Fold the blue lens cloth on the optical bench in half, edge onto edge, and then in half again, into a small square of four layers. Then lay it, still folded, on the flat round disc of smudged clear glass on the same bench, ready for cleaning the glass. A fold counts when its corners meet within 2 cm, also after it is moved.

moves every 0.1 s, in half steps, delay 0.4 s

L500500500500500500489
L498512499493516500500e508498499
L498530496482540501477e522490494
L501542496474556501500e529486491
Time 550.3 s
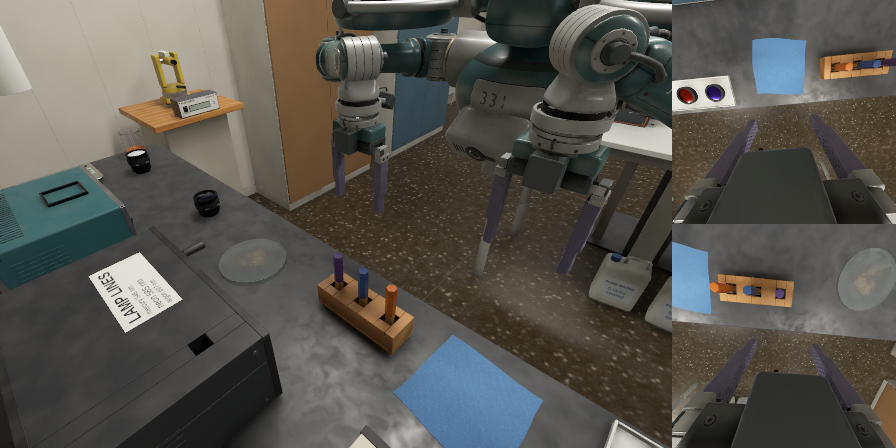C535 R509585390500600500429500570080e503535445 L558575339500600500429500570080e609538340

L501544496472562502466e529492491
L499546494470564500500e528504493
L499546494470564500472e528516493
L499546494472562502500
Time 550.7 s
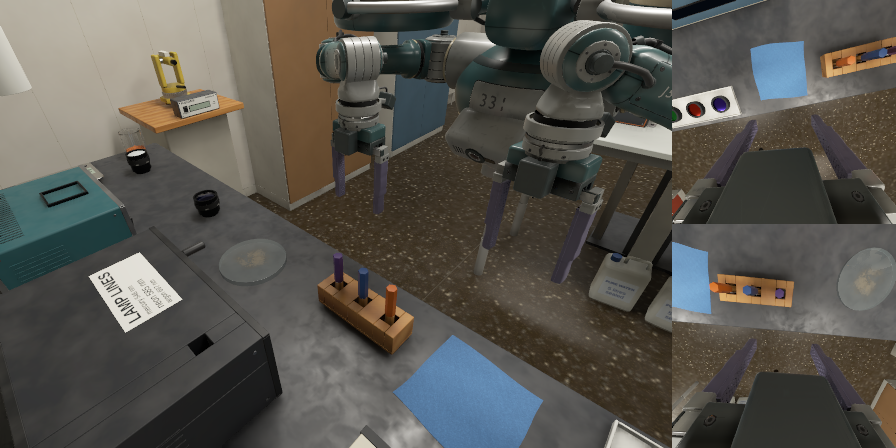C535 R509585390500600500429500570080e503535445 L558579338499600492443506582077e610537340

L499546494472562502478
L499546494472562502500
L501546496472562502485
L499546494472562502500
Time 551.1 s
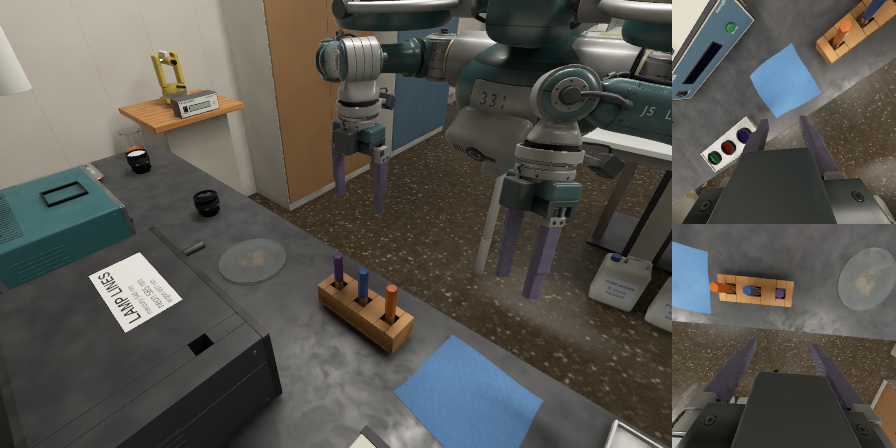C535 R509585390500600500429500570080e502535445 L558588337490596473484525595041e616537338

L499546494472562502486
L499546494472562502500
L499546494470562500500
L493552490477548501500
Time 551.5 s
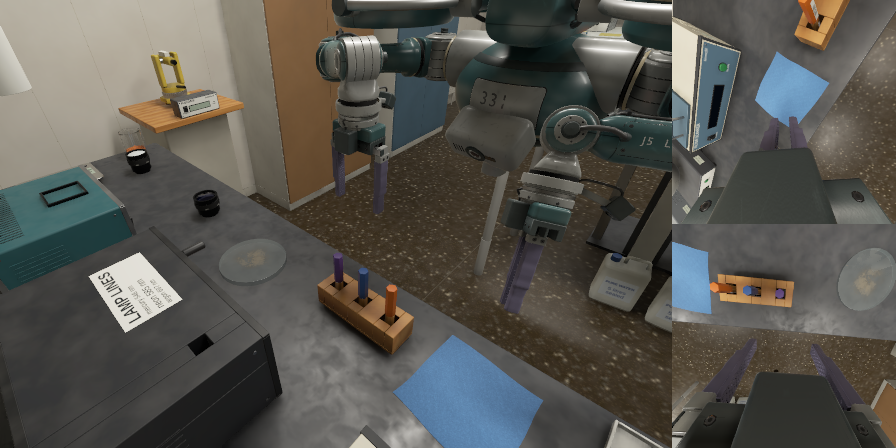C535 R509585390500600500429500570080e502535445 L558598336474589462525545586012e623543337

L482560484487526501500
L475564479e482522501
L475558479
L480548480
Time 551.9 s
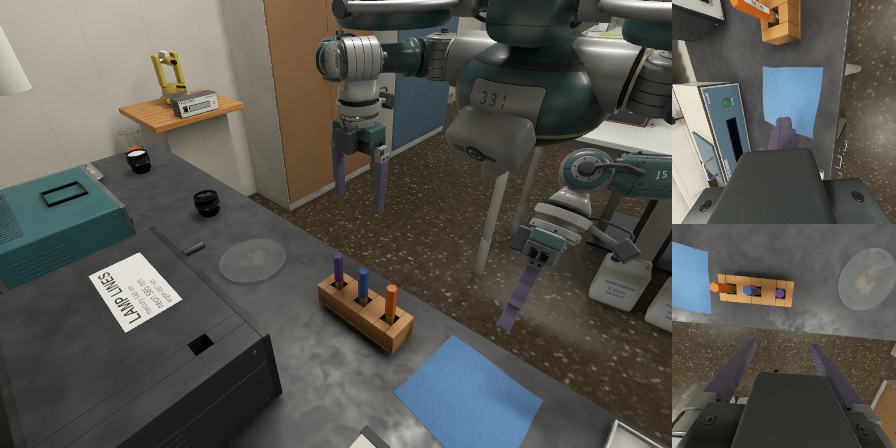C535 R509585390500600500429500570080e503535445 L557608335456580460557560556000e633548337

L483540485
L489528492
hold
hold
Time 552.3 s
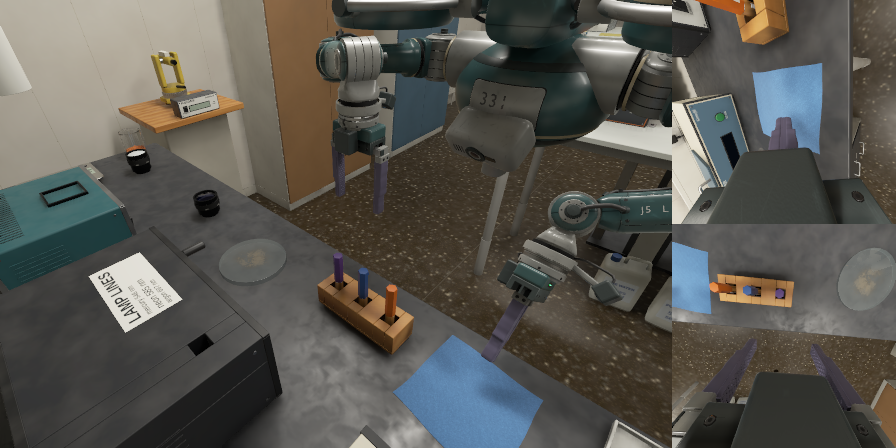C535 R509585390500600500429500570080e503535445 L552620331453579460561562550000e631553338

hold
L501500498
L501504498
L500508500
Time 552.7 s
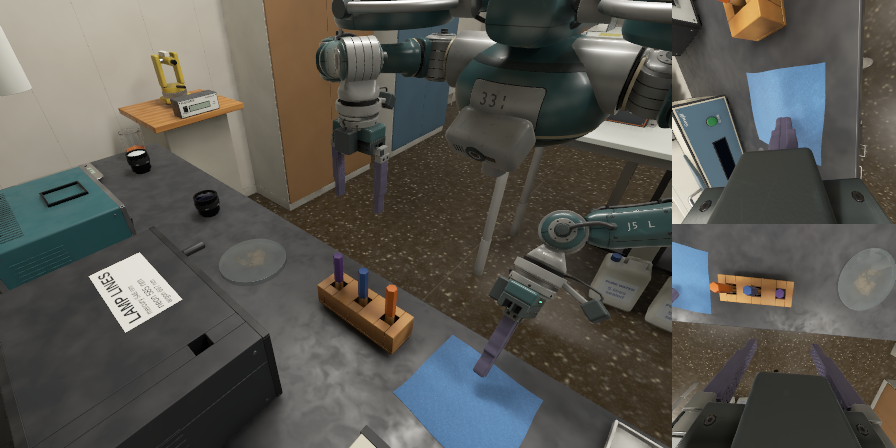C535 R509585390500600500429500570080e503535445 L551625330453579460560562550000e628556339

L499510502
L500510500
L500510500
L500510500
L500510500
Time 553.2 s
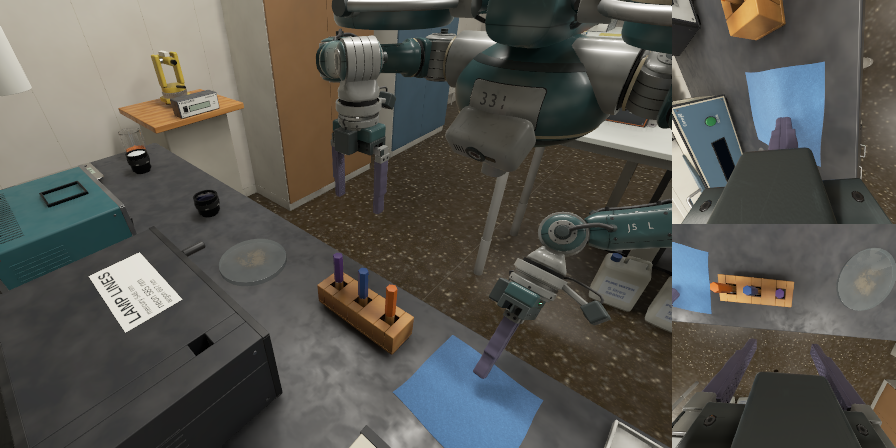C535 R509585390500600500429500570080e503535445 L551626329453579460560562550000e628556339

L500510500
L500510500
L500510500
L500510500
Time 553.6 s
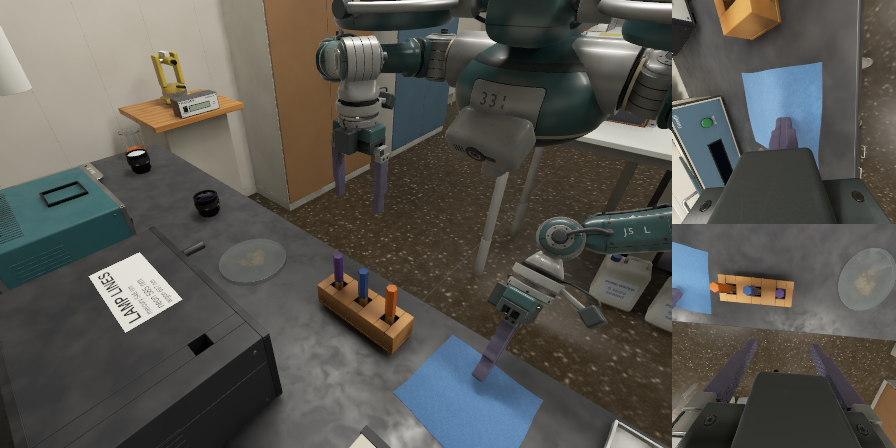C535 R509585390500600500429500570080e503535445 L551628329453579460560562550000e627557339

L500500500
hold
hold
hold
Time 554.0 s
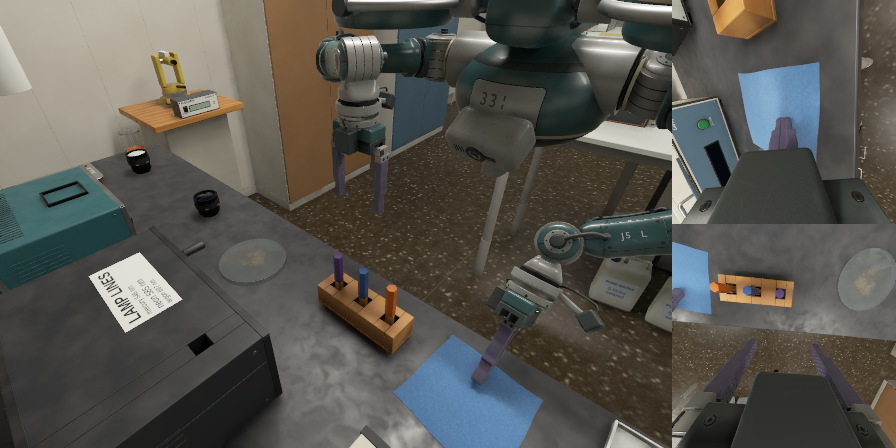C535 R509585390500600500429500570080e503535445 L550630329452578460560562550000e627558339

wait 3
L503502502
L506502505
L518502513500498500500
L529502524501494498500
L540502534501492498500
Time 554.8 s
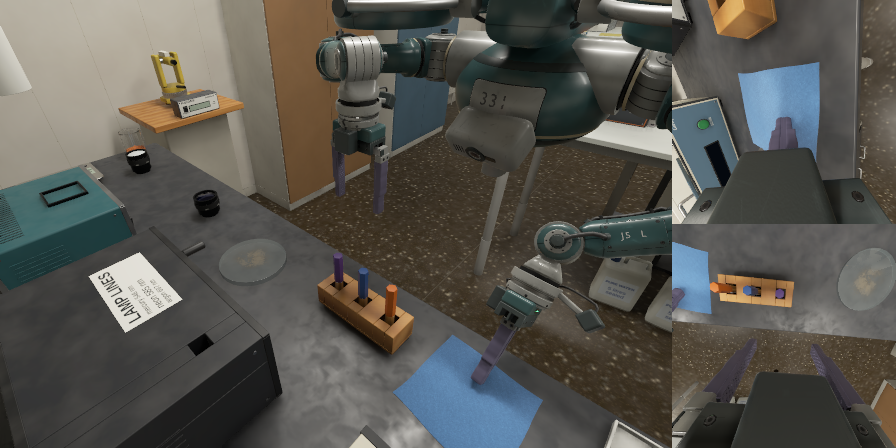C535 R509585390500600500429500570080e503535445 L550630329453579460560562550000e627558339

L543502536500490500500
L541502535500490500500
L538502530500492500500
L523502519
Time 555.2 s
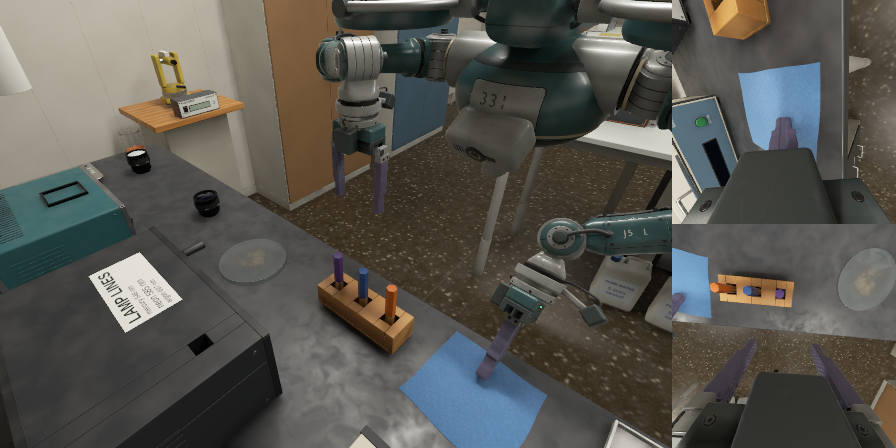C535 R509585390500600500429500570080e503535445 L554630332453579459559562551000e629559340

hold
L502502501
hold
hold
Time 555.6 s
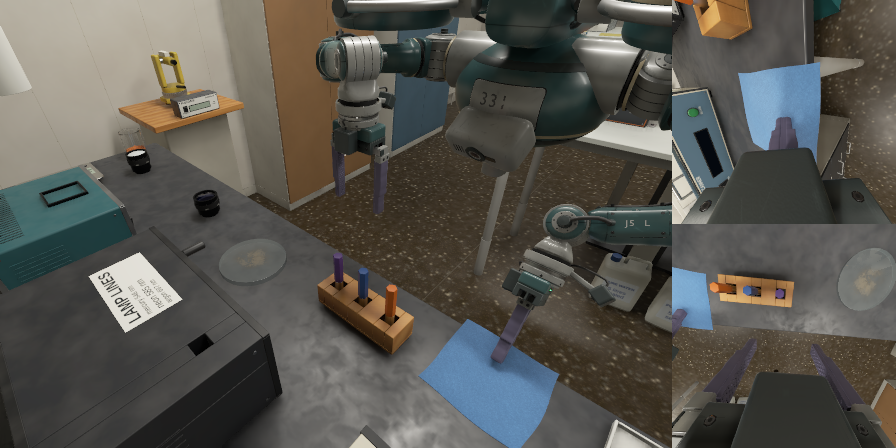C535 R509585390500600500429500570080e503535445 L562630339456578457556562555000e633561341

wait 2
L507490508498500503510
L515480513492500507517
L522480521486500512500
L526486526483500517534
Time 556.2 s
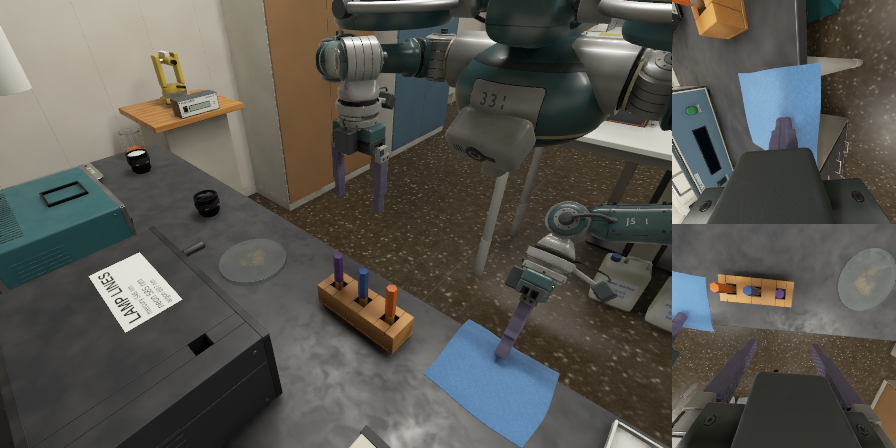C535 R509585390500600500429500570080e503535445 L563630340456578456556562555000e634561341

L531492532481500519500
L532498531481500519526
L523510522480500520500
L511520513480500520500e499534519
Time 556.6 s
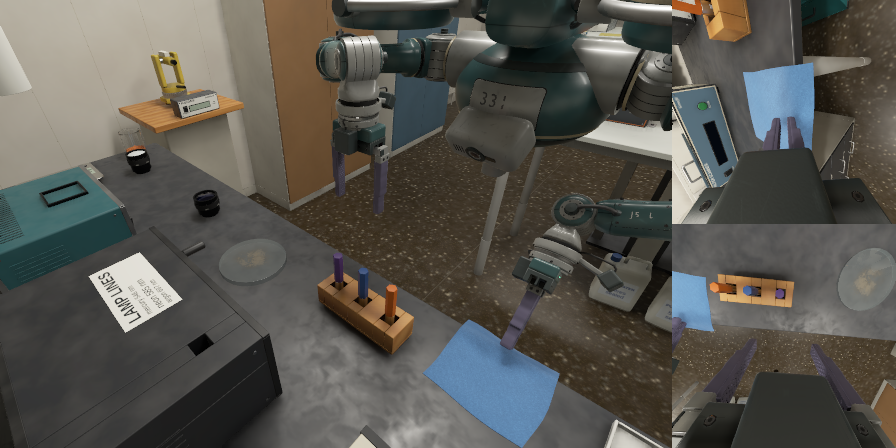C535 R509585390500600500429500570080e503535445 L567627343451573451552569551014e637562341

L497524500484502515500
L488520489490502510500
L483512483496500505500
L480504480
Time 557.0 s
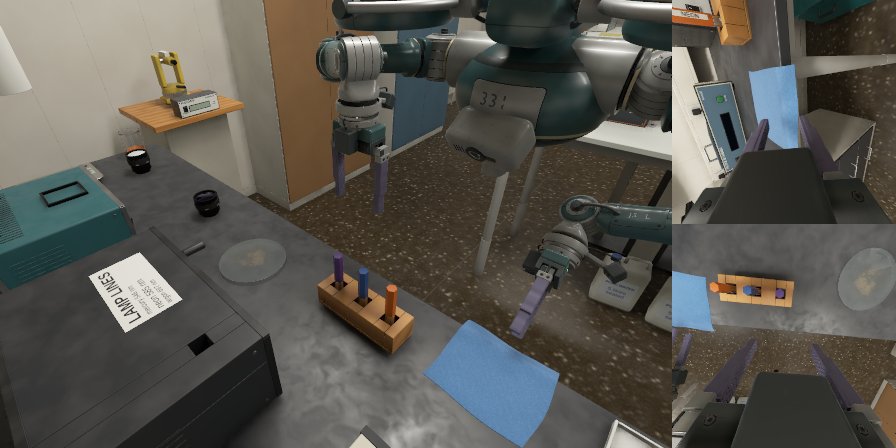C535 R509585390500600500429500570080e503535445 L572628348442558442541581541044e642569345

L485500487
hold
hold
L500500500500500500460
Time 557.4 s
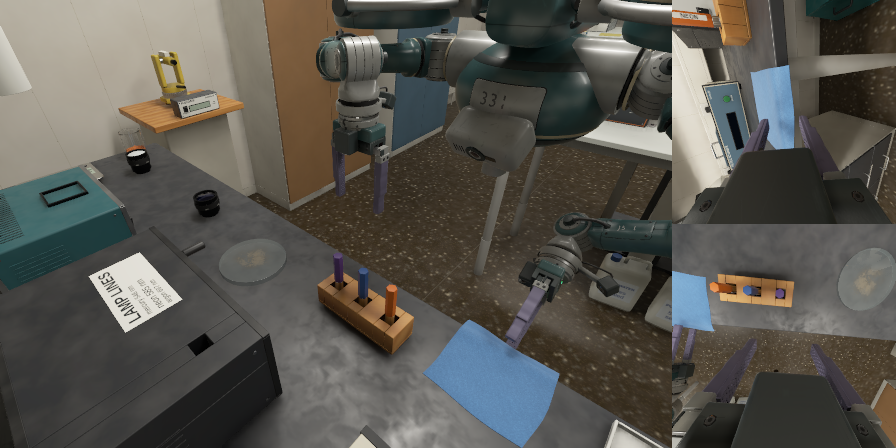C535 R509585390500600500429500570080e503535445 L570631346438550439536586536044e640573347

L500500500500500500460
L500500500500500500460
L500500500500500500460
hold
hold
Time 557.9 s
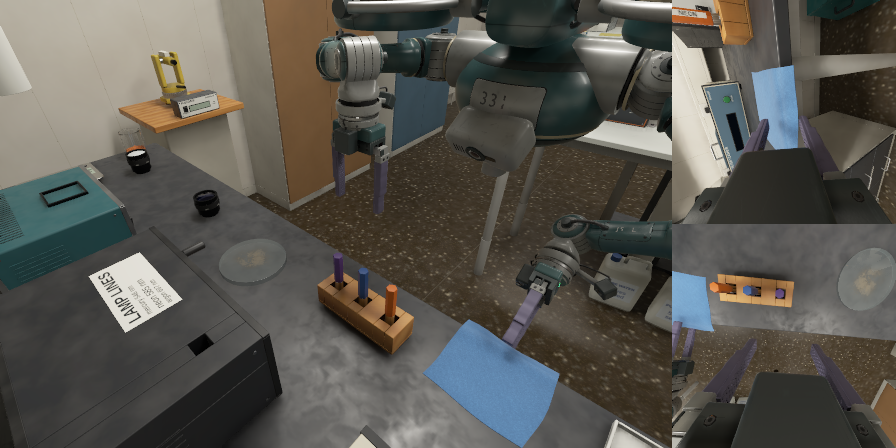C535 R509585390500600500429500570080e503535445 L569631345439551439536586536044e639572347

hold
hold
hold
hold
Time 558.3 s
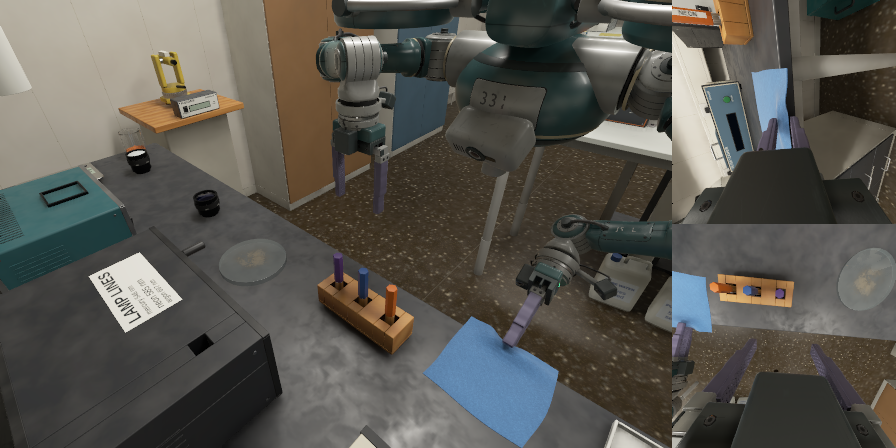C535 R509585390500600500429500570080e503535445 L569631345439551439536586536014e639572347

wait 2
L501494498513500485500
L501488498526500472500
L498482499535500466500
L499480502535500466500
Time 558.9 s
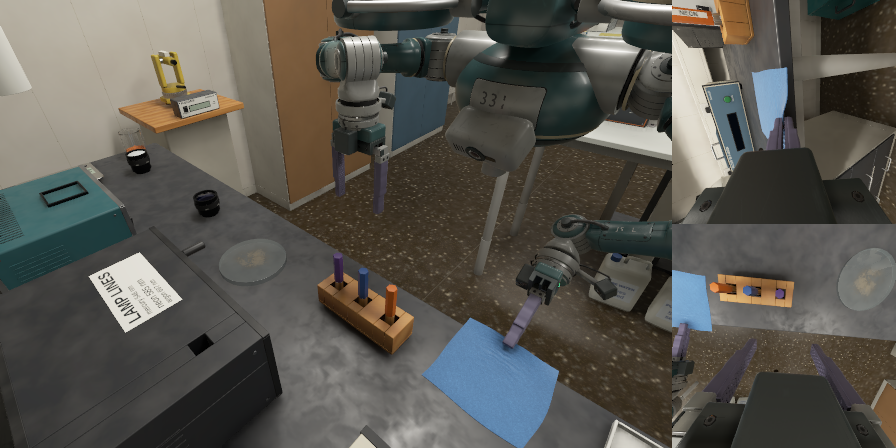C535 R509585390500600500429500570080e503535445 L568631345438550439536586535002e639572347

L500476503534500468500
L502474501531500468500
L502470501531500468500e478446479
L503468502532500469500
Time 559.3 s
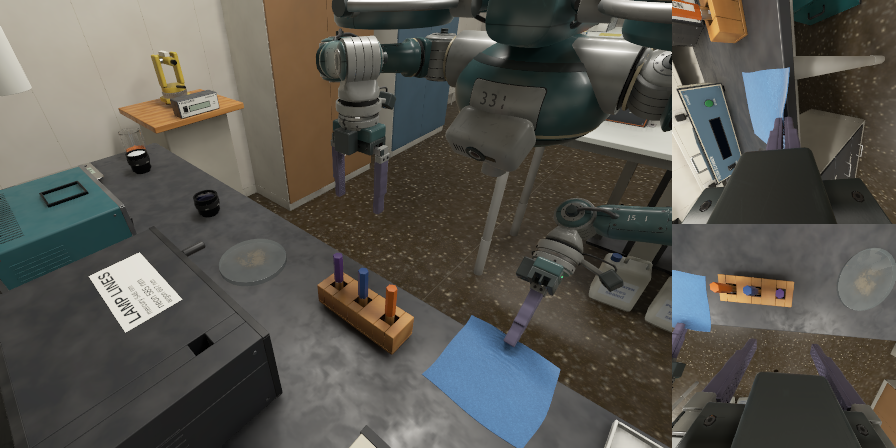C535 R509585390500600500429500570080e502535445 L568628345450571450550571550002e639566343

L505466504534500468500
L505468506531500468500
L502480507520500480500
L501492506
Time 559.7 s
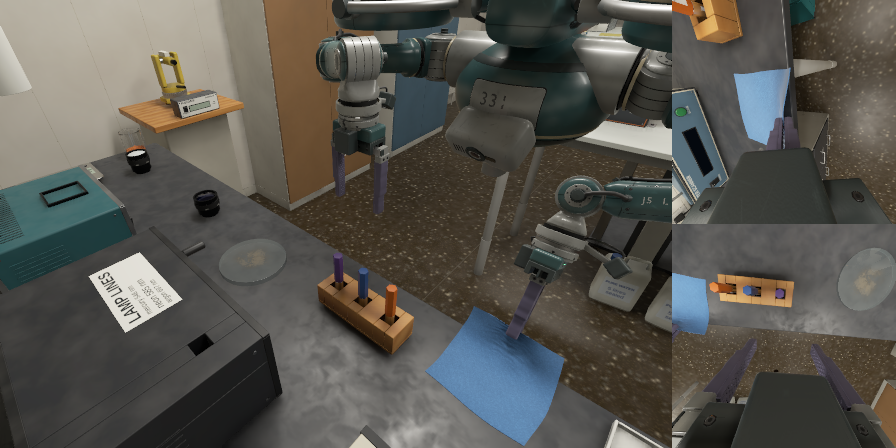C535 R509585390500600500429500570080e502535445 L568622345468589468564546562002e635555339

hold
hold
hold
hold
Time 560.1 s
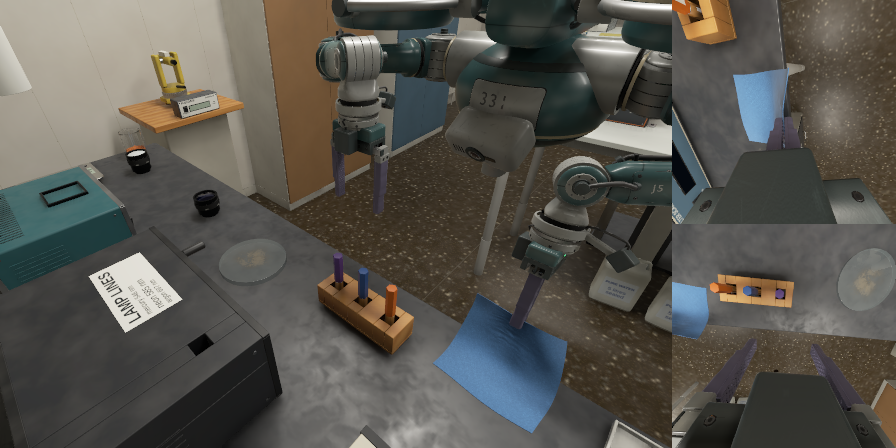C535 R508585390500600500429500570080e503535445 L569617345484597484570523568002e630548337

hold
L490500483503498500500
L479498465504498498500
L464502454505498496500
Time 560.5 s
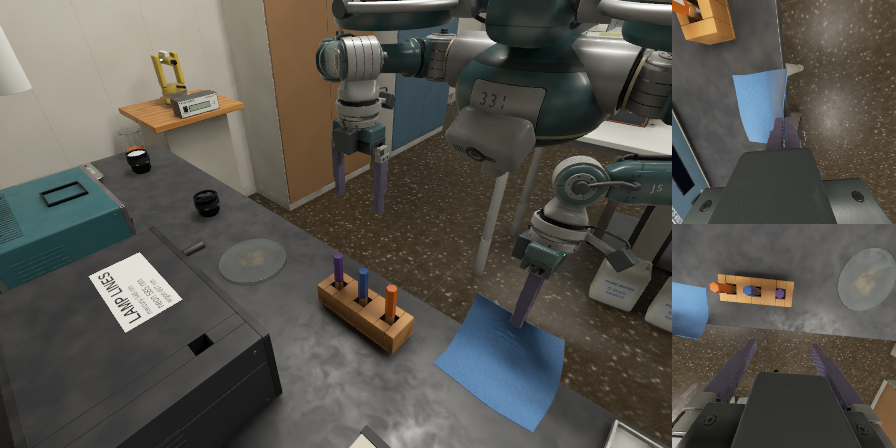C535 R509585390500600500429500570080e503535445 L569617346484597484570523568002e630548337

L457510454508498493500
L457520457511500488500
L461526459515500486500
L468532466516500485500
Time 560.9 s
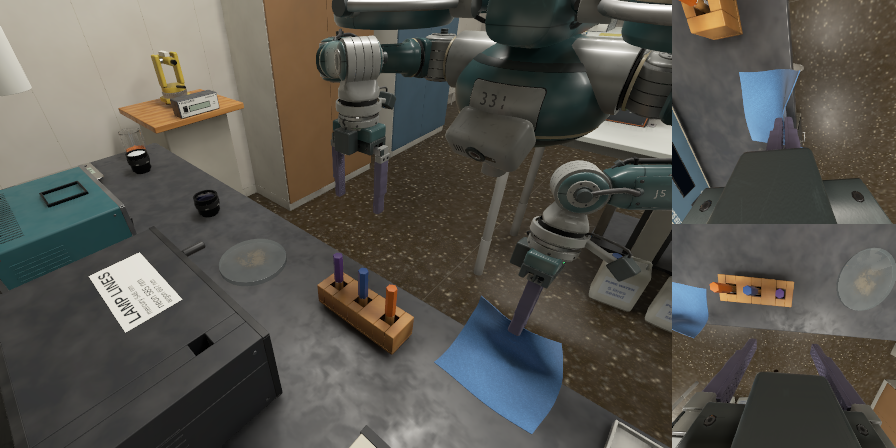C535 R509585390500600500429500570080e503535445 L566616341485598486569521569002e629548337

L476536475517500483500
L483536483515500483500
L488532489512500487500
L495518494
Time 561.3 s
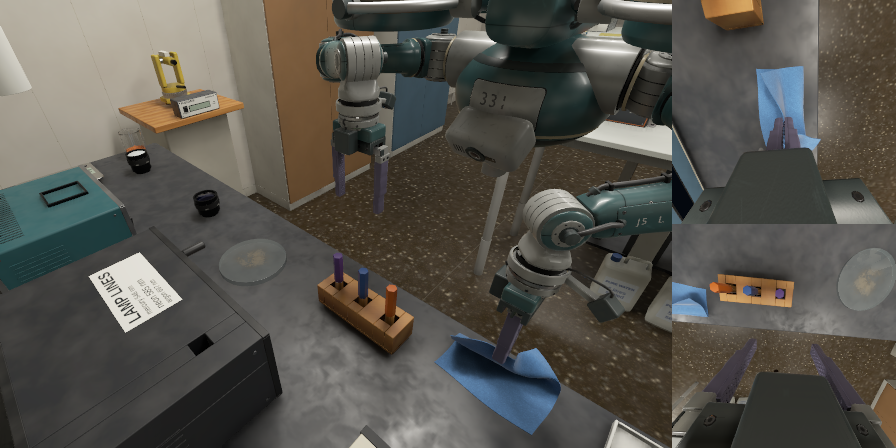C535 R509585390500600500429500570080e503535445 L558621332494600495570508571002e617549338

hold
hold
hold
hold
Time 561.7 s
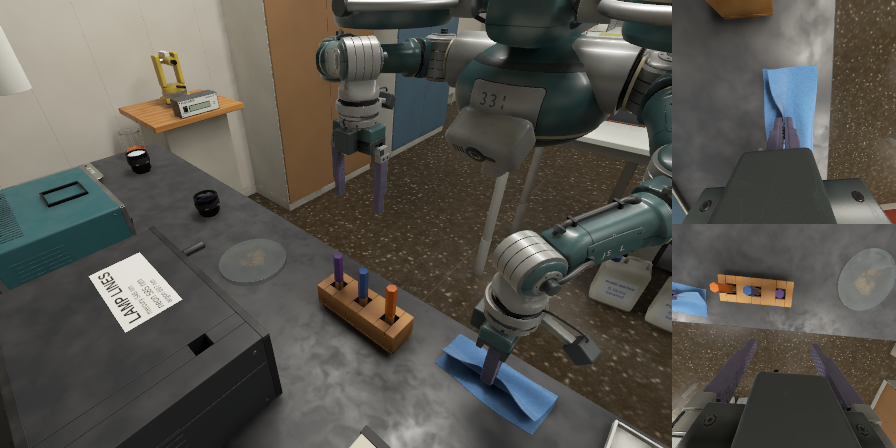C535 R509585390500600500429500570080e503535445 L554628329505600506571493571002e603554344

L500500500500500500516
L498500499
L498498499
L497494498
L493486492
L490478490500498500500
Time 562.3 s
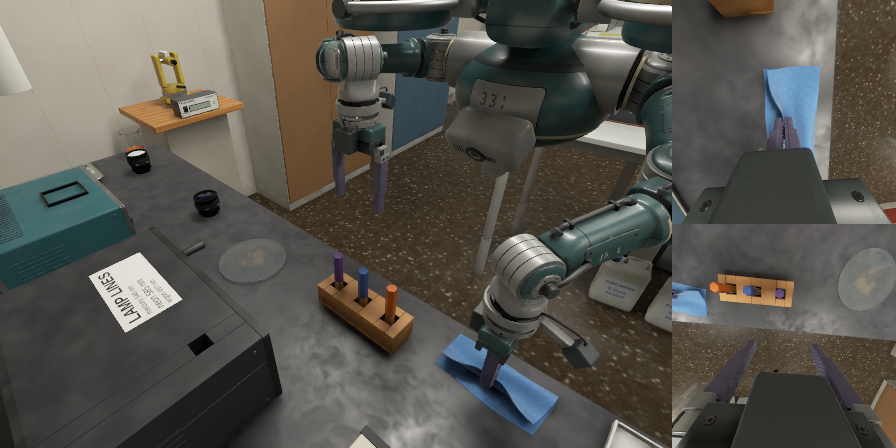C535 R509585390500600500429500570080e503535445 L554628329505600505570493571002e602554345

L493468492497488500500
L500464500493474502495
L508470506491458506500
L512478511494446505490e543482479
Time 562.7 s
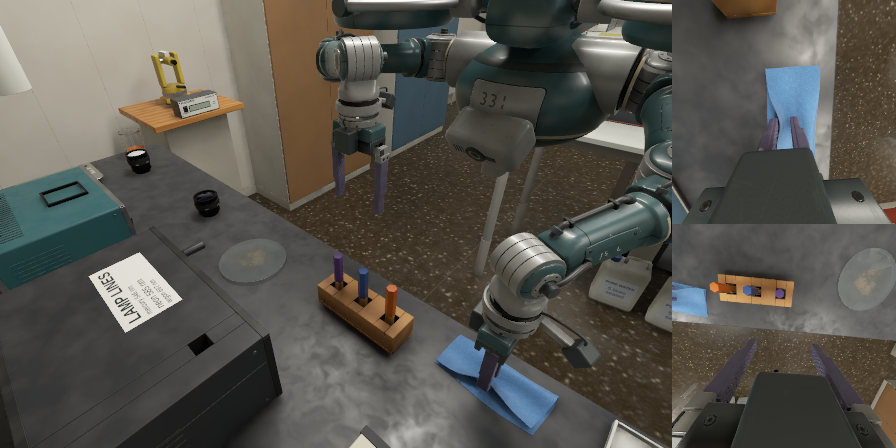C535 R509585390500600500429500570080e503535445 L553627328505600505570493571018e601553345

L512490511496436502500e527486487
L510498510499432502490
L509504511500430500500
L510508510501432498500
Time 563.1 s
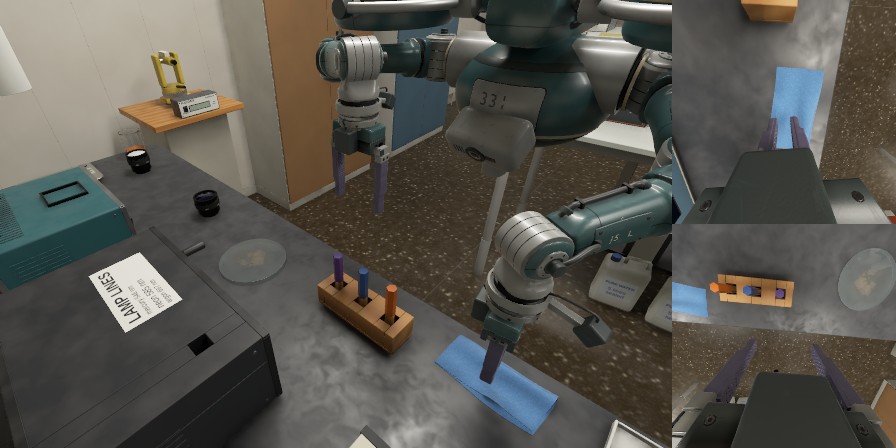C535 R509585390500600500429500570080e503535445 L553620328502600502557498582018e604550343

L509520509501434498500
L509530509500440500500
L505524506500462500500
hold
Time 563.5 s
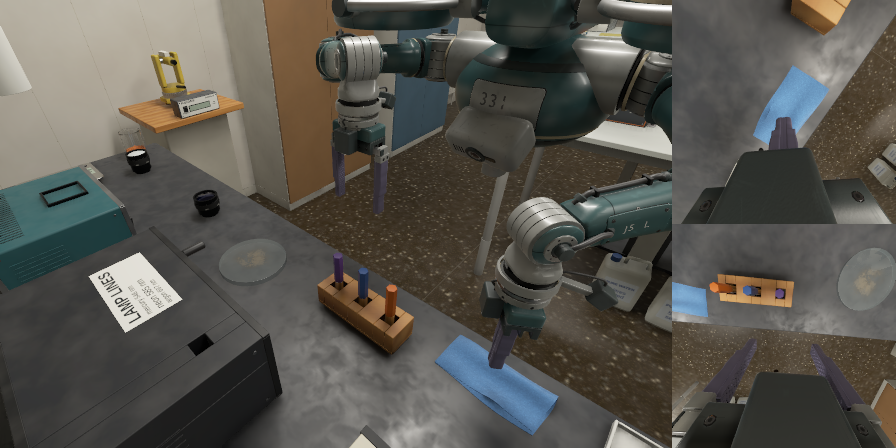C535 R509585390500600500429500570080e503535445 L555619330500600500514500599000e609549341

hold
L500500500500500500500
hold
hold
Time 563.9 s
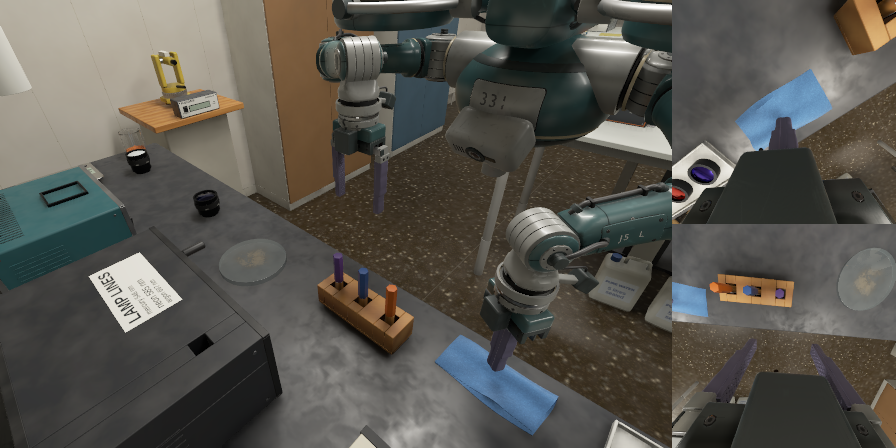C535 R509585390500600500429500570080e503535445 L557624332500600500475500597000e610551341

L508506506500504500500
L516514509500506500500
L519520511500508500500
L515520511499508502500
L508522506499508502500
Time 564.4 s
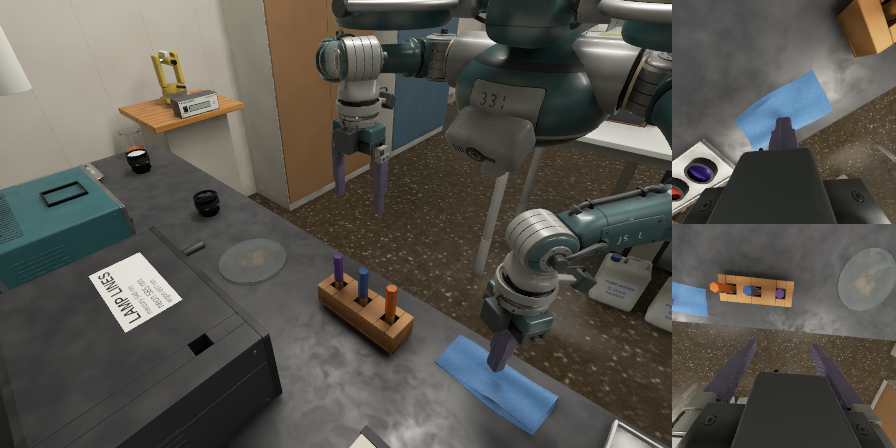C535 R509585390500600500429500570080e503535445 L557624332500600500474500597000e610552341

L505522504
L500520500500502500500
L500516500500506500500
L502508497500528500500
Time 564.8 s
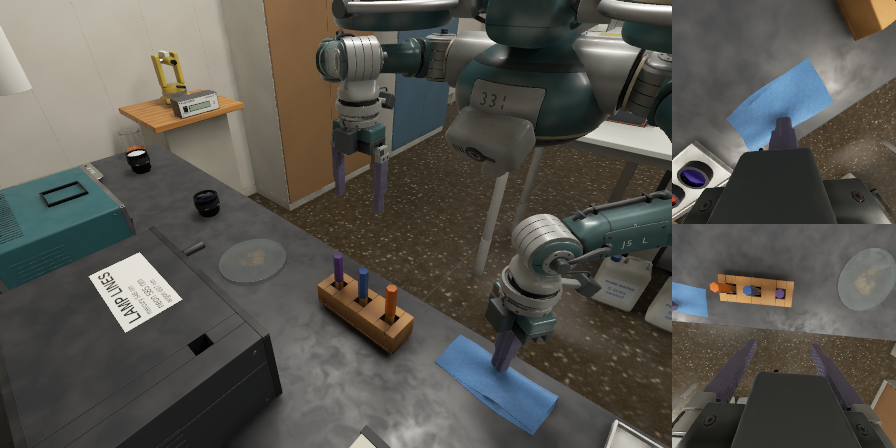C535 R509585390500600500429500570080e503535445 L560628334500600500480500598000e613553340

L506502492500554500500e500492497
L509502491500568500500
L509502491500570500500
L508502493500570500500
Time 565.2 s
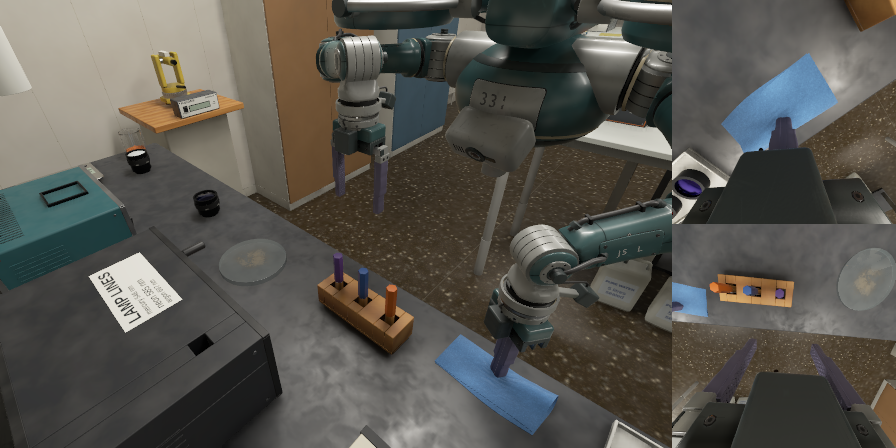C535 R509585390500600500429500570080e503535445 L560631334500600500484500599000e613555340

L505502494500570500500
L502502494500570500500
L501502496500570500500
L501502496498570499500
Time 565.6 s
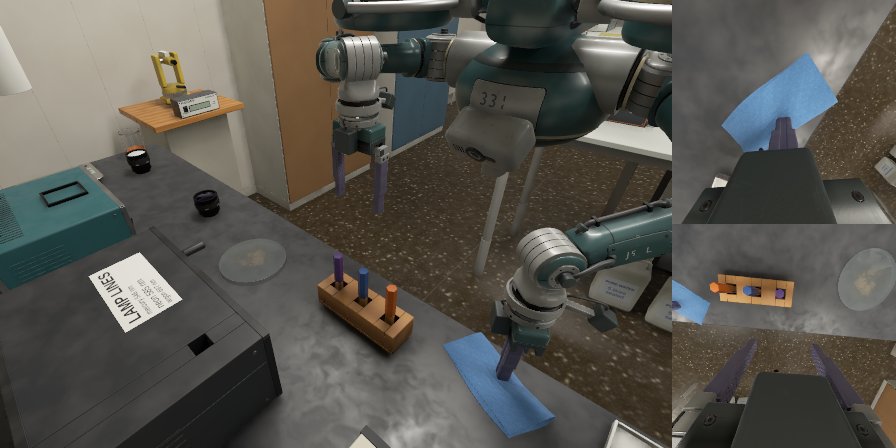C535 R509585390500600500429500570080e503535445 L562631332499600500531500595000e614554340

L498502496498570499500
L498502496500570500500
L498502496500566500500e493492500
L500502497500542500500
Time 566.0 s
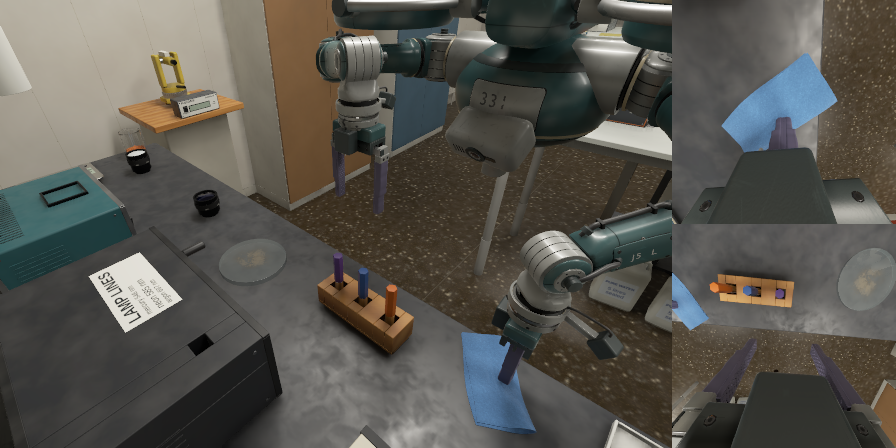C535 R509585390500600500429500570080e503535445 L562631331499600500573500569000e615554340

L498502499500516500500
L500502500
hold
hold
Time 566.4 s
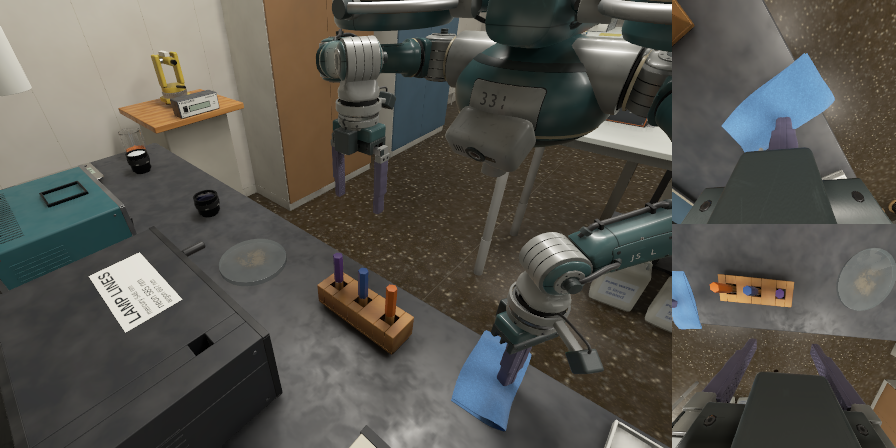C535 R509585390500600500429500570080e503535445 L562631330500600500596500529000e614553340

L503486502494496508510
L507470508489490519511
L512464514480482530500
L512470524476478539520
L512478538474476546500
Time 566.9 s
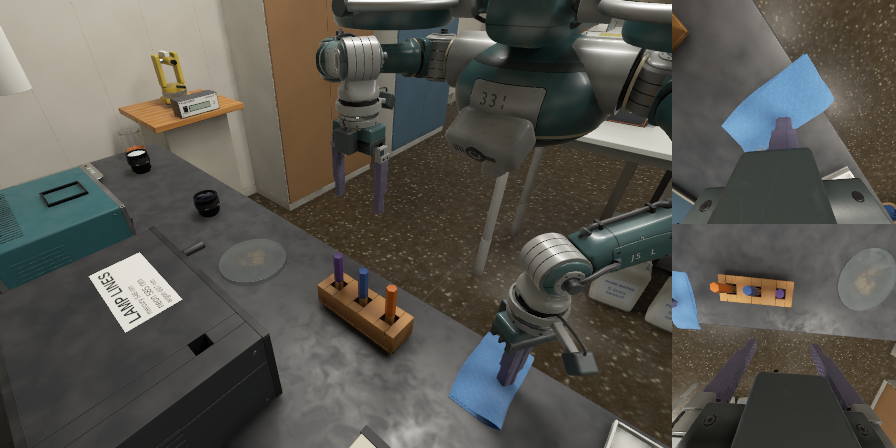C535 R509585390500600500429500570080e503535445 L562631330499600500597501526000e613553340

L512482548473476547526
L512488551473476547500
L516492546473474547516
L522500541475472548500
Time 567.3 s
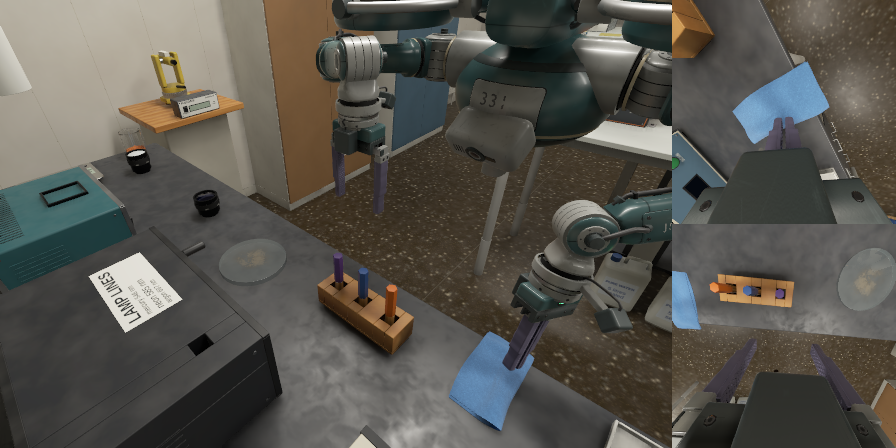C535 R509585390500600500429500570080e503535445 L564624334477596483589528536008e628550337

L527510537476470547506
L522522528477474542500
L513530517477478538500
L502532504482488529500
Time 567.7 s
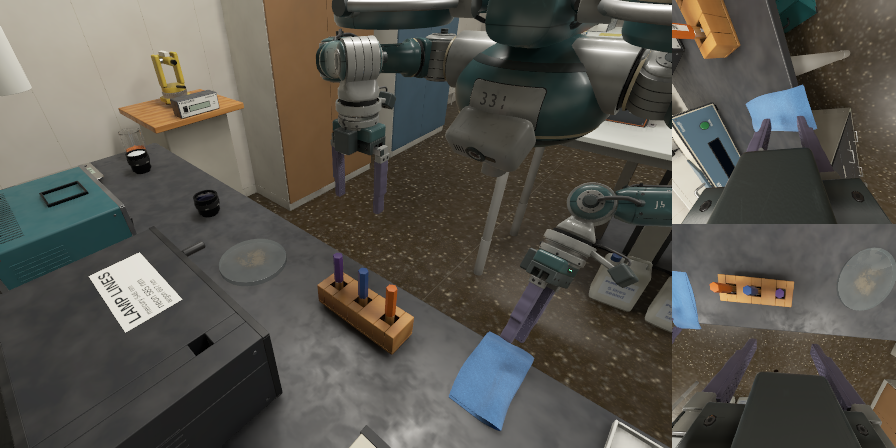C535 R509585390500600500429500570080e503535445 L568623343453579460567561541038e640556340

L490528493487498518500
L481518481
L479508477499500502460
L485500484500500500460
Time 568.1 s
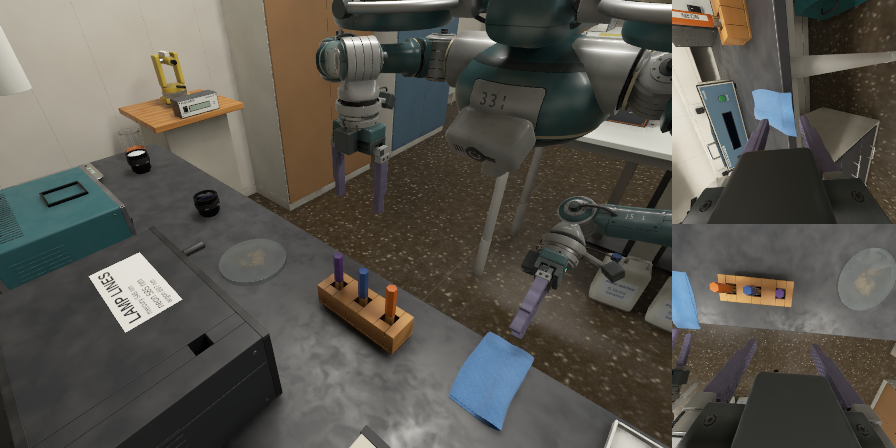C535 R509585390500600500429500570080e503535445 L572628349443556440539583540044e643571347

L493498492500500500460
L500500500500500500460
hold
hold
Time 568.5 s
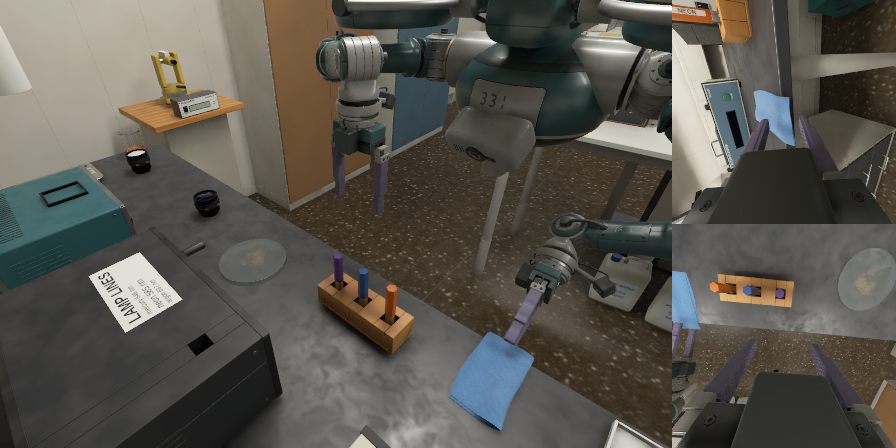C535 R509585390500600500429500570080e503535445 L569631345440550438534587536044e641575349

hold
hold
hold
hold
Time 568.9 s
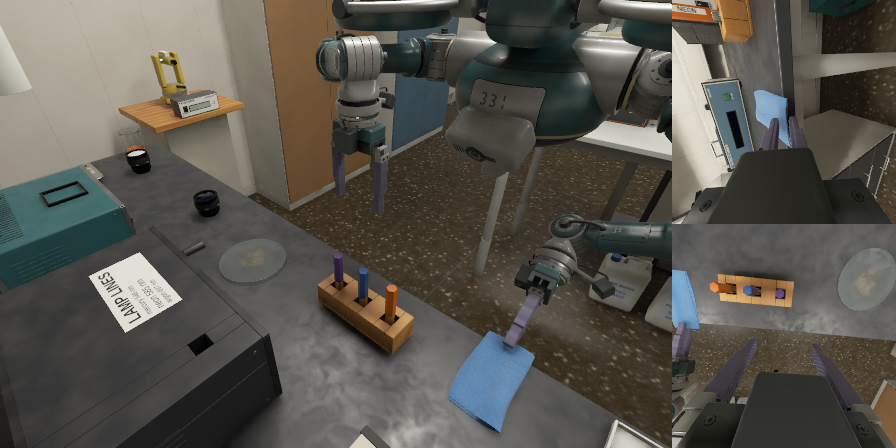C535 R509585390500600500429500570080e503535445 L569631345440550438534587536010e640575349

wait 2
L502496501516500482500
L502488501532500466500
L500482500541500461500e487442463
L499478502540500462500e479440465
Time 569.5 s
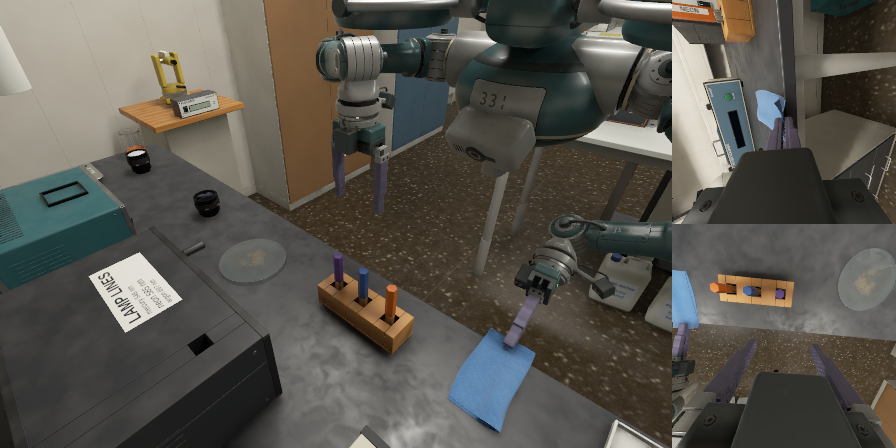C535 R509585390500600500429500570080e503535445 L568630345439549437534587536003e640575349

L502474504539500464500
L504468505539500464500
L505464504539498464500
L502464504537498463500
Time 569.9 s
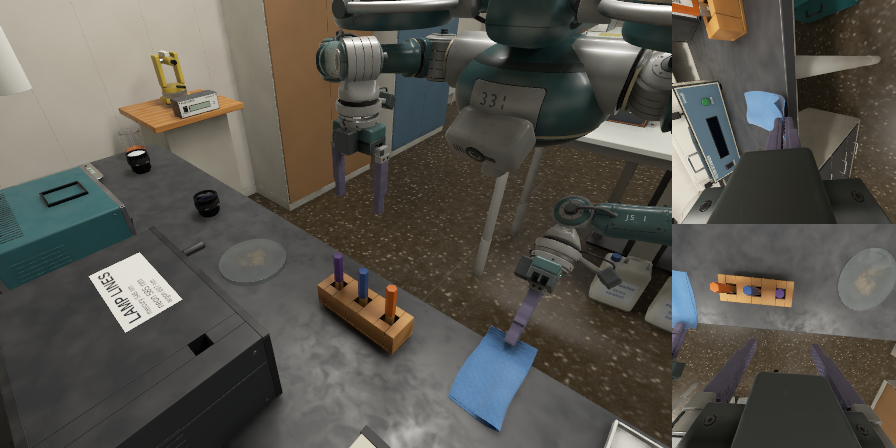C535 R509585390500600500429500570080e503535445 L568628344453573450550569552003e639567344

L502470504539500464500
L497478500539500464500
L484488488535500469500
L467496474528500476500
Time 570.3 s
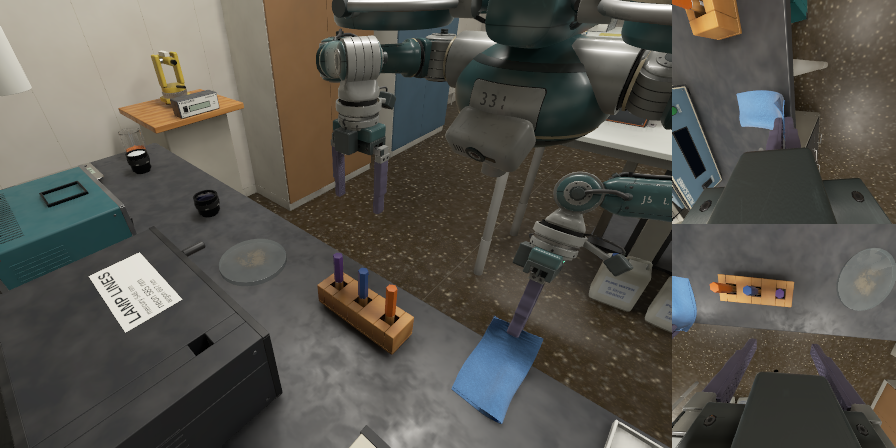C535 R509585390500600500429500570080e503535445 L569621345474592472564538567003e635556339

L460506463519500481500
L458512459511500488500
L474510471505500494500
L491506486
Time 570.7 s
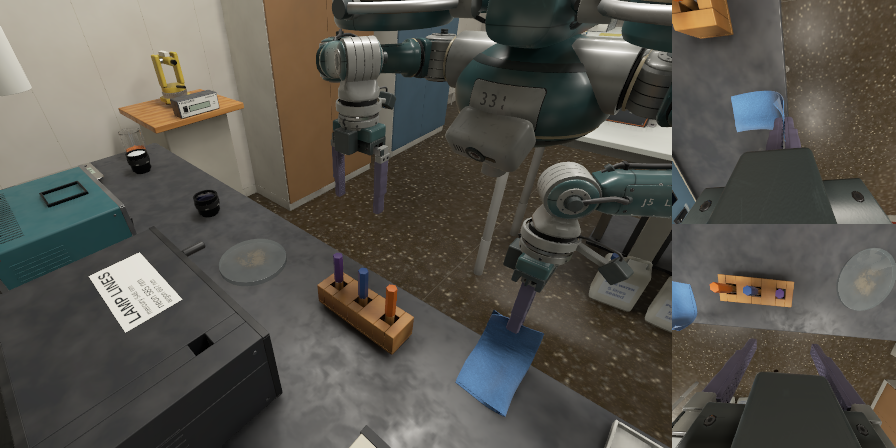C535 R509585390500600500429500570080e503535445 L566617343497600496569505572003e625551338

hold
hold
L501500498500498500500
L497502490
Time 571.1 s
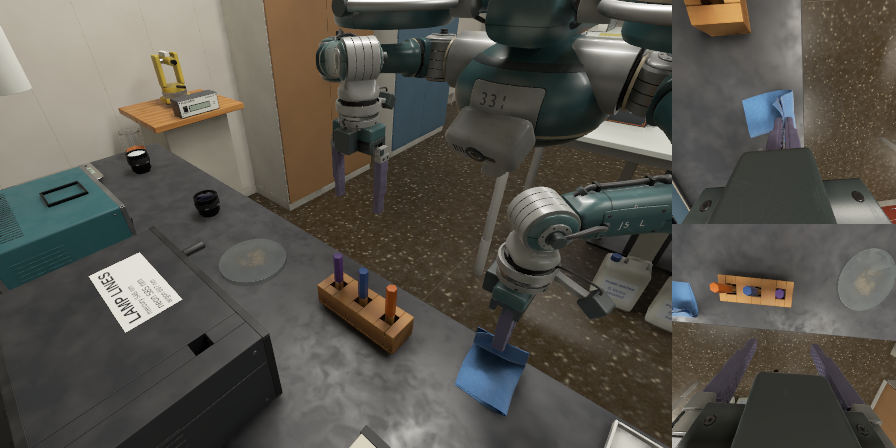C535 R508585390500600500429500570080e503535445 L559618337505600505570493572003e612552340

L489504475
L479512465
L472520460
L475526467
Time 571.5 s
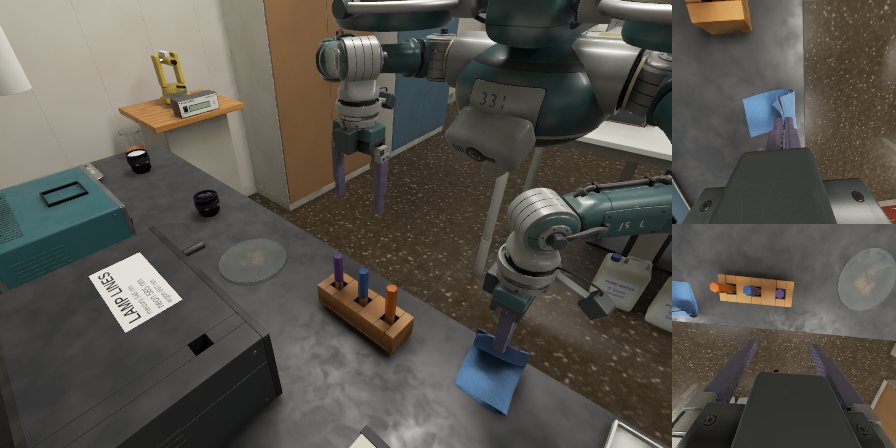C535 R509585390500600500429500570080e503535445 L560618337505600504569494572003e612552340

L481530476502500501500
L488526486
L495514494
hold
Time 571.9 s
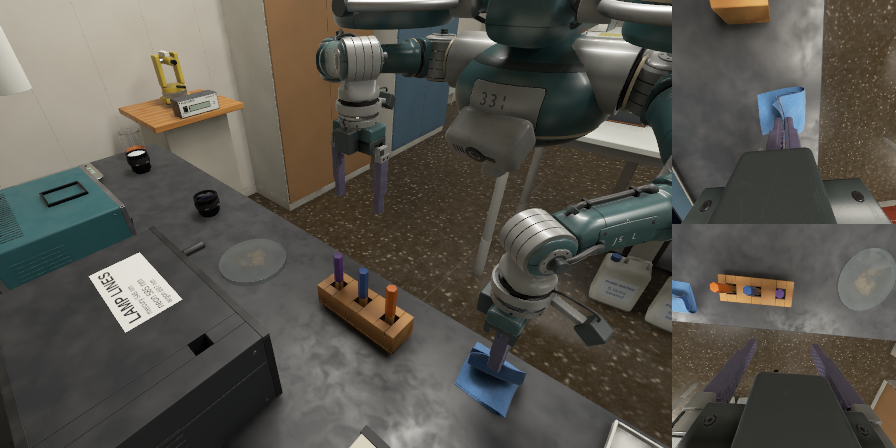C535 R509585390500600500429500570080e503535445 L555621329505600505569493572003e606553343

hold
L500500500
L500500500498500499515
L499500502498502499500
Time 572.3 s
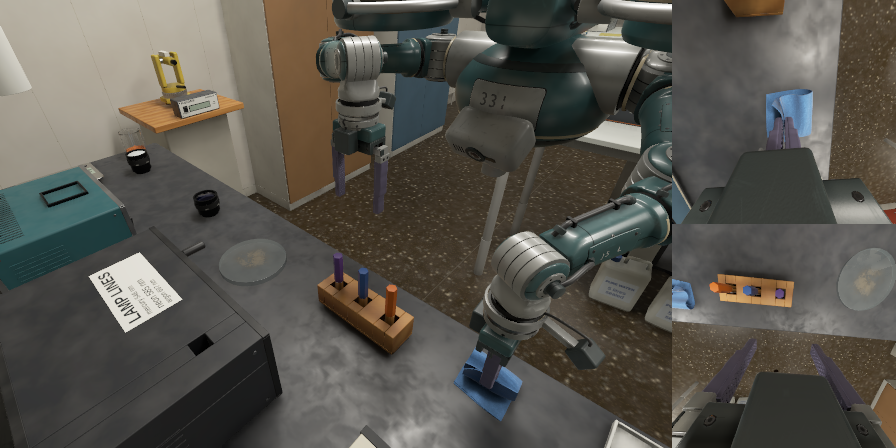C535 R509585390500600500429500570080e503535445 L553626327504600505569493572003e600555346

L496500502
L497498500
L497494498
L493486492
L490478490499502502500
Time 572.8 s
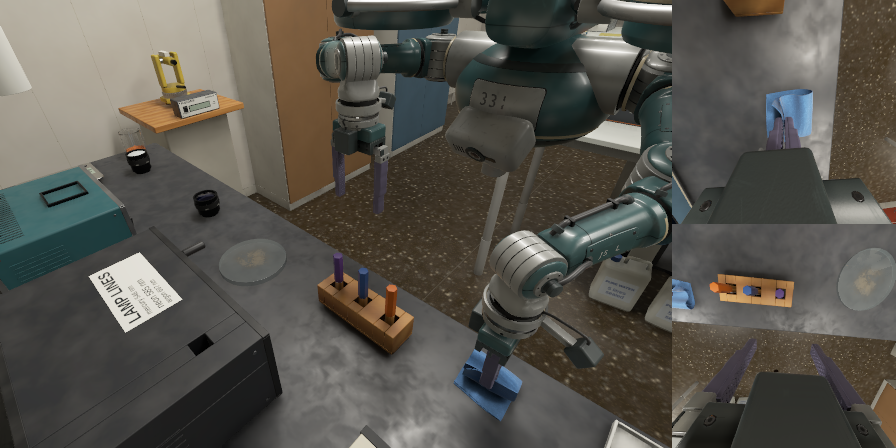C535 R509585390500600500429500570080e503535445 L553626327505600505569493572003e600555346

L495470496495514506500
L508468506491528509482
L517480515492546507500
L517498517498558503500e535492483
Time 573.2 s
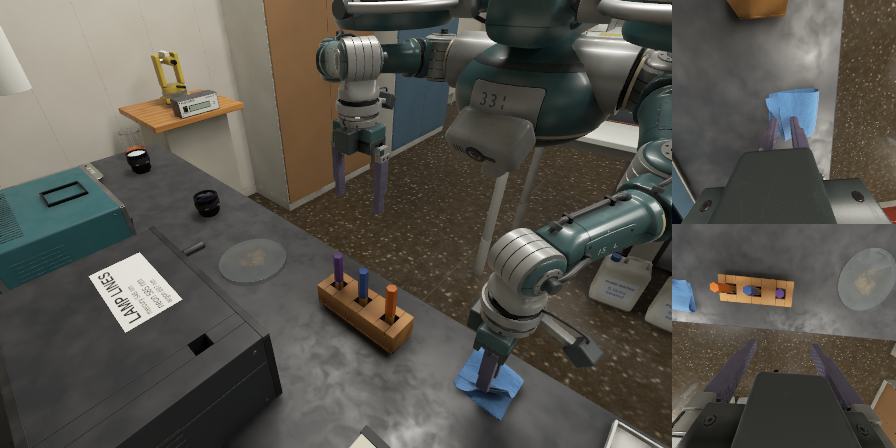C535 R509585390500600500429500570080e503535445 L552624326505600505570493571018e599554347

L515520516502558501500
L512532514501548498500
L509526509501526498500
L500512503500510500500
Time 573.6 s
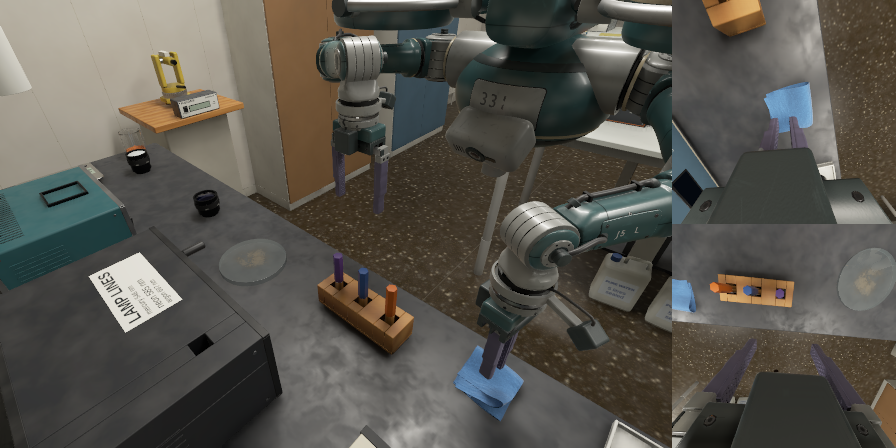C535 R509585390500600500429500570080e503535445 L553619328500600499585500553011e606552342

hold
L500500500
hold
hold
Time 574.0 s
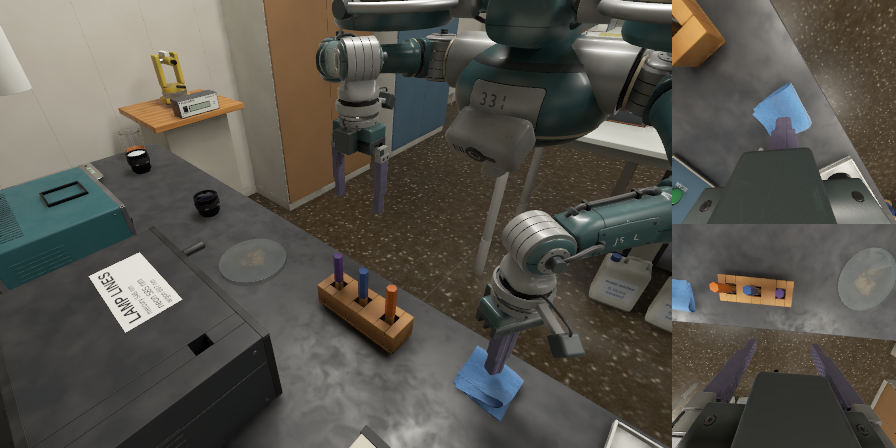C535 R509585390500600500429500570080e503535445 L555623330500600500596500527000e608553342

L507498515
L513496527
L518498536
L517498537502500501500
L512506538502502501500
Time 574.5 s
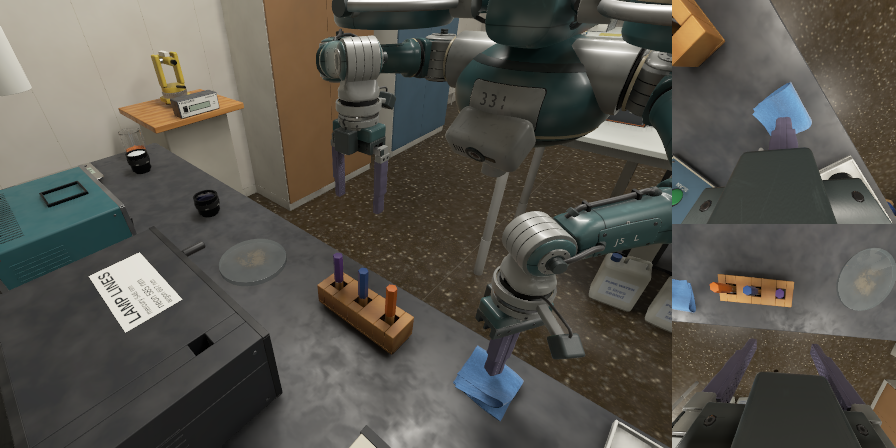C535 R509585390500600500429500570080e503535445 L555623330500600499596500527000e608553342

L505516531
L497522515
L493520500
L490518490
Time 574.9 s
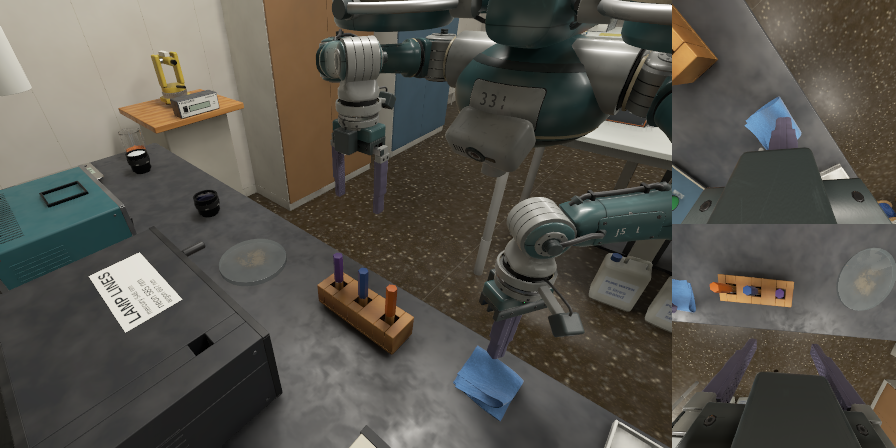C535 R509585390500600500429500570080e503535445 L559623337500600500596500527000e613553340

L488516486
L489516487
L491512491
L495498494
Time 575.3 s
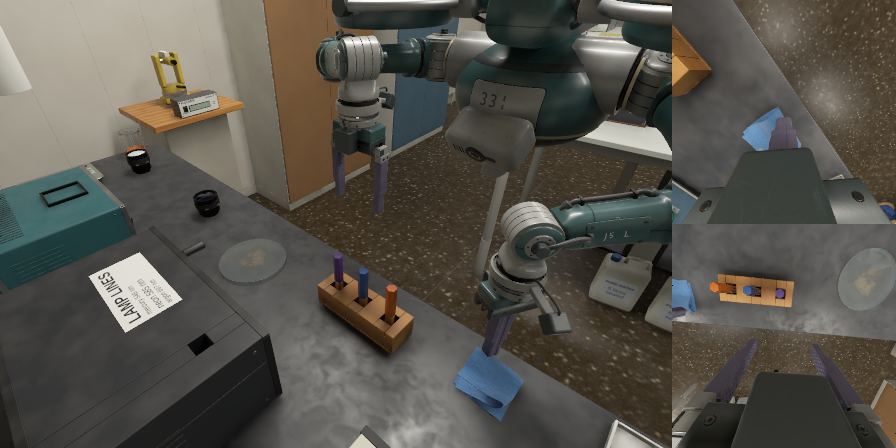C535 R509585390500600500429500570080e503535445 L558627340500600500597500526000e613555341

L495480494
L495472486
L494472478
L492478467
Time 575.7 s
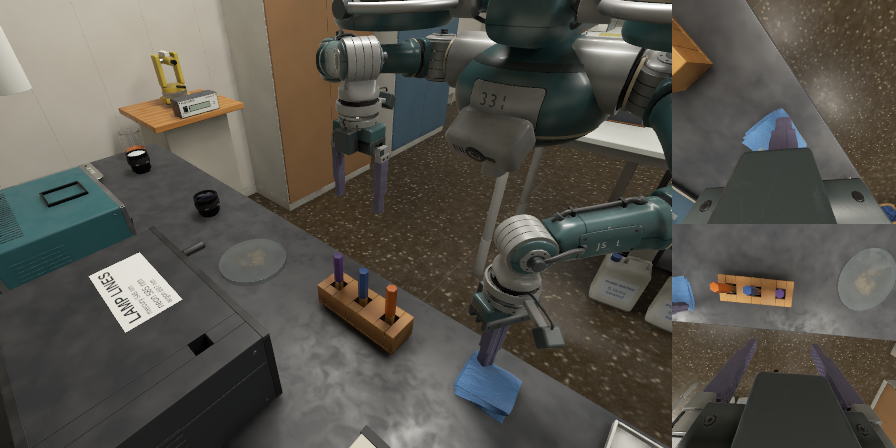C535 R509585390500600500429500570080e503535445 L556630337500600500597500526000e610557342

L492488464
L494494474
hold
hold
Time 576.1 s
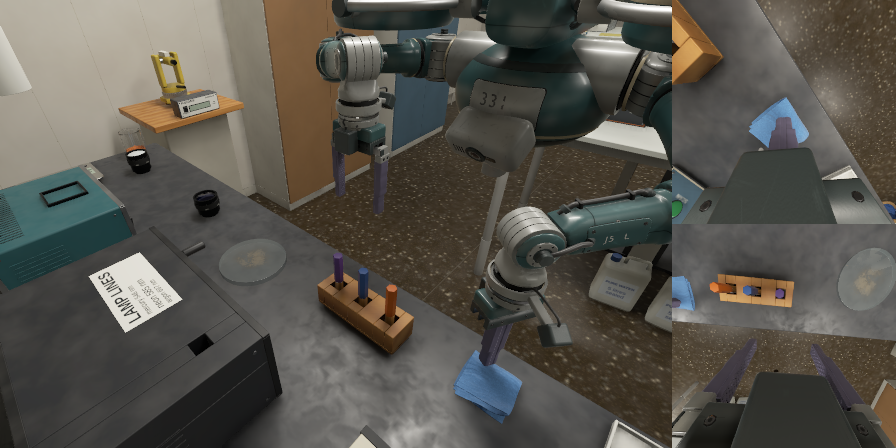C535 R509585390500600500429500570080e503535445 L555624334500600500597500526000e610554342

hold
L498510496500498500500
R503504500500504497500 L498520493500496500500
R519522494492522484500 L499524494500494500500
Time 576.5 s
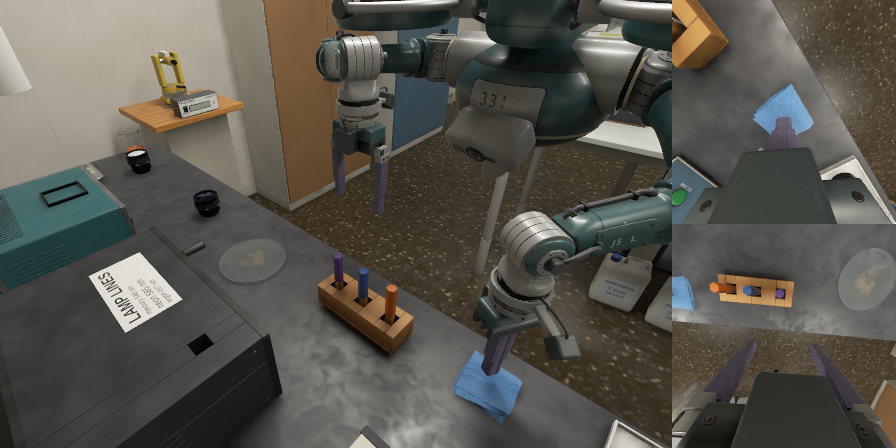C535 R509585390500600500429500570080e503535445 L554623330500600500597500526000e607553342

R538540488484540468496 L501524496500494500500
R547544487482552460500 L500522497
R547540487485556457494 L498520499500498500500
R543532489487556456500 L500516500
R540526492490554456500 L502512501500492500500
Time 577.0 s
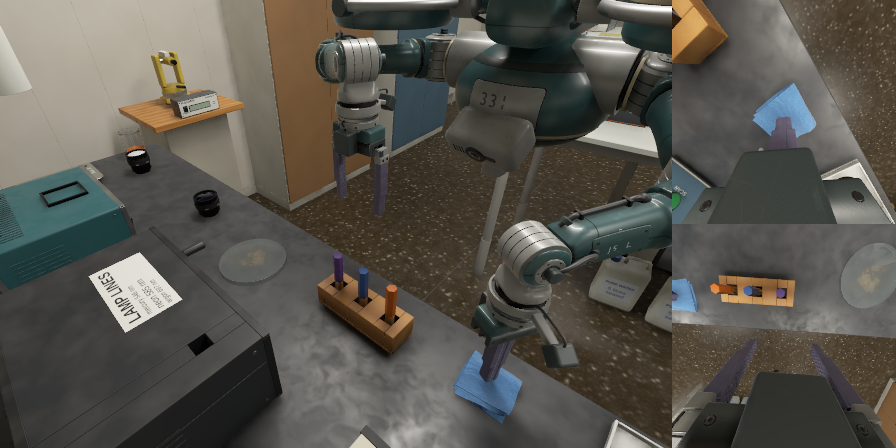C535 R510587390504600498434505575080e502536446 L554626329500600500596500528000e606555343

R534524495494554454500 L505506504500460500500
R531522495497554453496 L509506509500422500500e511500495
R525518496501554454500 L513506512498400499500e515496493
R522514497503554455500 L515506513501396498500e514502495
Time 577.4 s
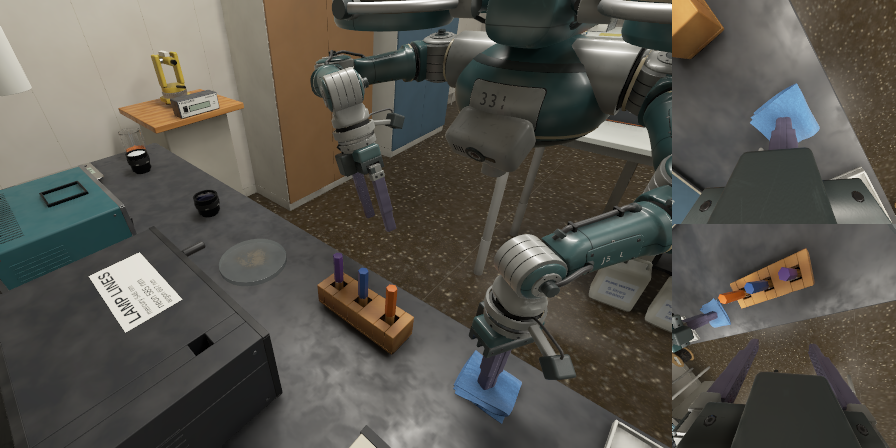C535 R519595387529594480471528591074e500546454 L554630328500600500595500530000e605557344

R517512500504554454500 L515506513501394498500
R514512501505554452497 L515506513501394498500
R510512503507552453500 L517506515501396498500
R508512503509552454500 L517506515501396498500
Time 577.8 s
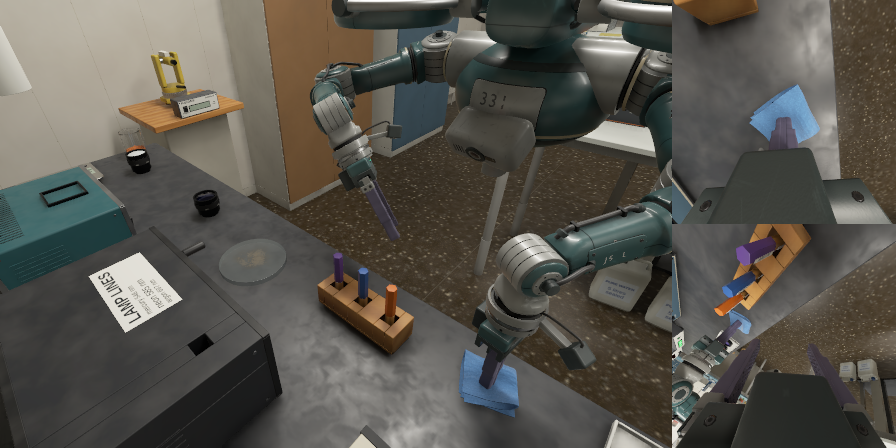C535 R526600386546580463518532593070e500553464 L555631329499600500573501569000e607557343

R504510505509552454500 L515506516501396498500
R498510506510552453497 L514506518501394498500e512504497
R494512508510550453500 L511506523501394498500
R492514511511550451500 L508506526501394498500
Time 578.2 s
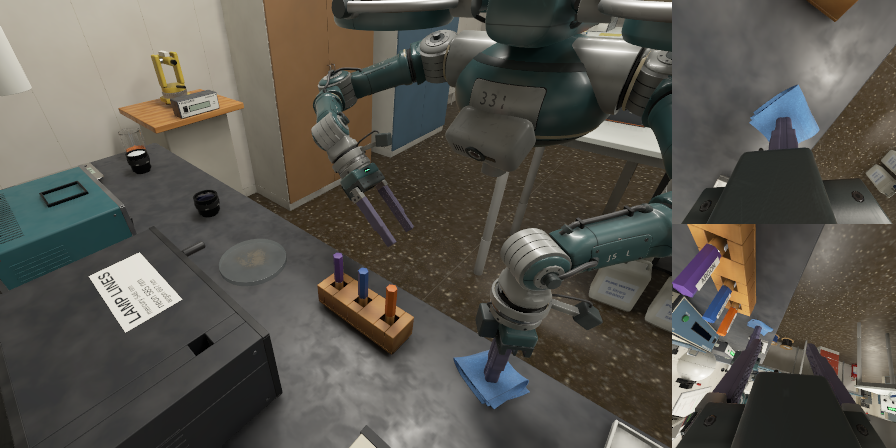C535 R529602385553565446561515578067e501558473 L557631332499600500507500600000e610558342

R488514513513550452500 L506506529501394498500
R487516515513550452496 L504506532501396498500
R484516518510552453500 L498506540502404501500
R481518523510552453500 L491506550502412501500
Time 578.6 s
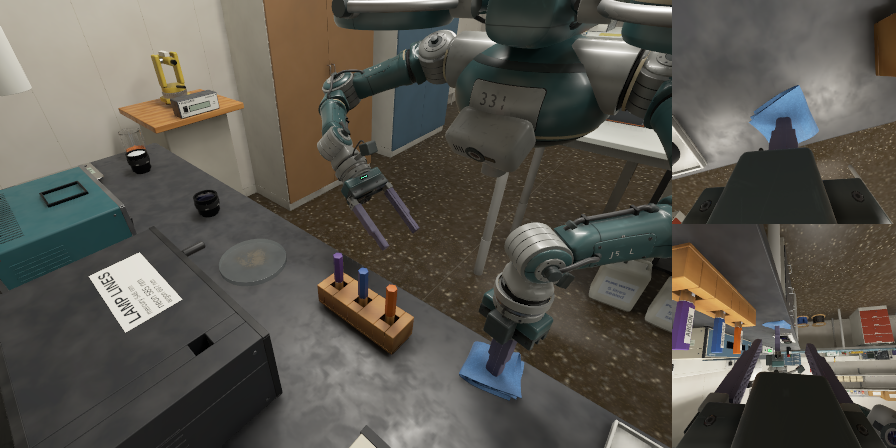C535 R528604386550552430585486550064e504560482 L559631335500600499438500579000e613559342

R478518526510550453500 L476506564502424501500
R477520528510552453496 L460506575501436498500e456514523
R475520531509552454500 L445506579501462498500e439508530
R475520534507550456500 L437506576
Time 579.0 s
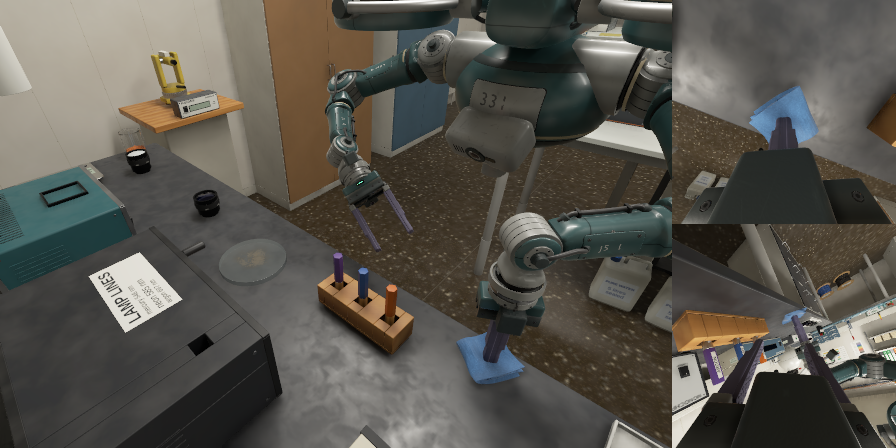C535 R526607389538542417586452515060e507561490 L559631341500600499402500519000e614562343

R476520537505548459500 L435506569502496501500
R479520539506546462500 L438506564
R477520542504548461496 L440506562
R473522550502552460500 L436506567
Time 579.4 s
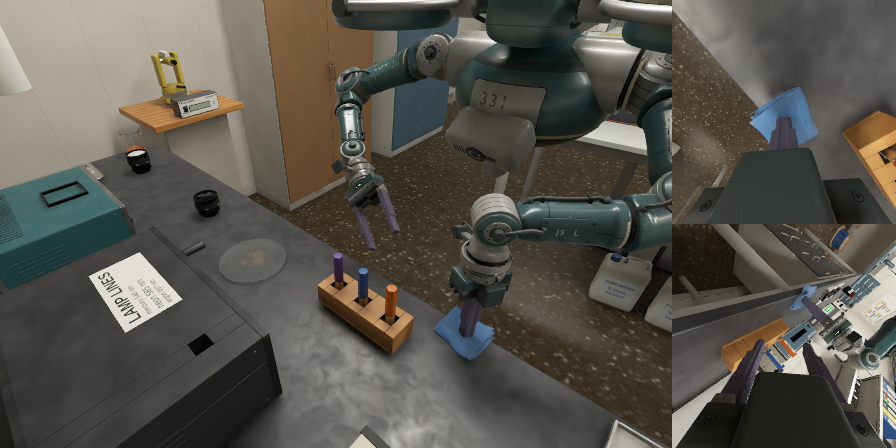C535 R521611395519538409565426482056e512562498 L552631354501600499403500476000e606564347

R472522559501556458500 L436506567
R473520564498558459500 L442504562
R478514553498546469500 L459504547
R489508529499524484500 L479506525
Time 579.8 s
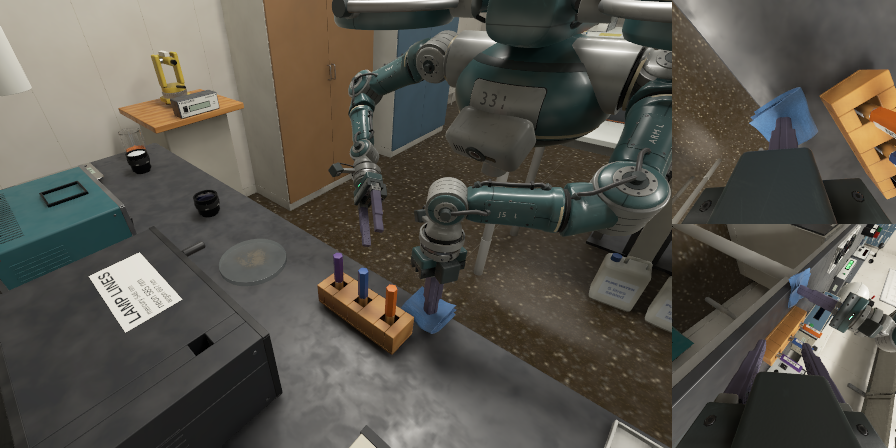C535 R516615402498539408531412463052e522566507 L539631367501600500403501474000e593565356

R497502508501506496497
R500502500500500500497
R500500500500500500497
hold
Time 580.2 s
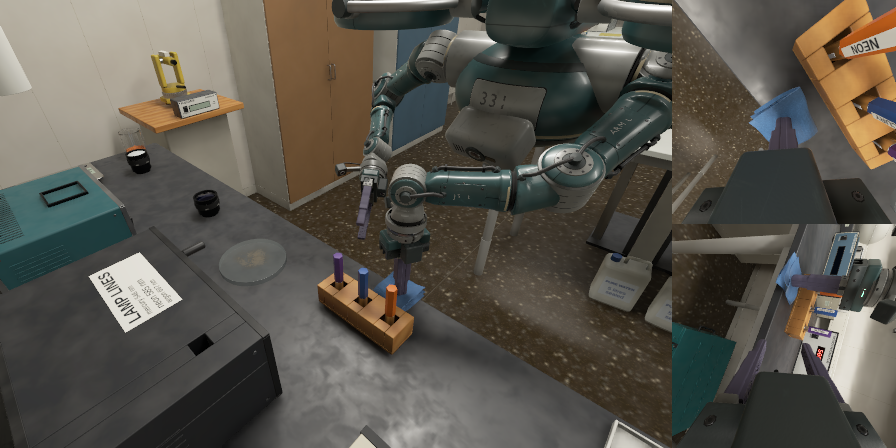C535 R511619414475542413490409459052e539570515 L528631379501600500403501474000e581564368

hold
hold
L500484500
L501462498
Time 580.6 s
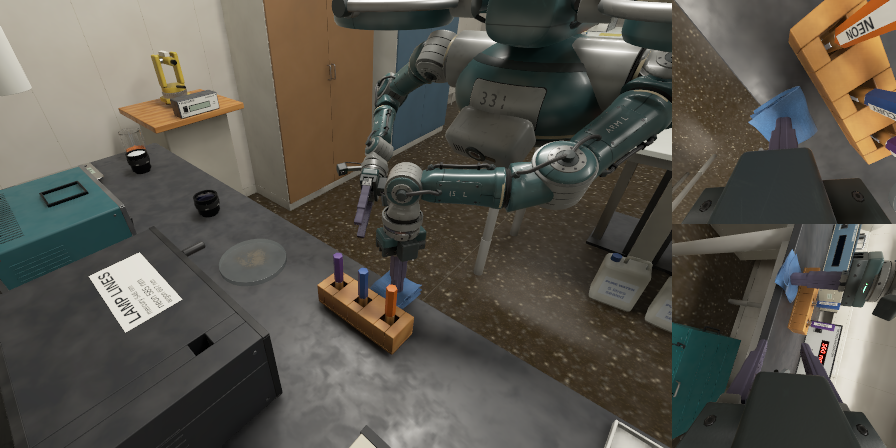C535 R510619415473542413487409460049e540570515 L527631380500600500403500474000e581564369

L511444488
R502500497 L523440475e521476454
R516502485 L541446458e535478442
R528502471e517528487 L553454447e549484437
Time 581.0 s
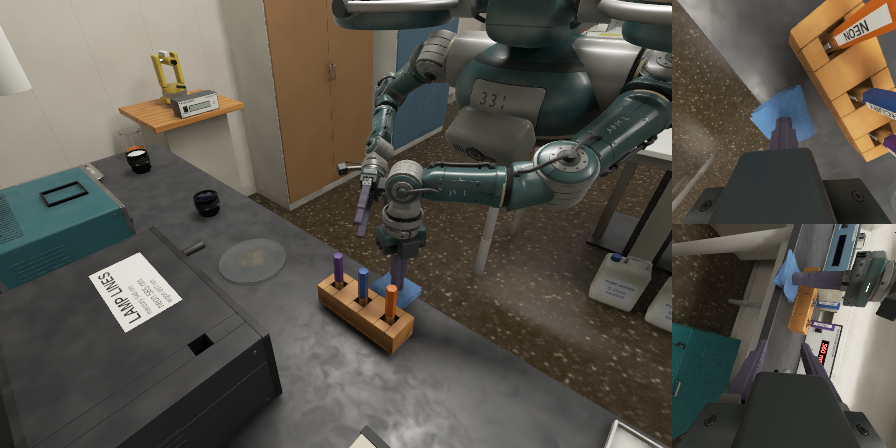C535 R510619415473542413487409460049e540570515 L527629380500600500403500474000e581563369

R537506463 L562464439
R541508461 L568472434
R543510457 L568476434
R545514456 L566482437
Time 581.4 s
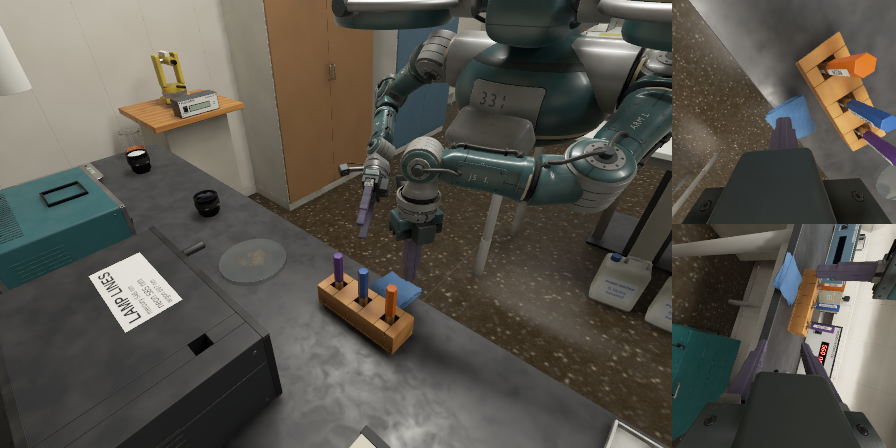C535 R512619413473542413487409460049e540571515 L533617373500600500403500474000e585559360

R546520454 L561488440
R547524453 L556492444
R546526454 L552494446
R542528456 L548496451
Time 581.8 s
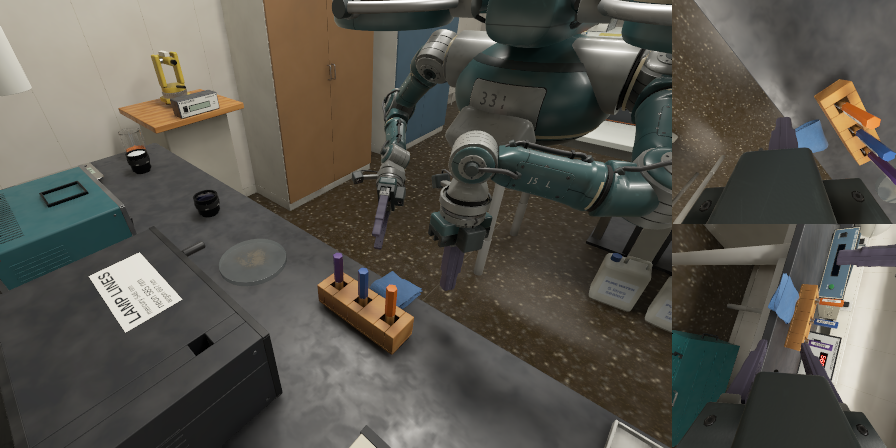C535 R521621405473542413487409460049e545579510 L546611360499600500403499474000e599558348

R532530464 L528498471
R523528472502498501500
R511518485 L500500500
R504506495
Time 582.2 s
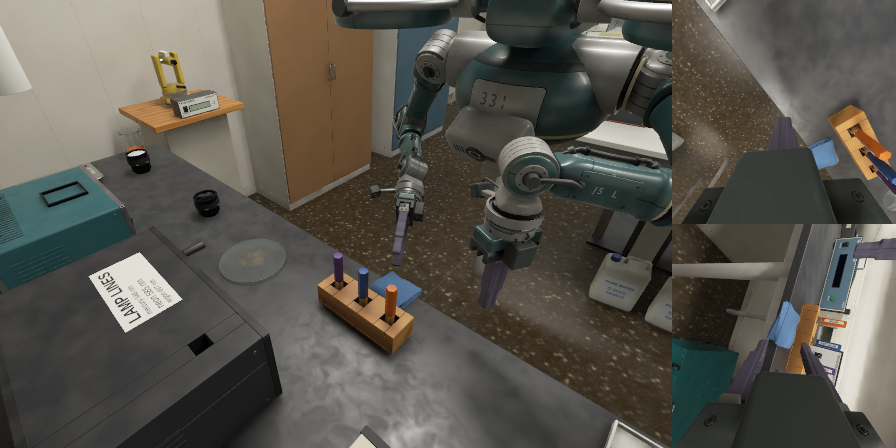C535 R530626395473542413487409460049e552588502 L558609348500600500403500474000e611557342

hold
hold
hold
hold
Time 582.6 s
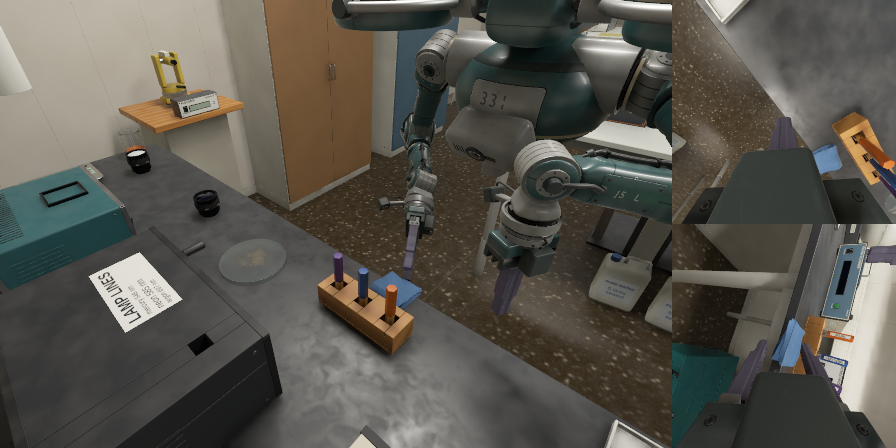C535 R534631390473542413488409459049e557592496 L560609346500600500403500474000e615556340

R494500488
R488500476498502499500
R482500470
R486500472
R490500483
hold
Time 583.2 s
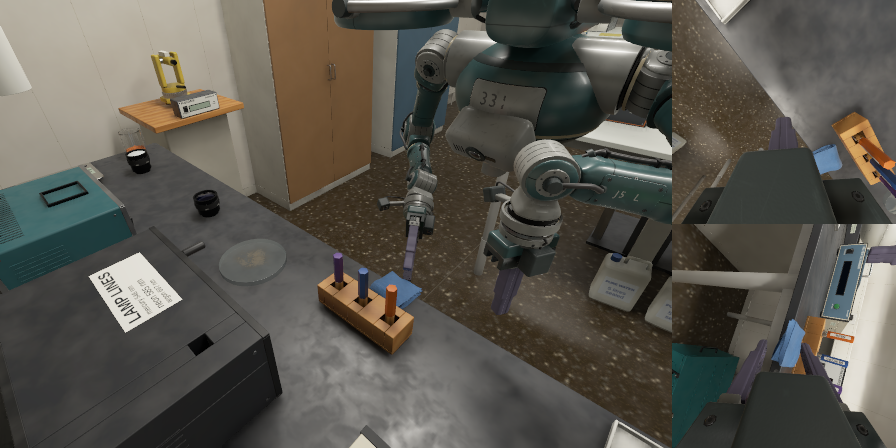C535 R534631389474543413488410459049e557593495 L561609346500600500403500474000e615556340

hold
R502500501500500500460
R500500500500500500460
R500500500500500500460
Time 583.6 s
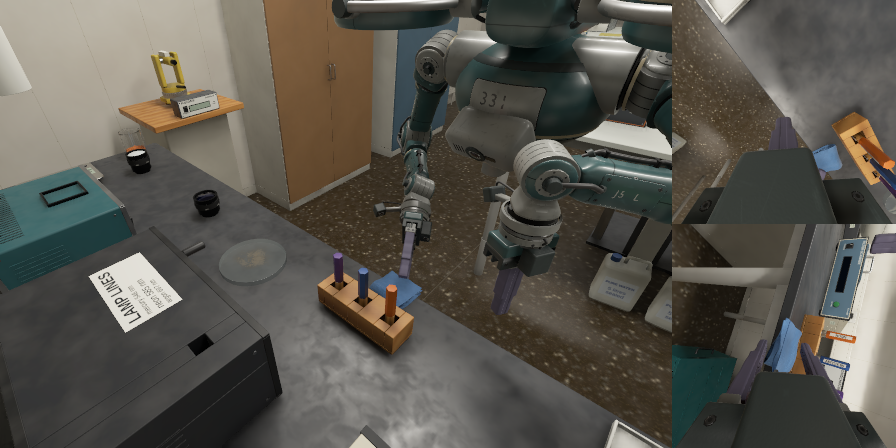C535 R531631384473542413487409460049e554595490 L560609346500600500403500474000e615556340

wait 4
R500500500500500500460
R500500500500500500462
hold
hold
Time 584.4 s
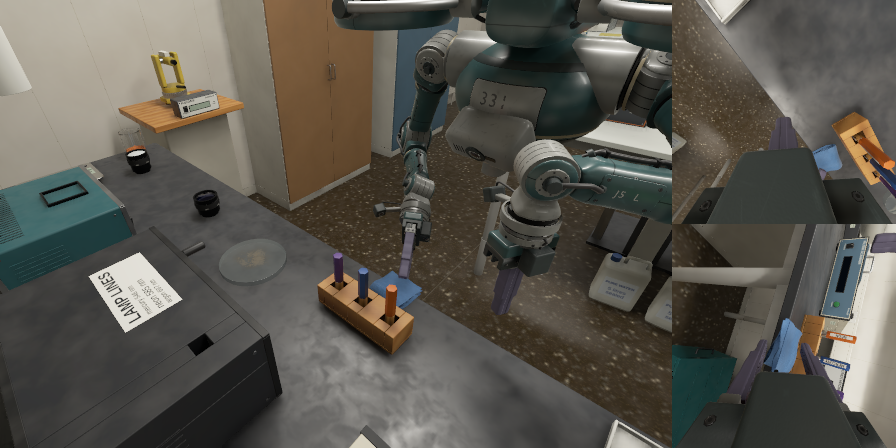C535 R531631384473542413487409460047e554595490 L560609346500600500403500474000e615556340

hold
hold
hold
hold
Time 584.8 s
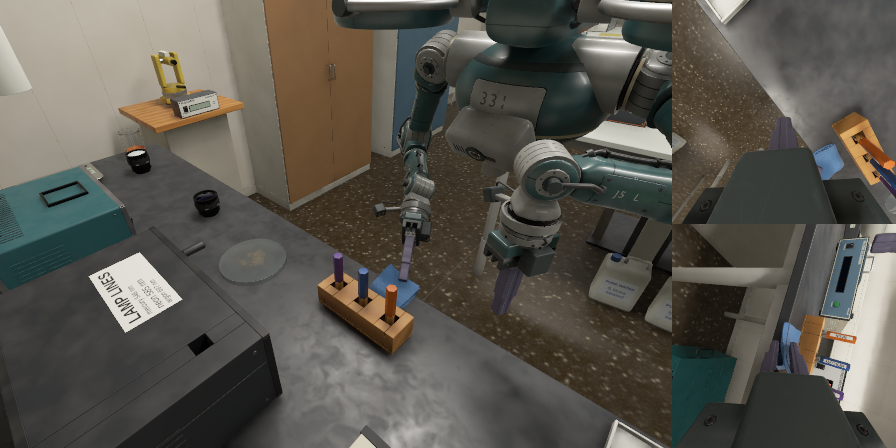C535 R531631384473542413487409460011e554595490 L560609346500600500403500474000e615556340

hold
R499484509
R495462514
R486444519503504500500
R475438524500508500500
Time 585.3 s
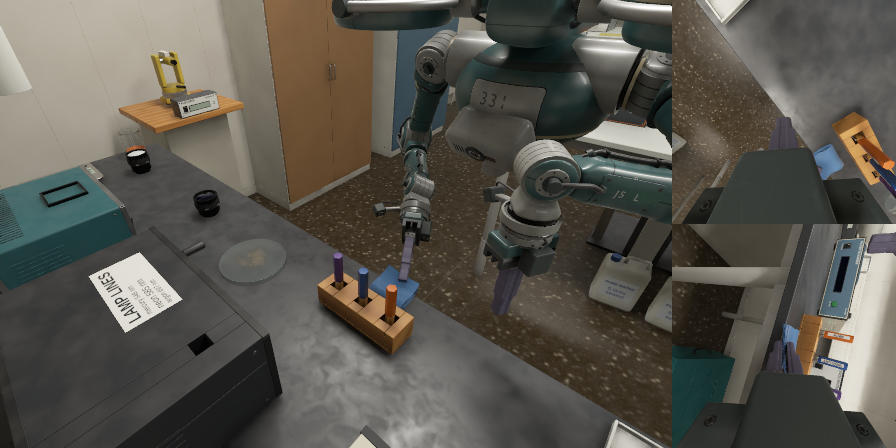C535 R530630384473541413488409461005e554595490 L560609346500600500403500474000e615556340

R461440536501514498500
R447446543501520498500
R436454547501522498500
R429460550501524498500
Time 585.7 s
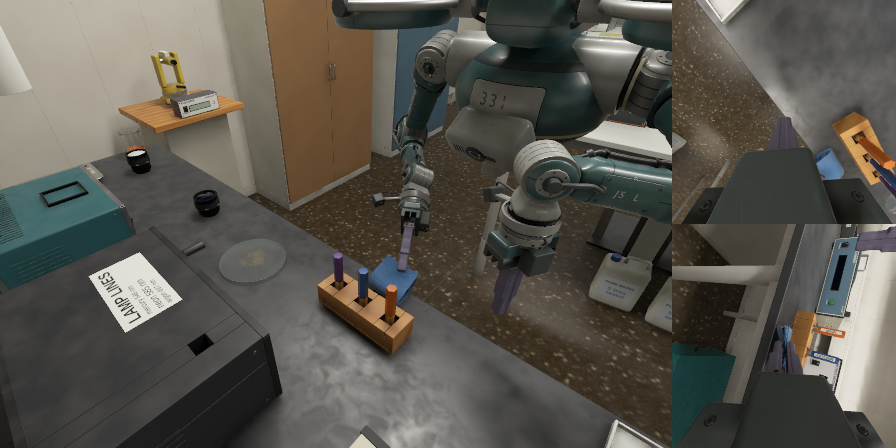C535 R529623386472543414487410459005e551593493 L560609346500600500403500474000e615556340

R422464552504524498500
R417470553504526498500e480480520
R407482546504530498500e484492505
R400492536504534498500e482506484
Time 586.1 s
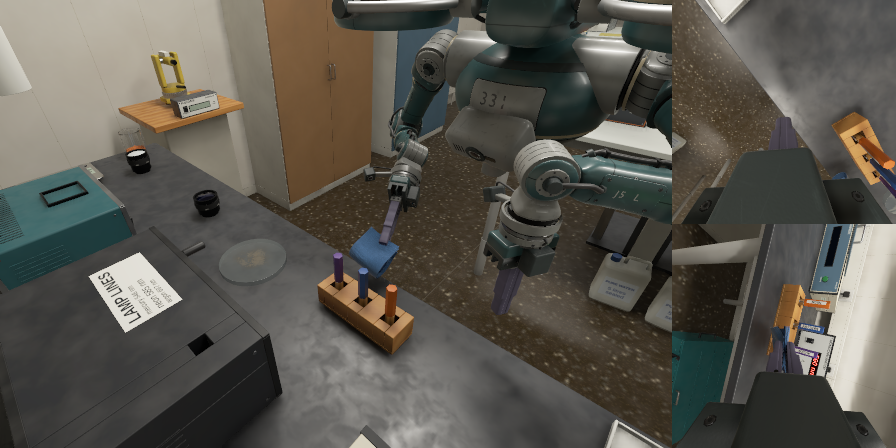C535 R519612394463544418481410460005e548589499 L560609346500600500403500474000e615556340

R395500512504534498500e472520457
R397504492502532497500e467528436
R402508478502528497500e464526424
R407510474504526498500e465522422
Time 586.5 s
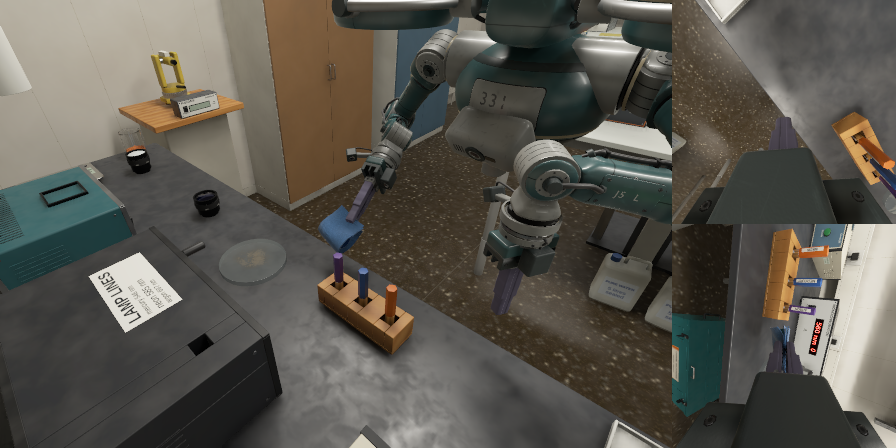C535 R502606405450547427472412462005e543585503 L560609346500600500403500474000e615556340

R413514476504524498500e469516423
R417516481504524498500 Le500490497
R421524492504522498500
R430530504502518497500
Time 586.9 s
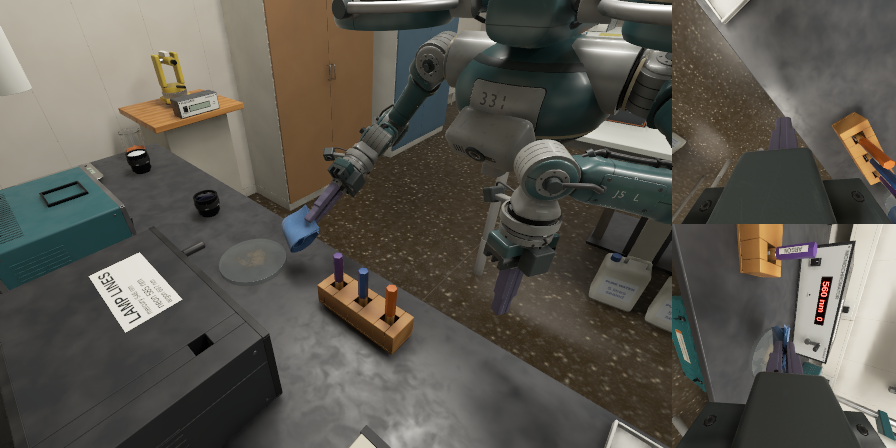C535 R481607405436550442462413468005e536590492 L560609346500600500403500474000e615556340

R448540514501510498500
R465546517
R483546513
R500542507
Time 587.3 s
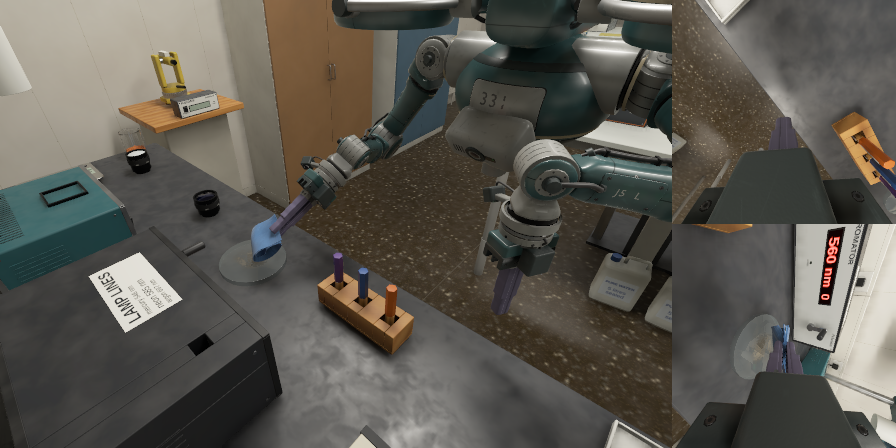C535 R463610402428552455455415473005e530592477 L560609346500600500403500474000e615555340

R509536504
R512528504
R508516503
R504506501
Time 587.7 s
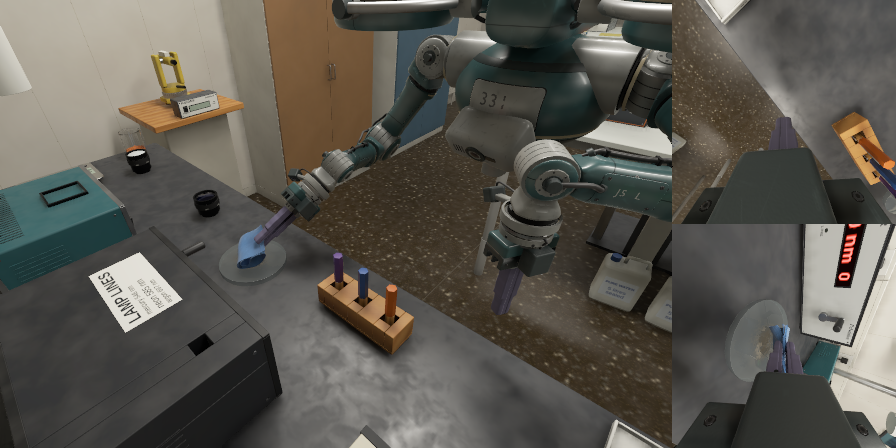C535 R455619405426553458454415474005e529592476 L560609346500600500403500474000e615555340

hold
hold
hold
R500496500500500500512
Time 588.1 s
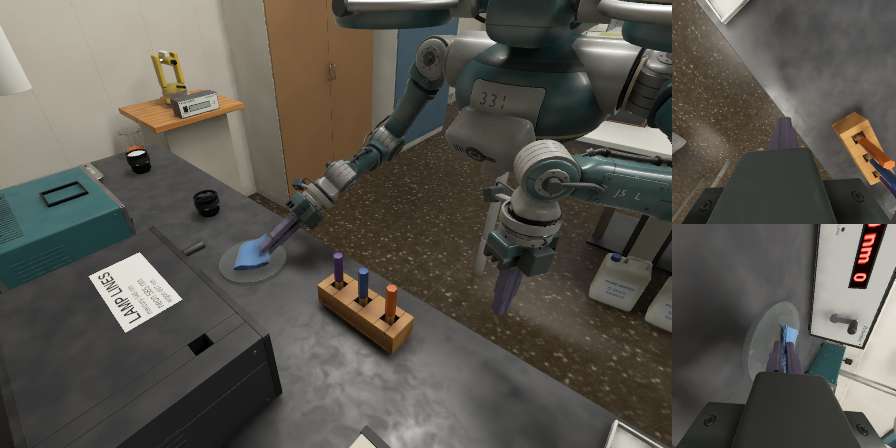C535 R457624405426553458454415474005e532593477 L560609346500600500403500474000e615555340

R500494500
R499494502
hold
R500498500
hold
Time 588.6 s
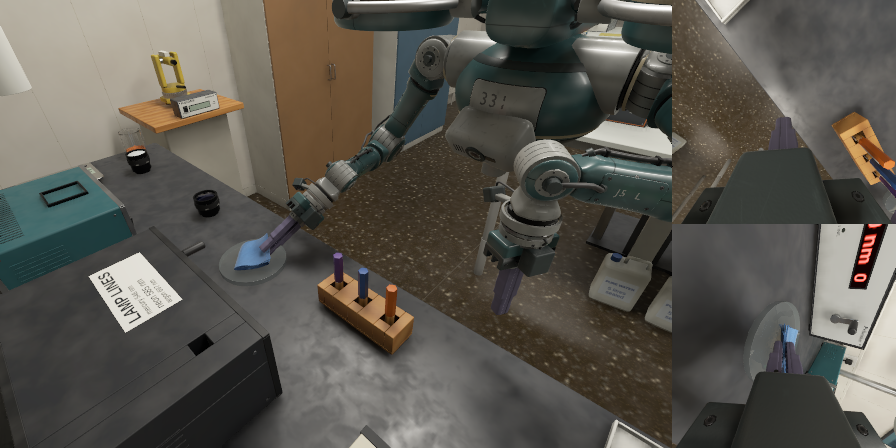C535 R457624405426553458454415474005e532593477 L560609346500600500403500474000e615555340

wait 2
R501500513
R502500524
R505500531
R508500530
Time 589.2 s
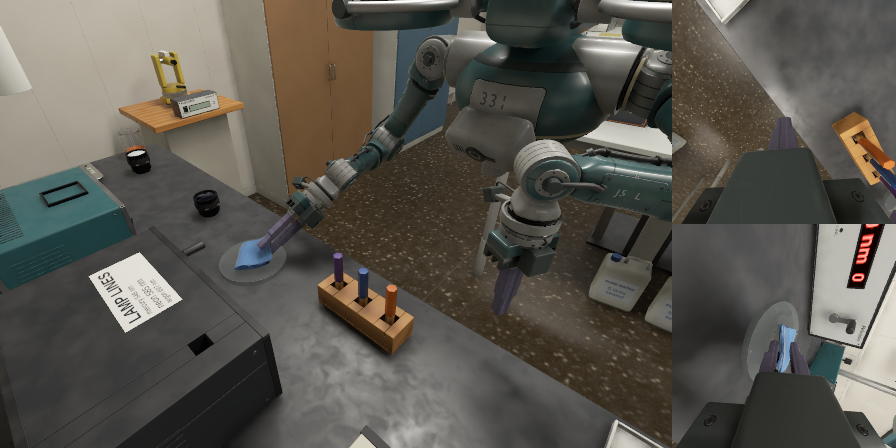C535 R457623405426553458454415474017e532593477 L560609346500600500403500474000e615555340

R509500531
R514498532
R524494532
R531490535500500500503
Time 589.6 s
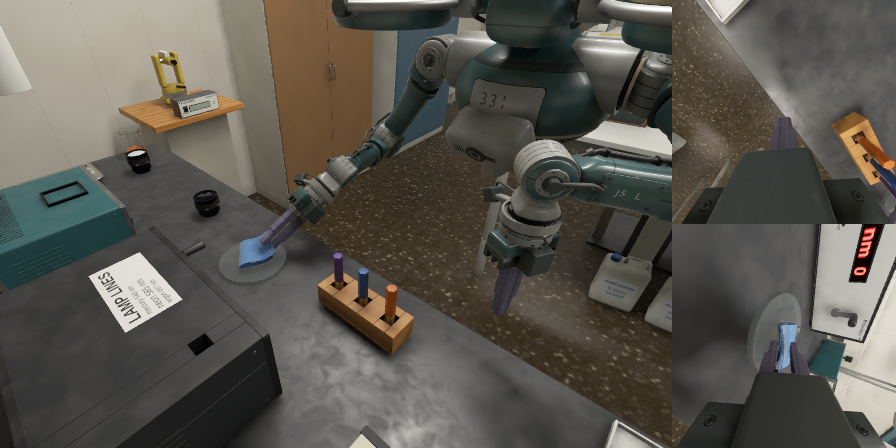C535 R458623410426553458454415474017e532592481 L560609346500600500403500474000e615555340

R540482540
R545472543500500500517
R550464547
R551460549500500500520
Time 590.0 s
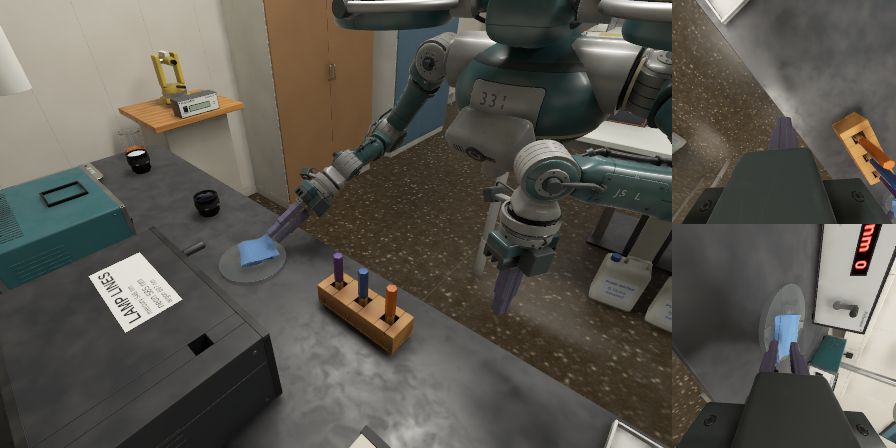C535 R461623417426553458454415474017e535591488 L560609346500600500403500474000e615555340

R551456552
R549454548e542470548
R532470531e532482528
Re511494508
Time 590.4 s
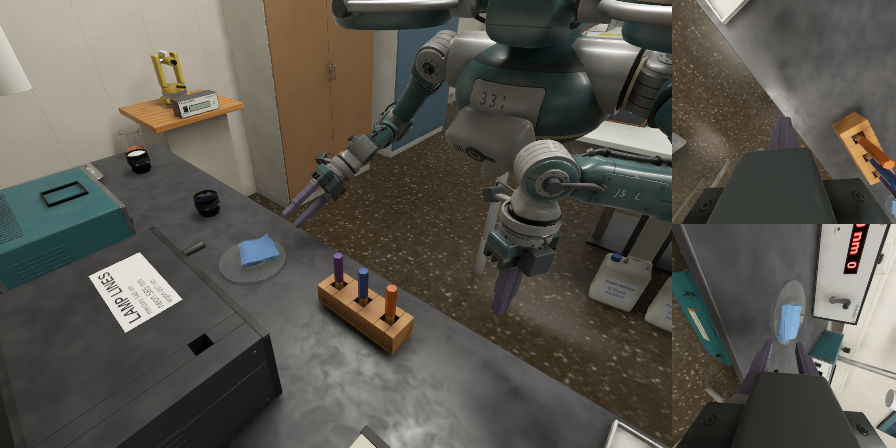C535 R471616426427553458454415474038e541588499 L560609346500600500403500474000e615555340

R499498502
hold
hold
hold
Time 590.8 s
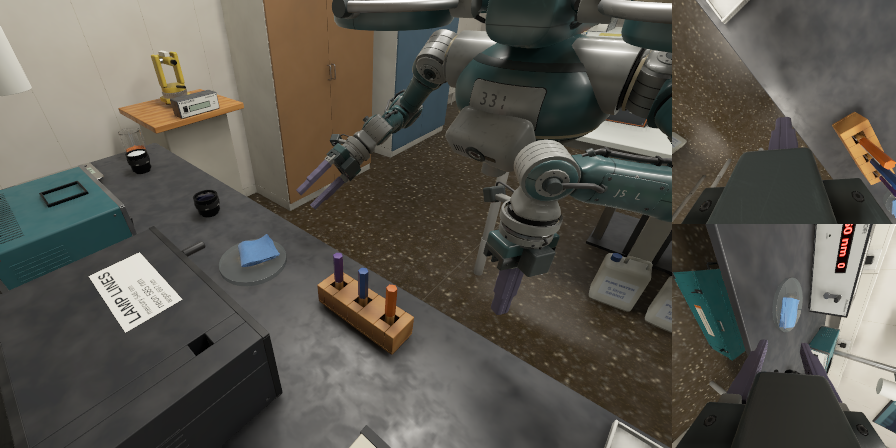C535 R480609434427553458454415474048e549582508 L561609346500600500403500474000e615555340

hold
hold
hold
hold
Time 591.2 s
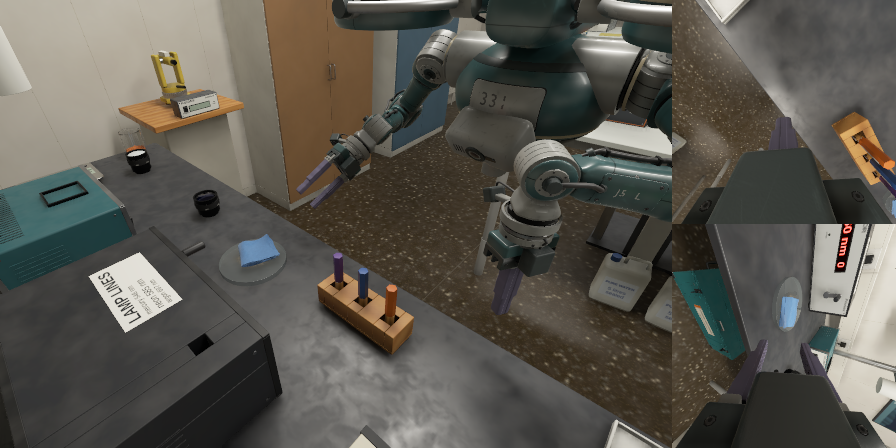C535 R479609434426553458454415474048e549582509 L560609346500600500403500474000e615555340

hold
hold
hold
hold
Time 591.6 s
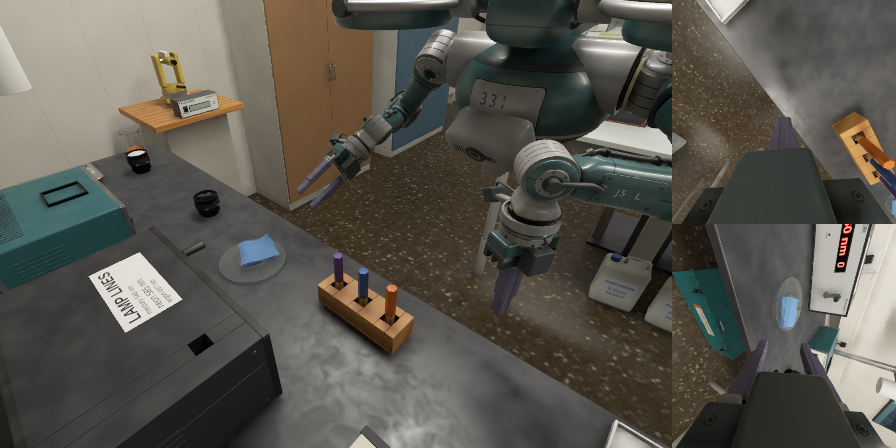C535 R479609434426553458454415474048e549582509 L560609346500600500403500474000e615555340

done
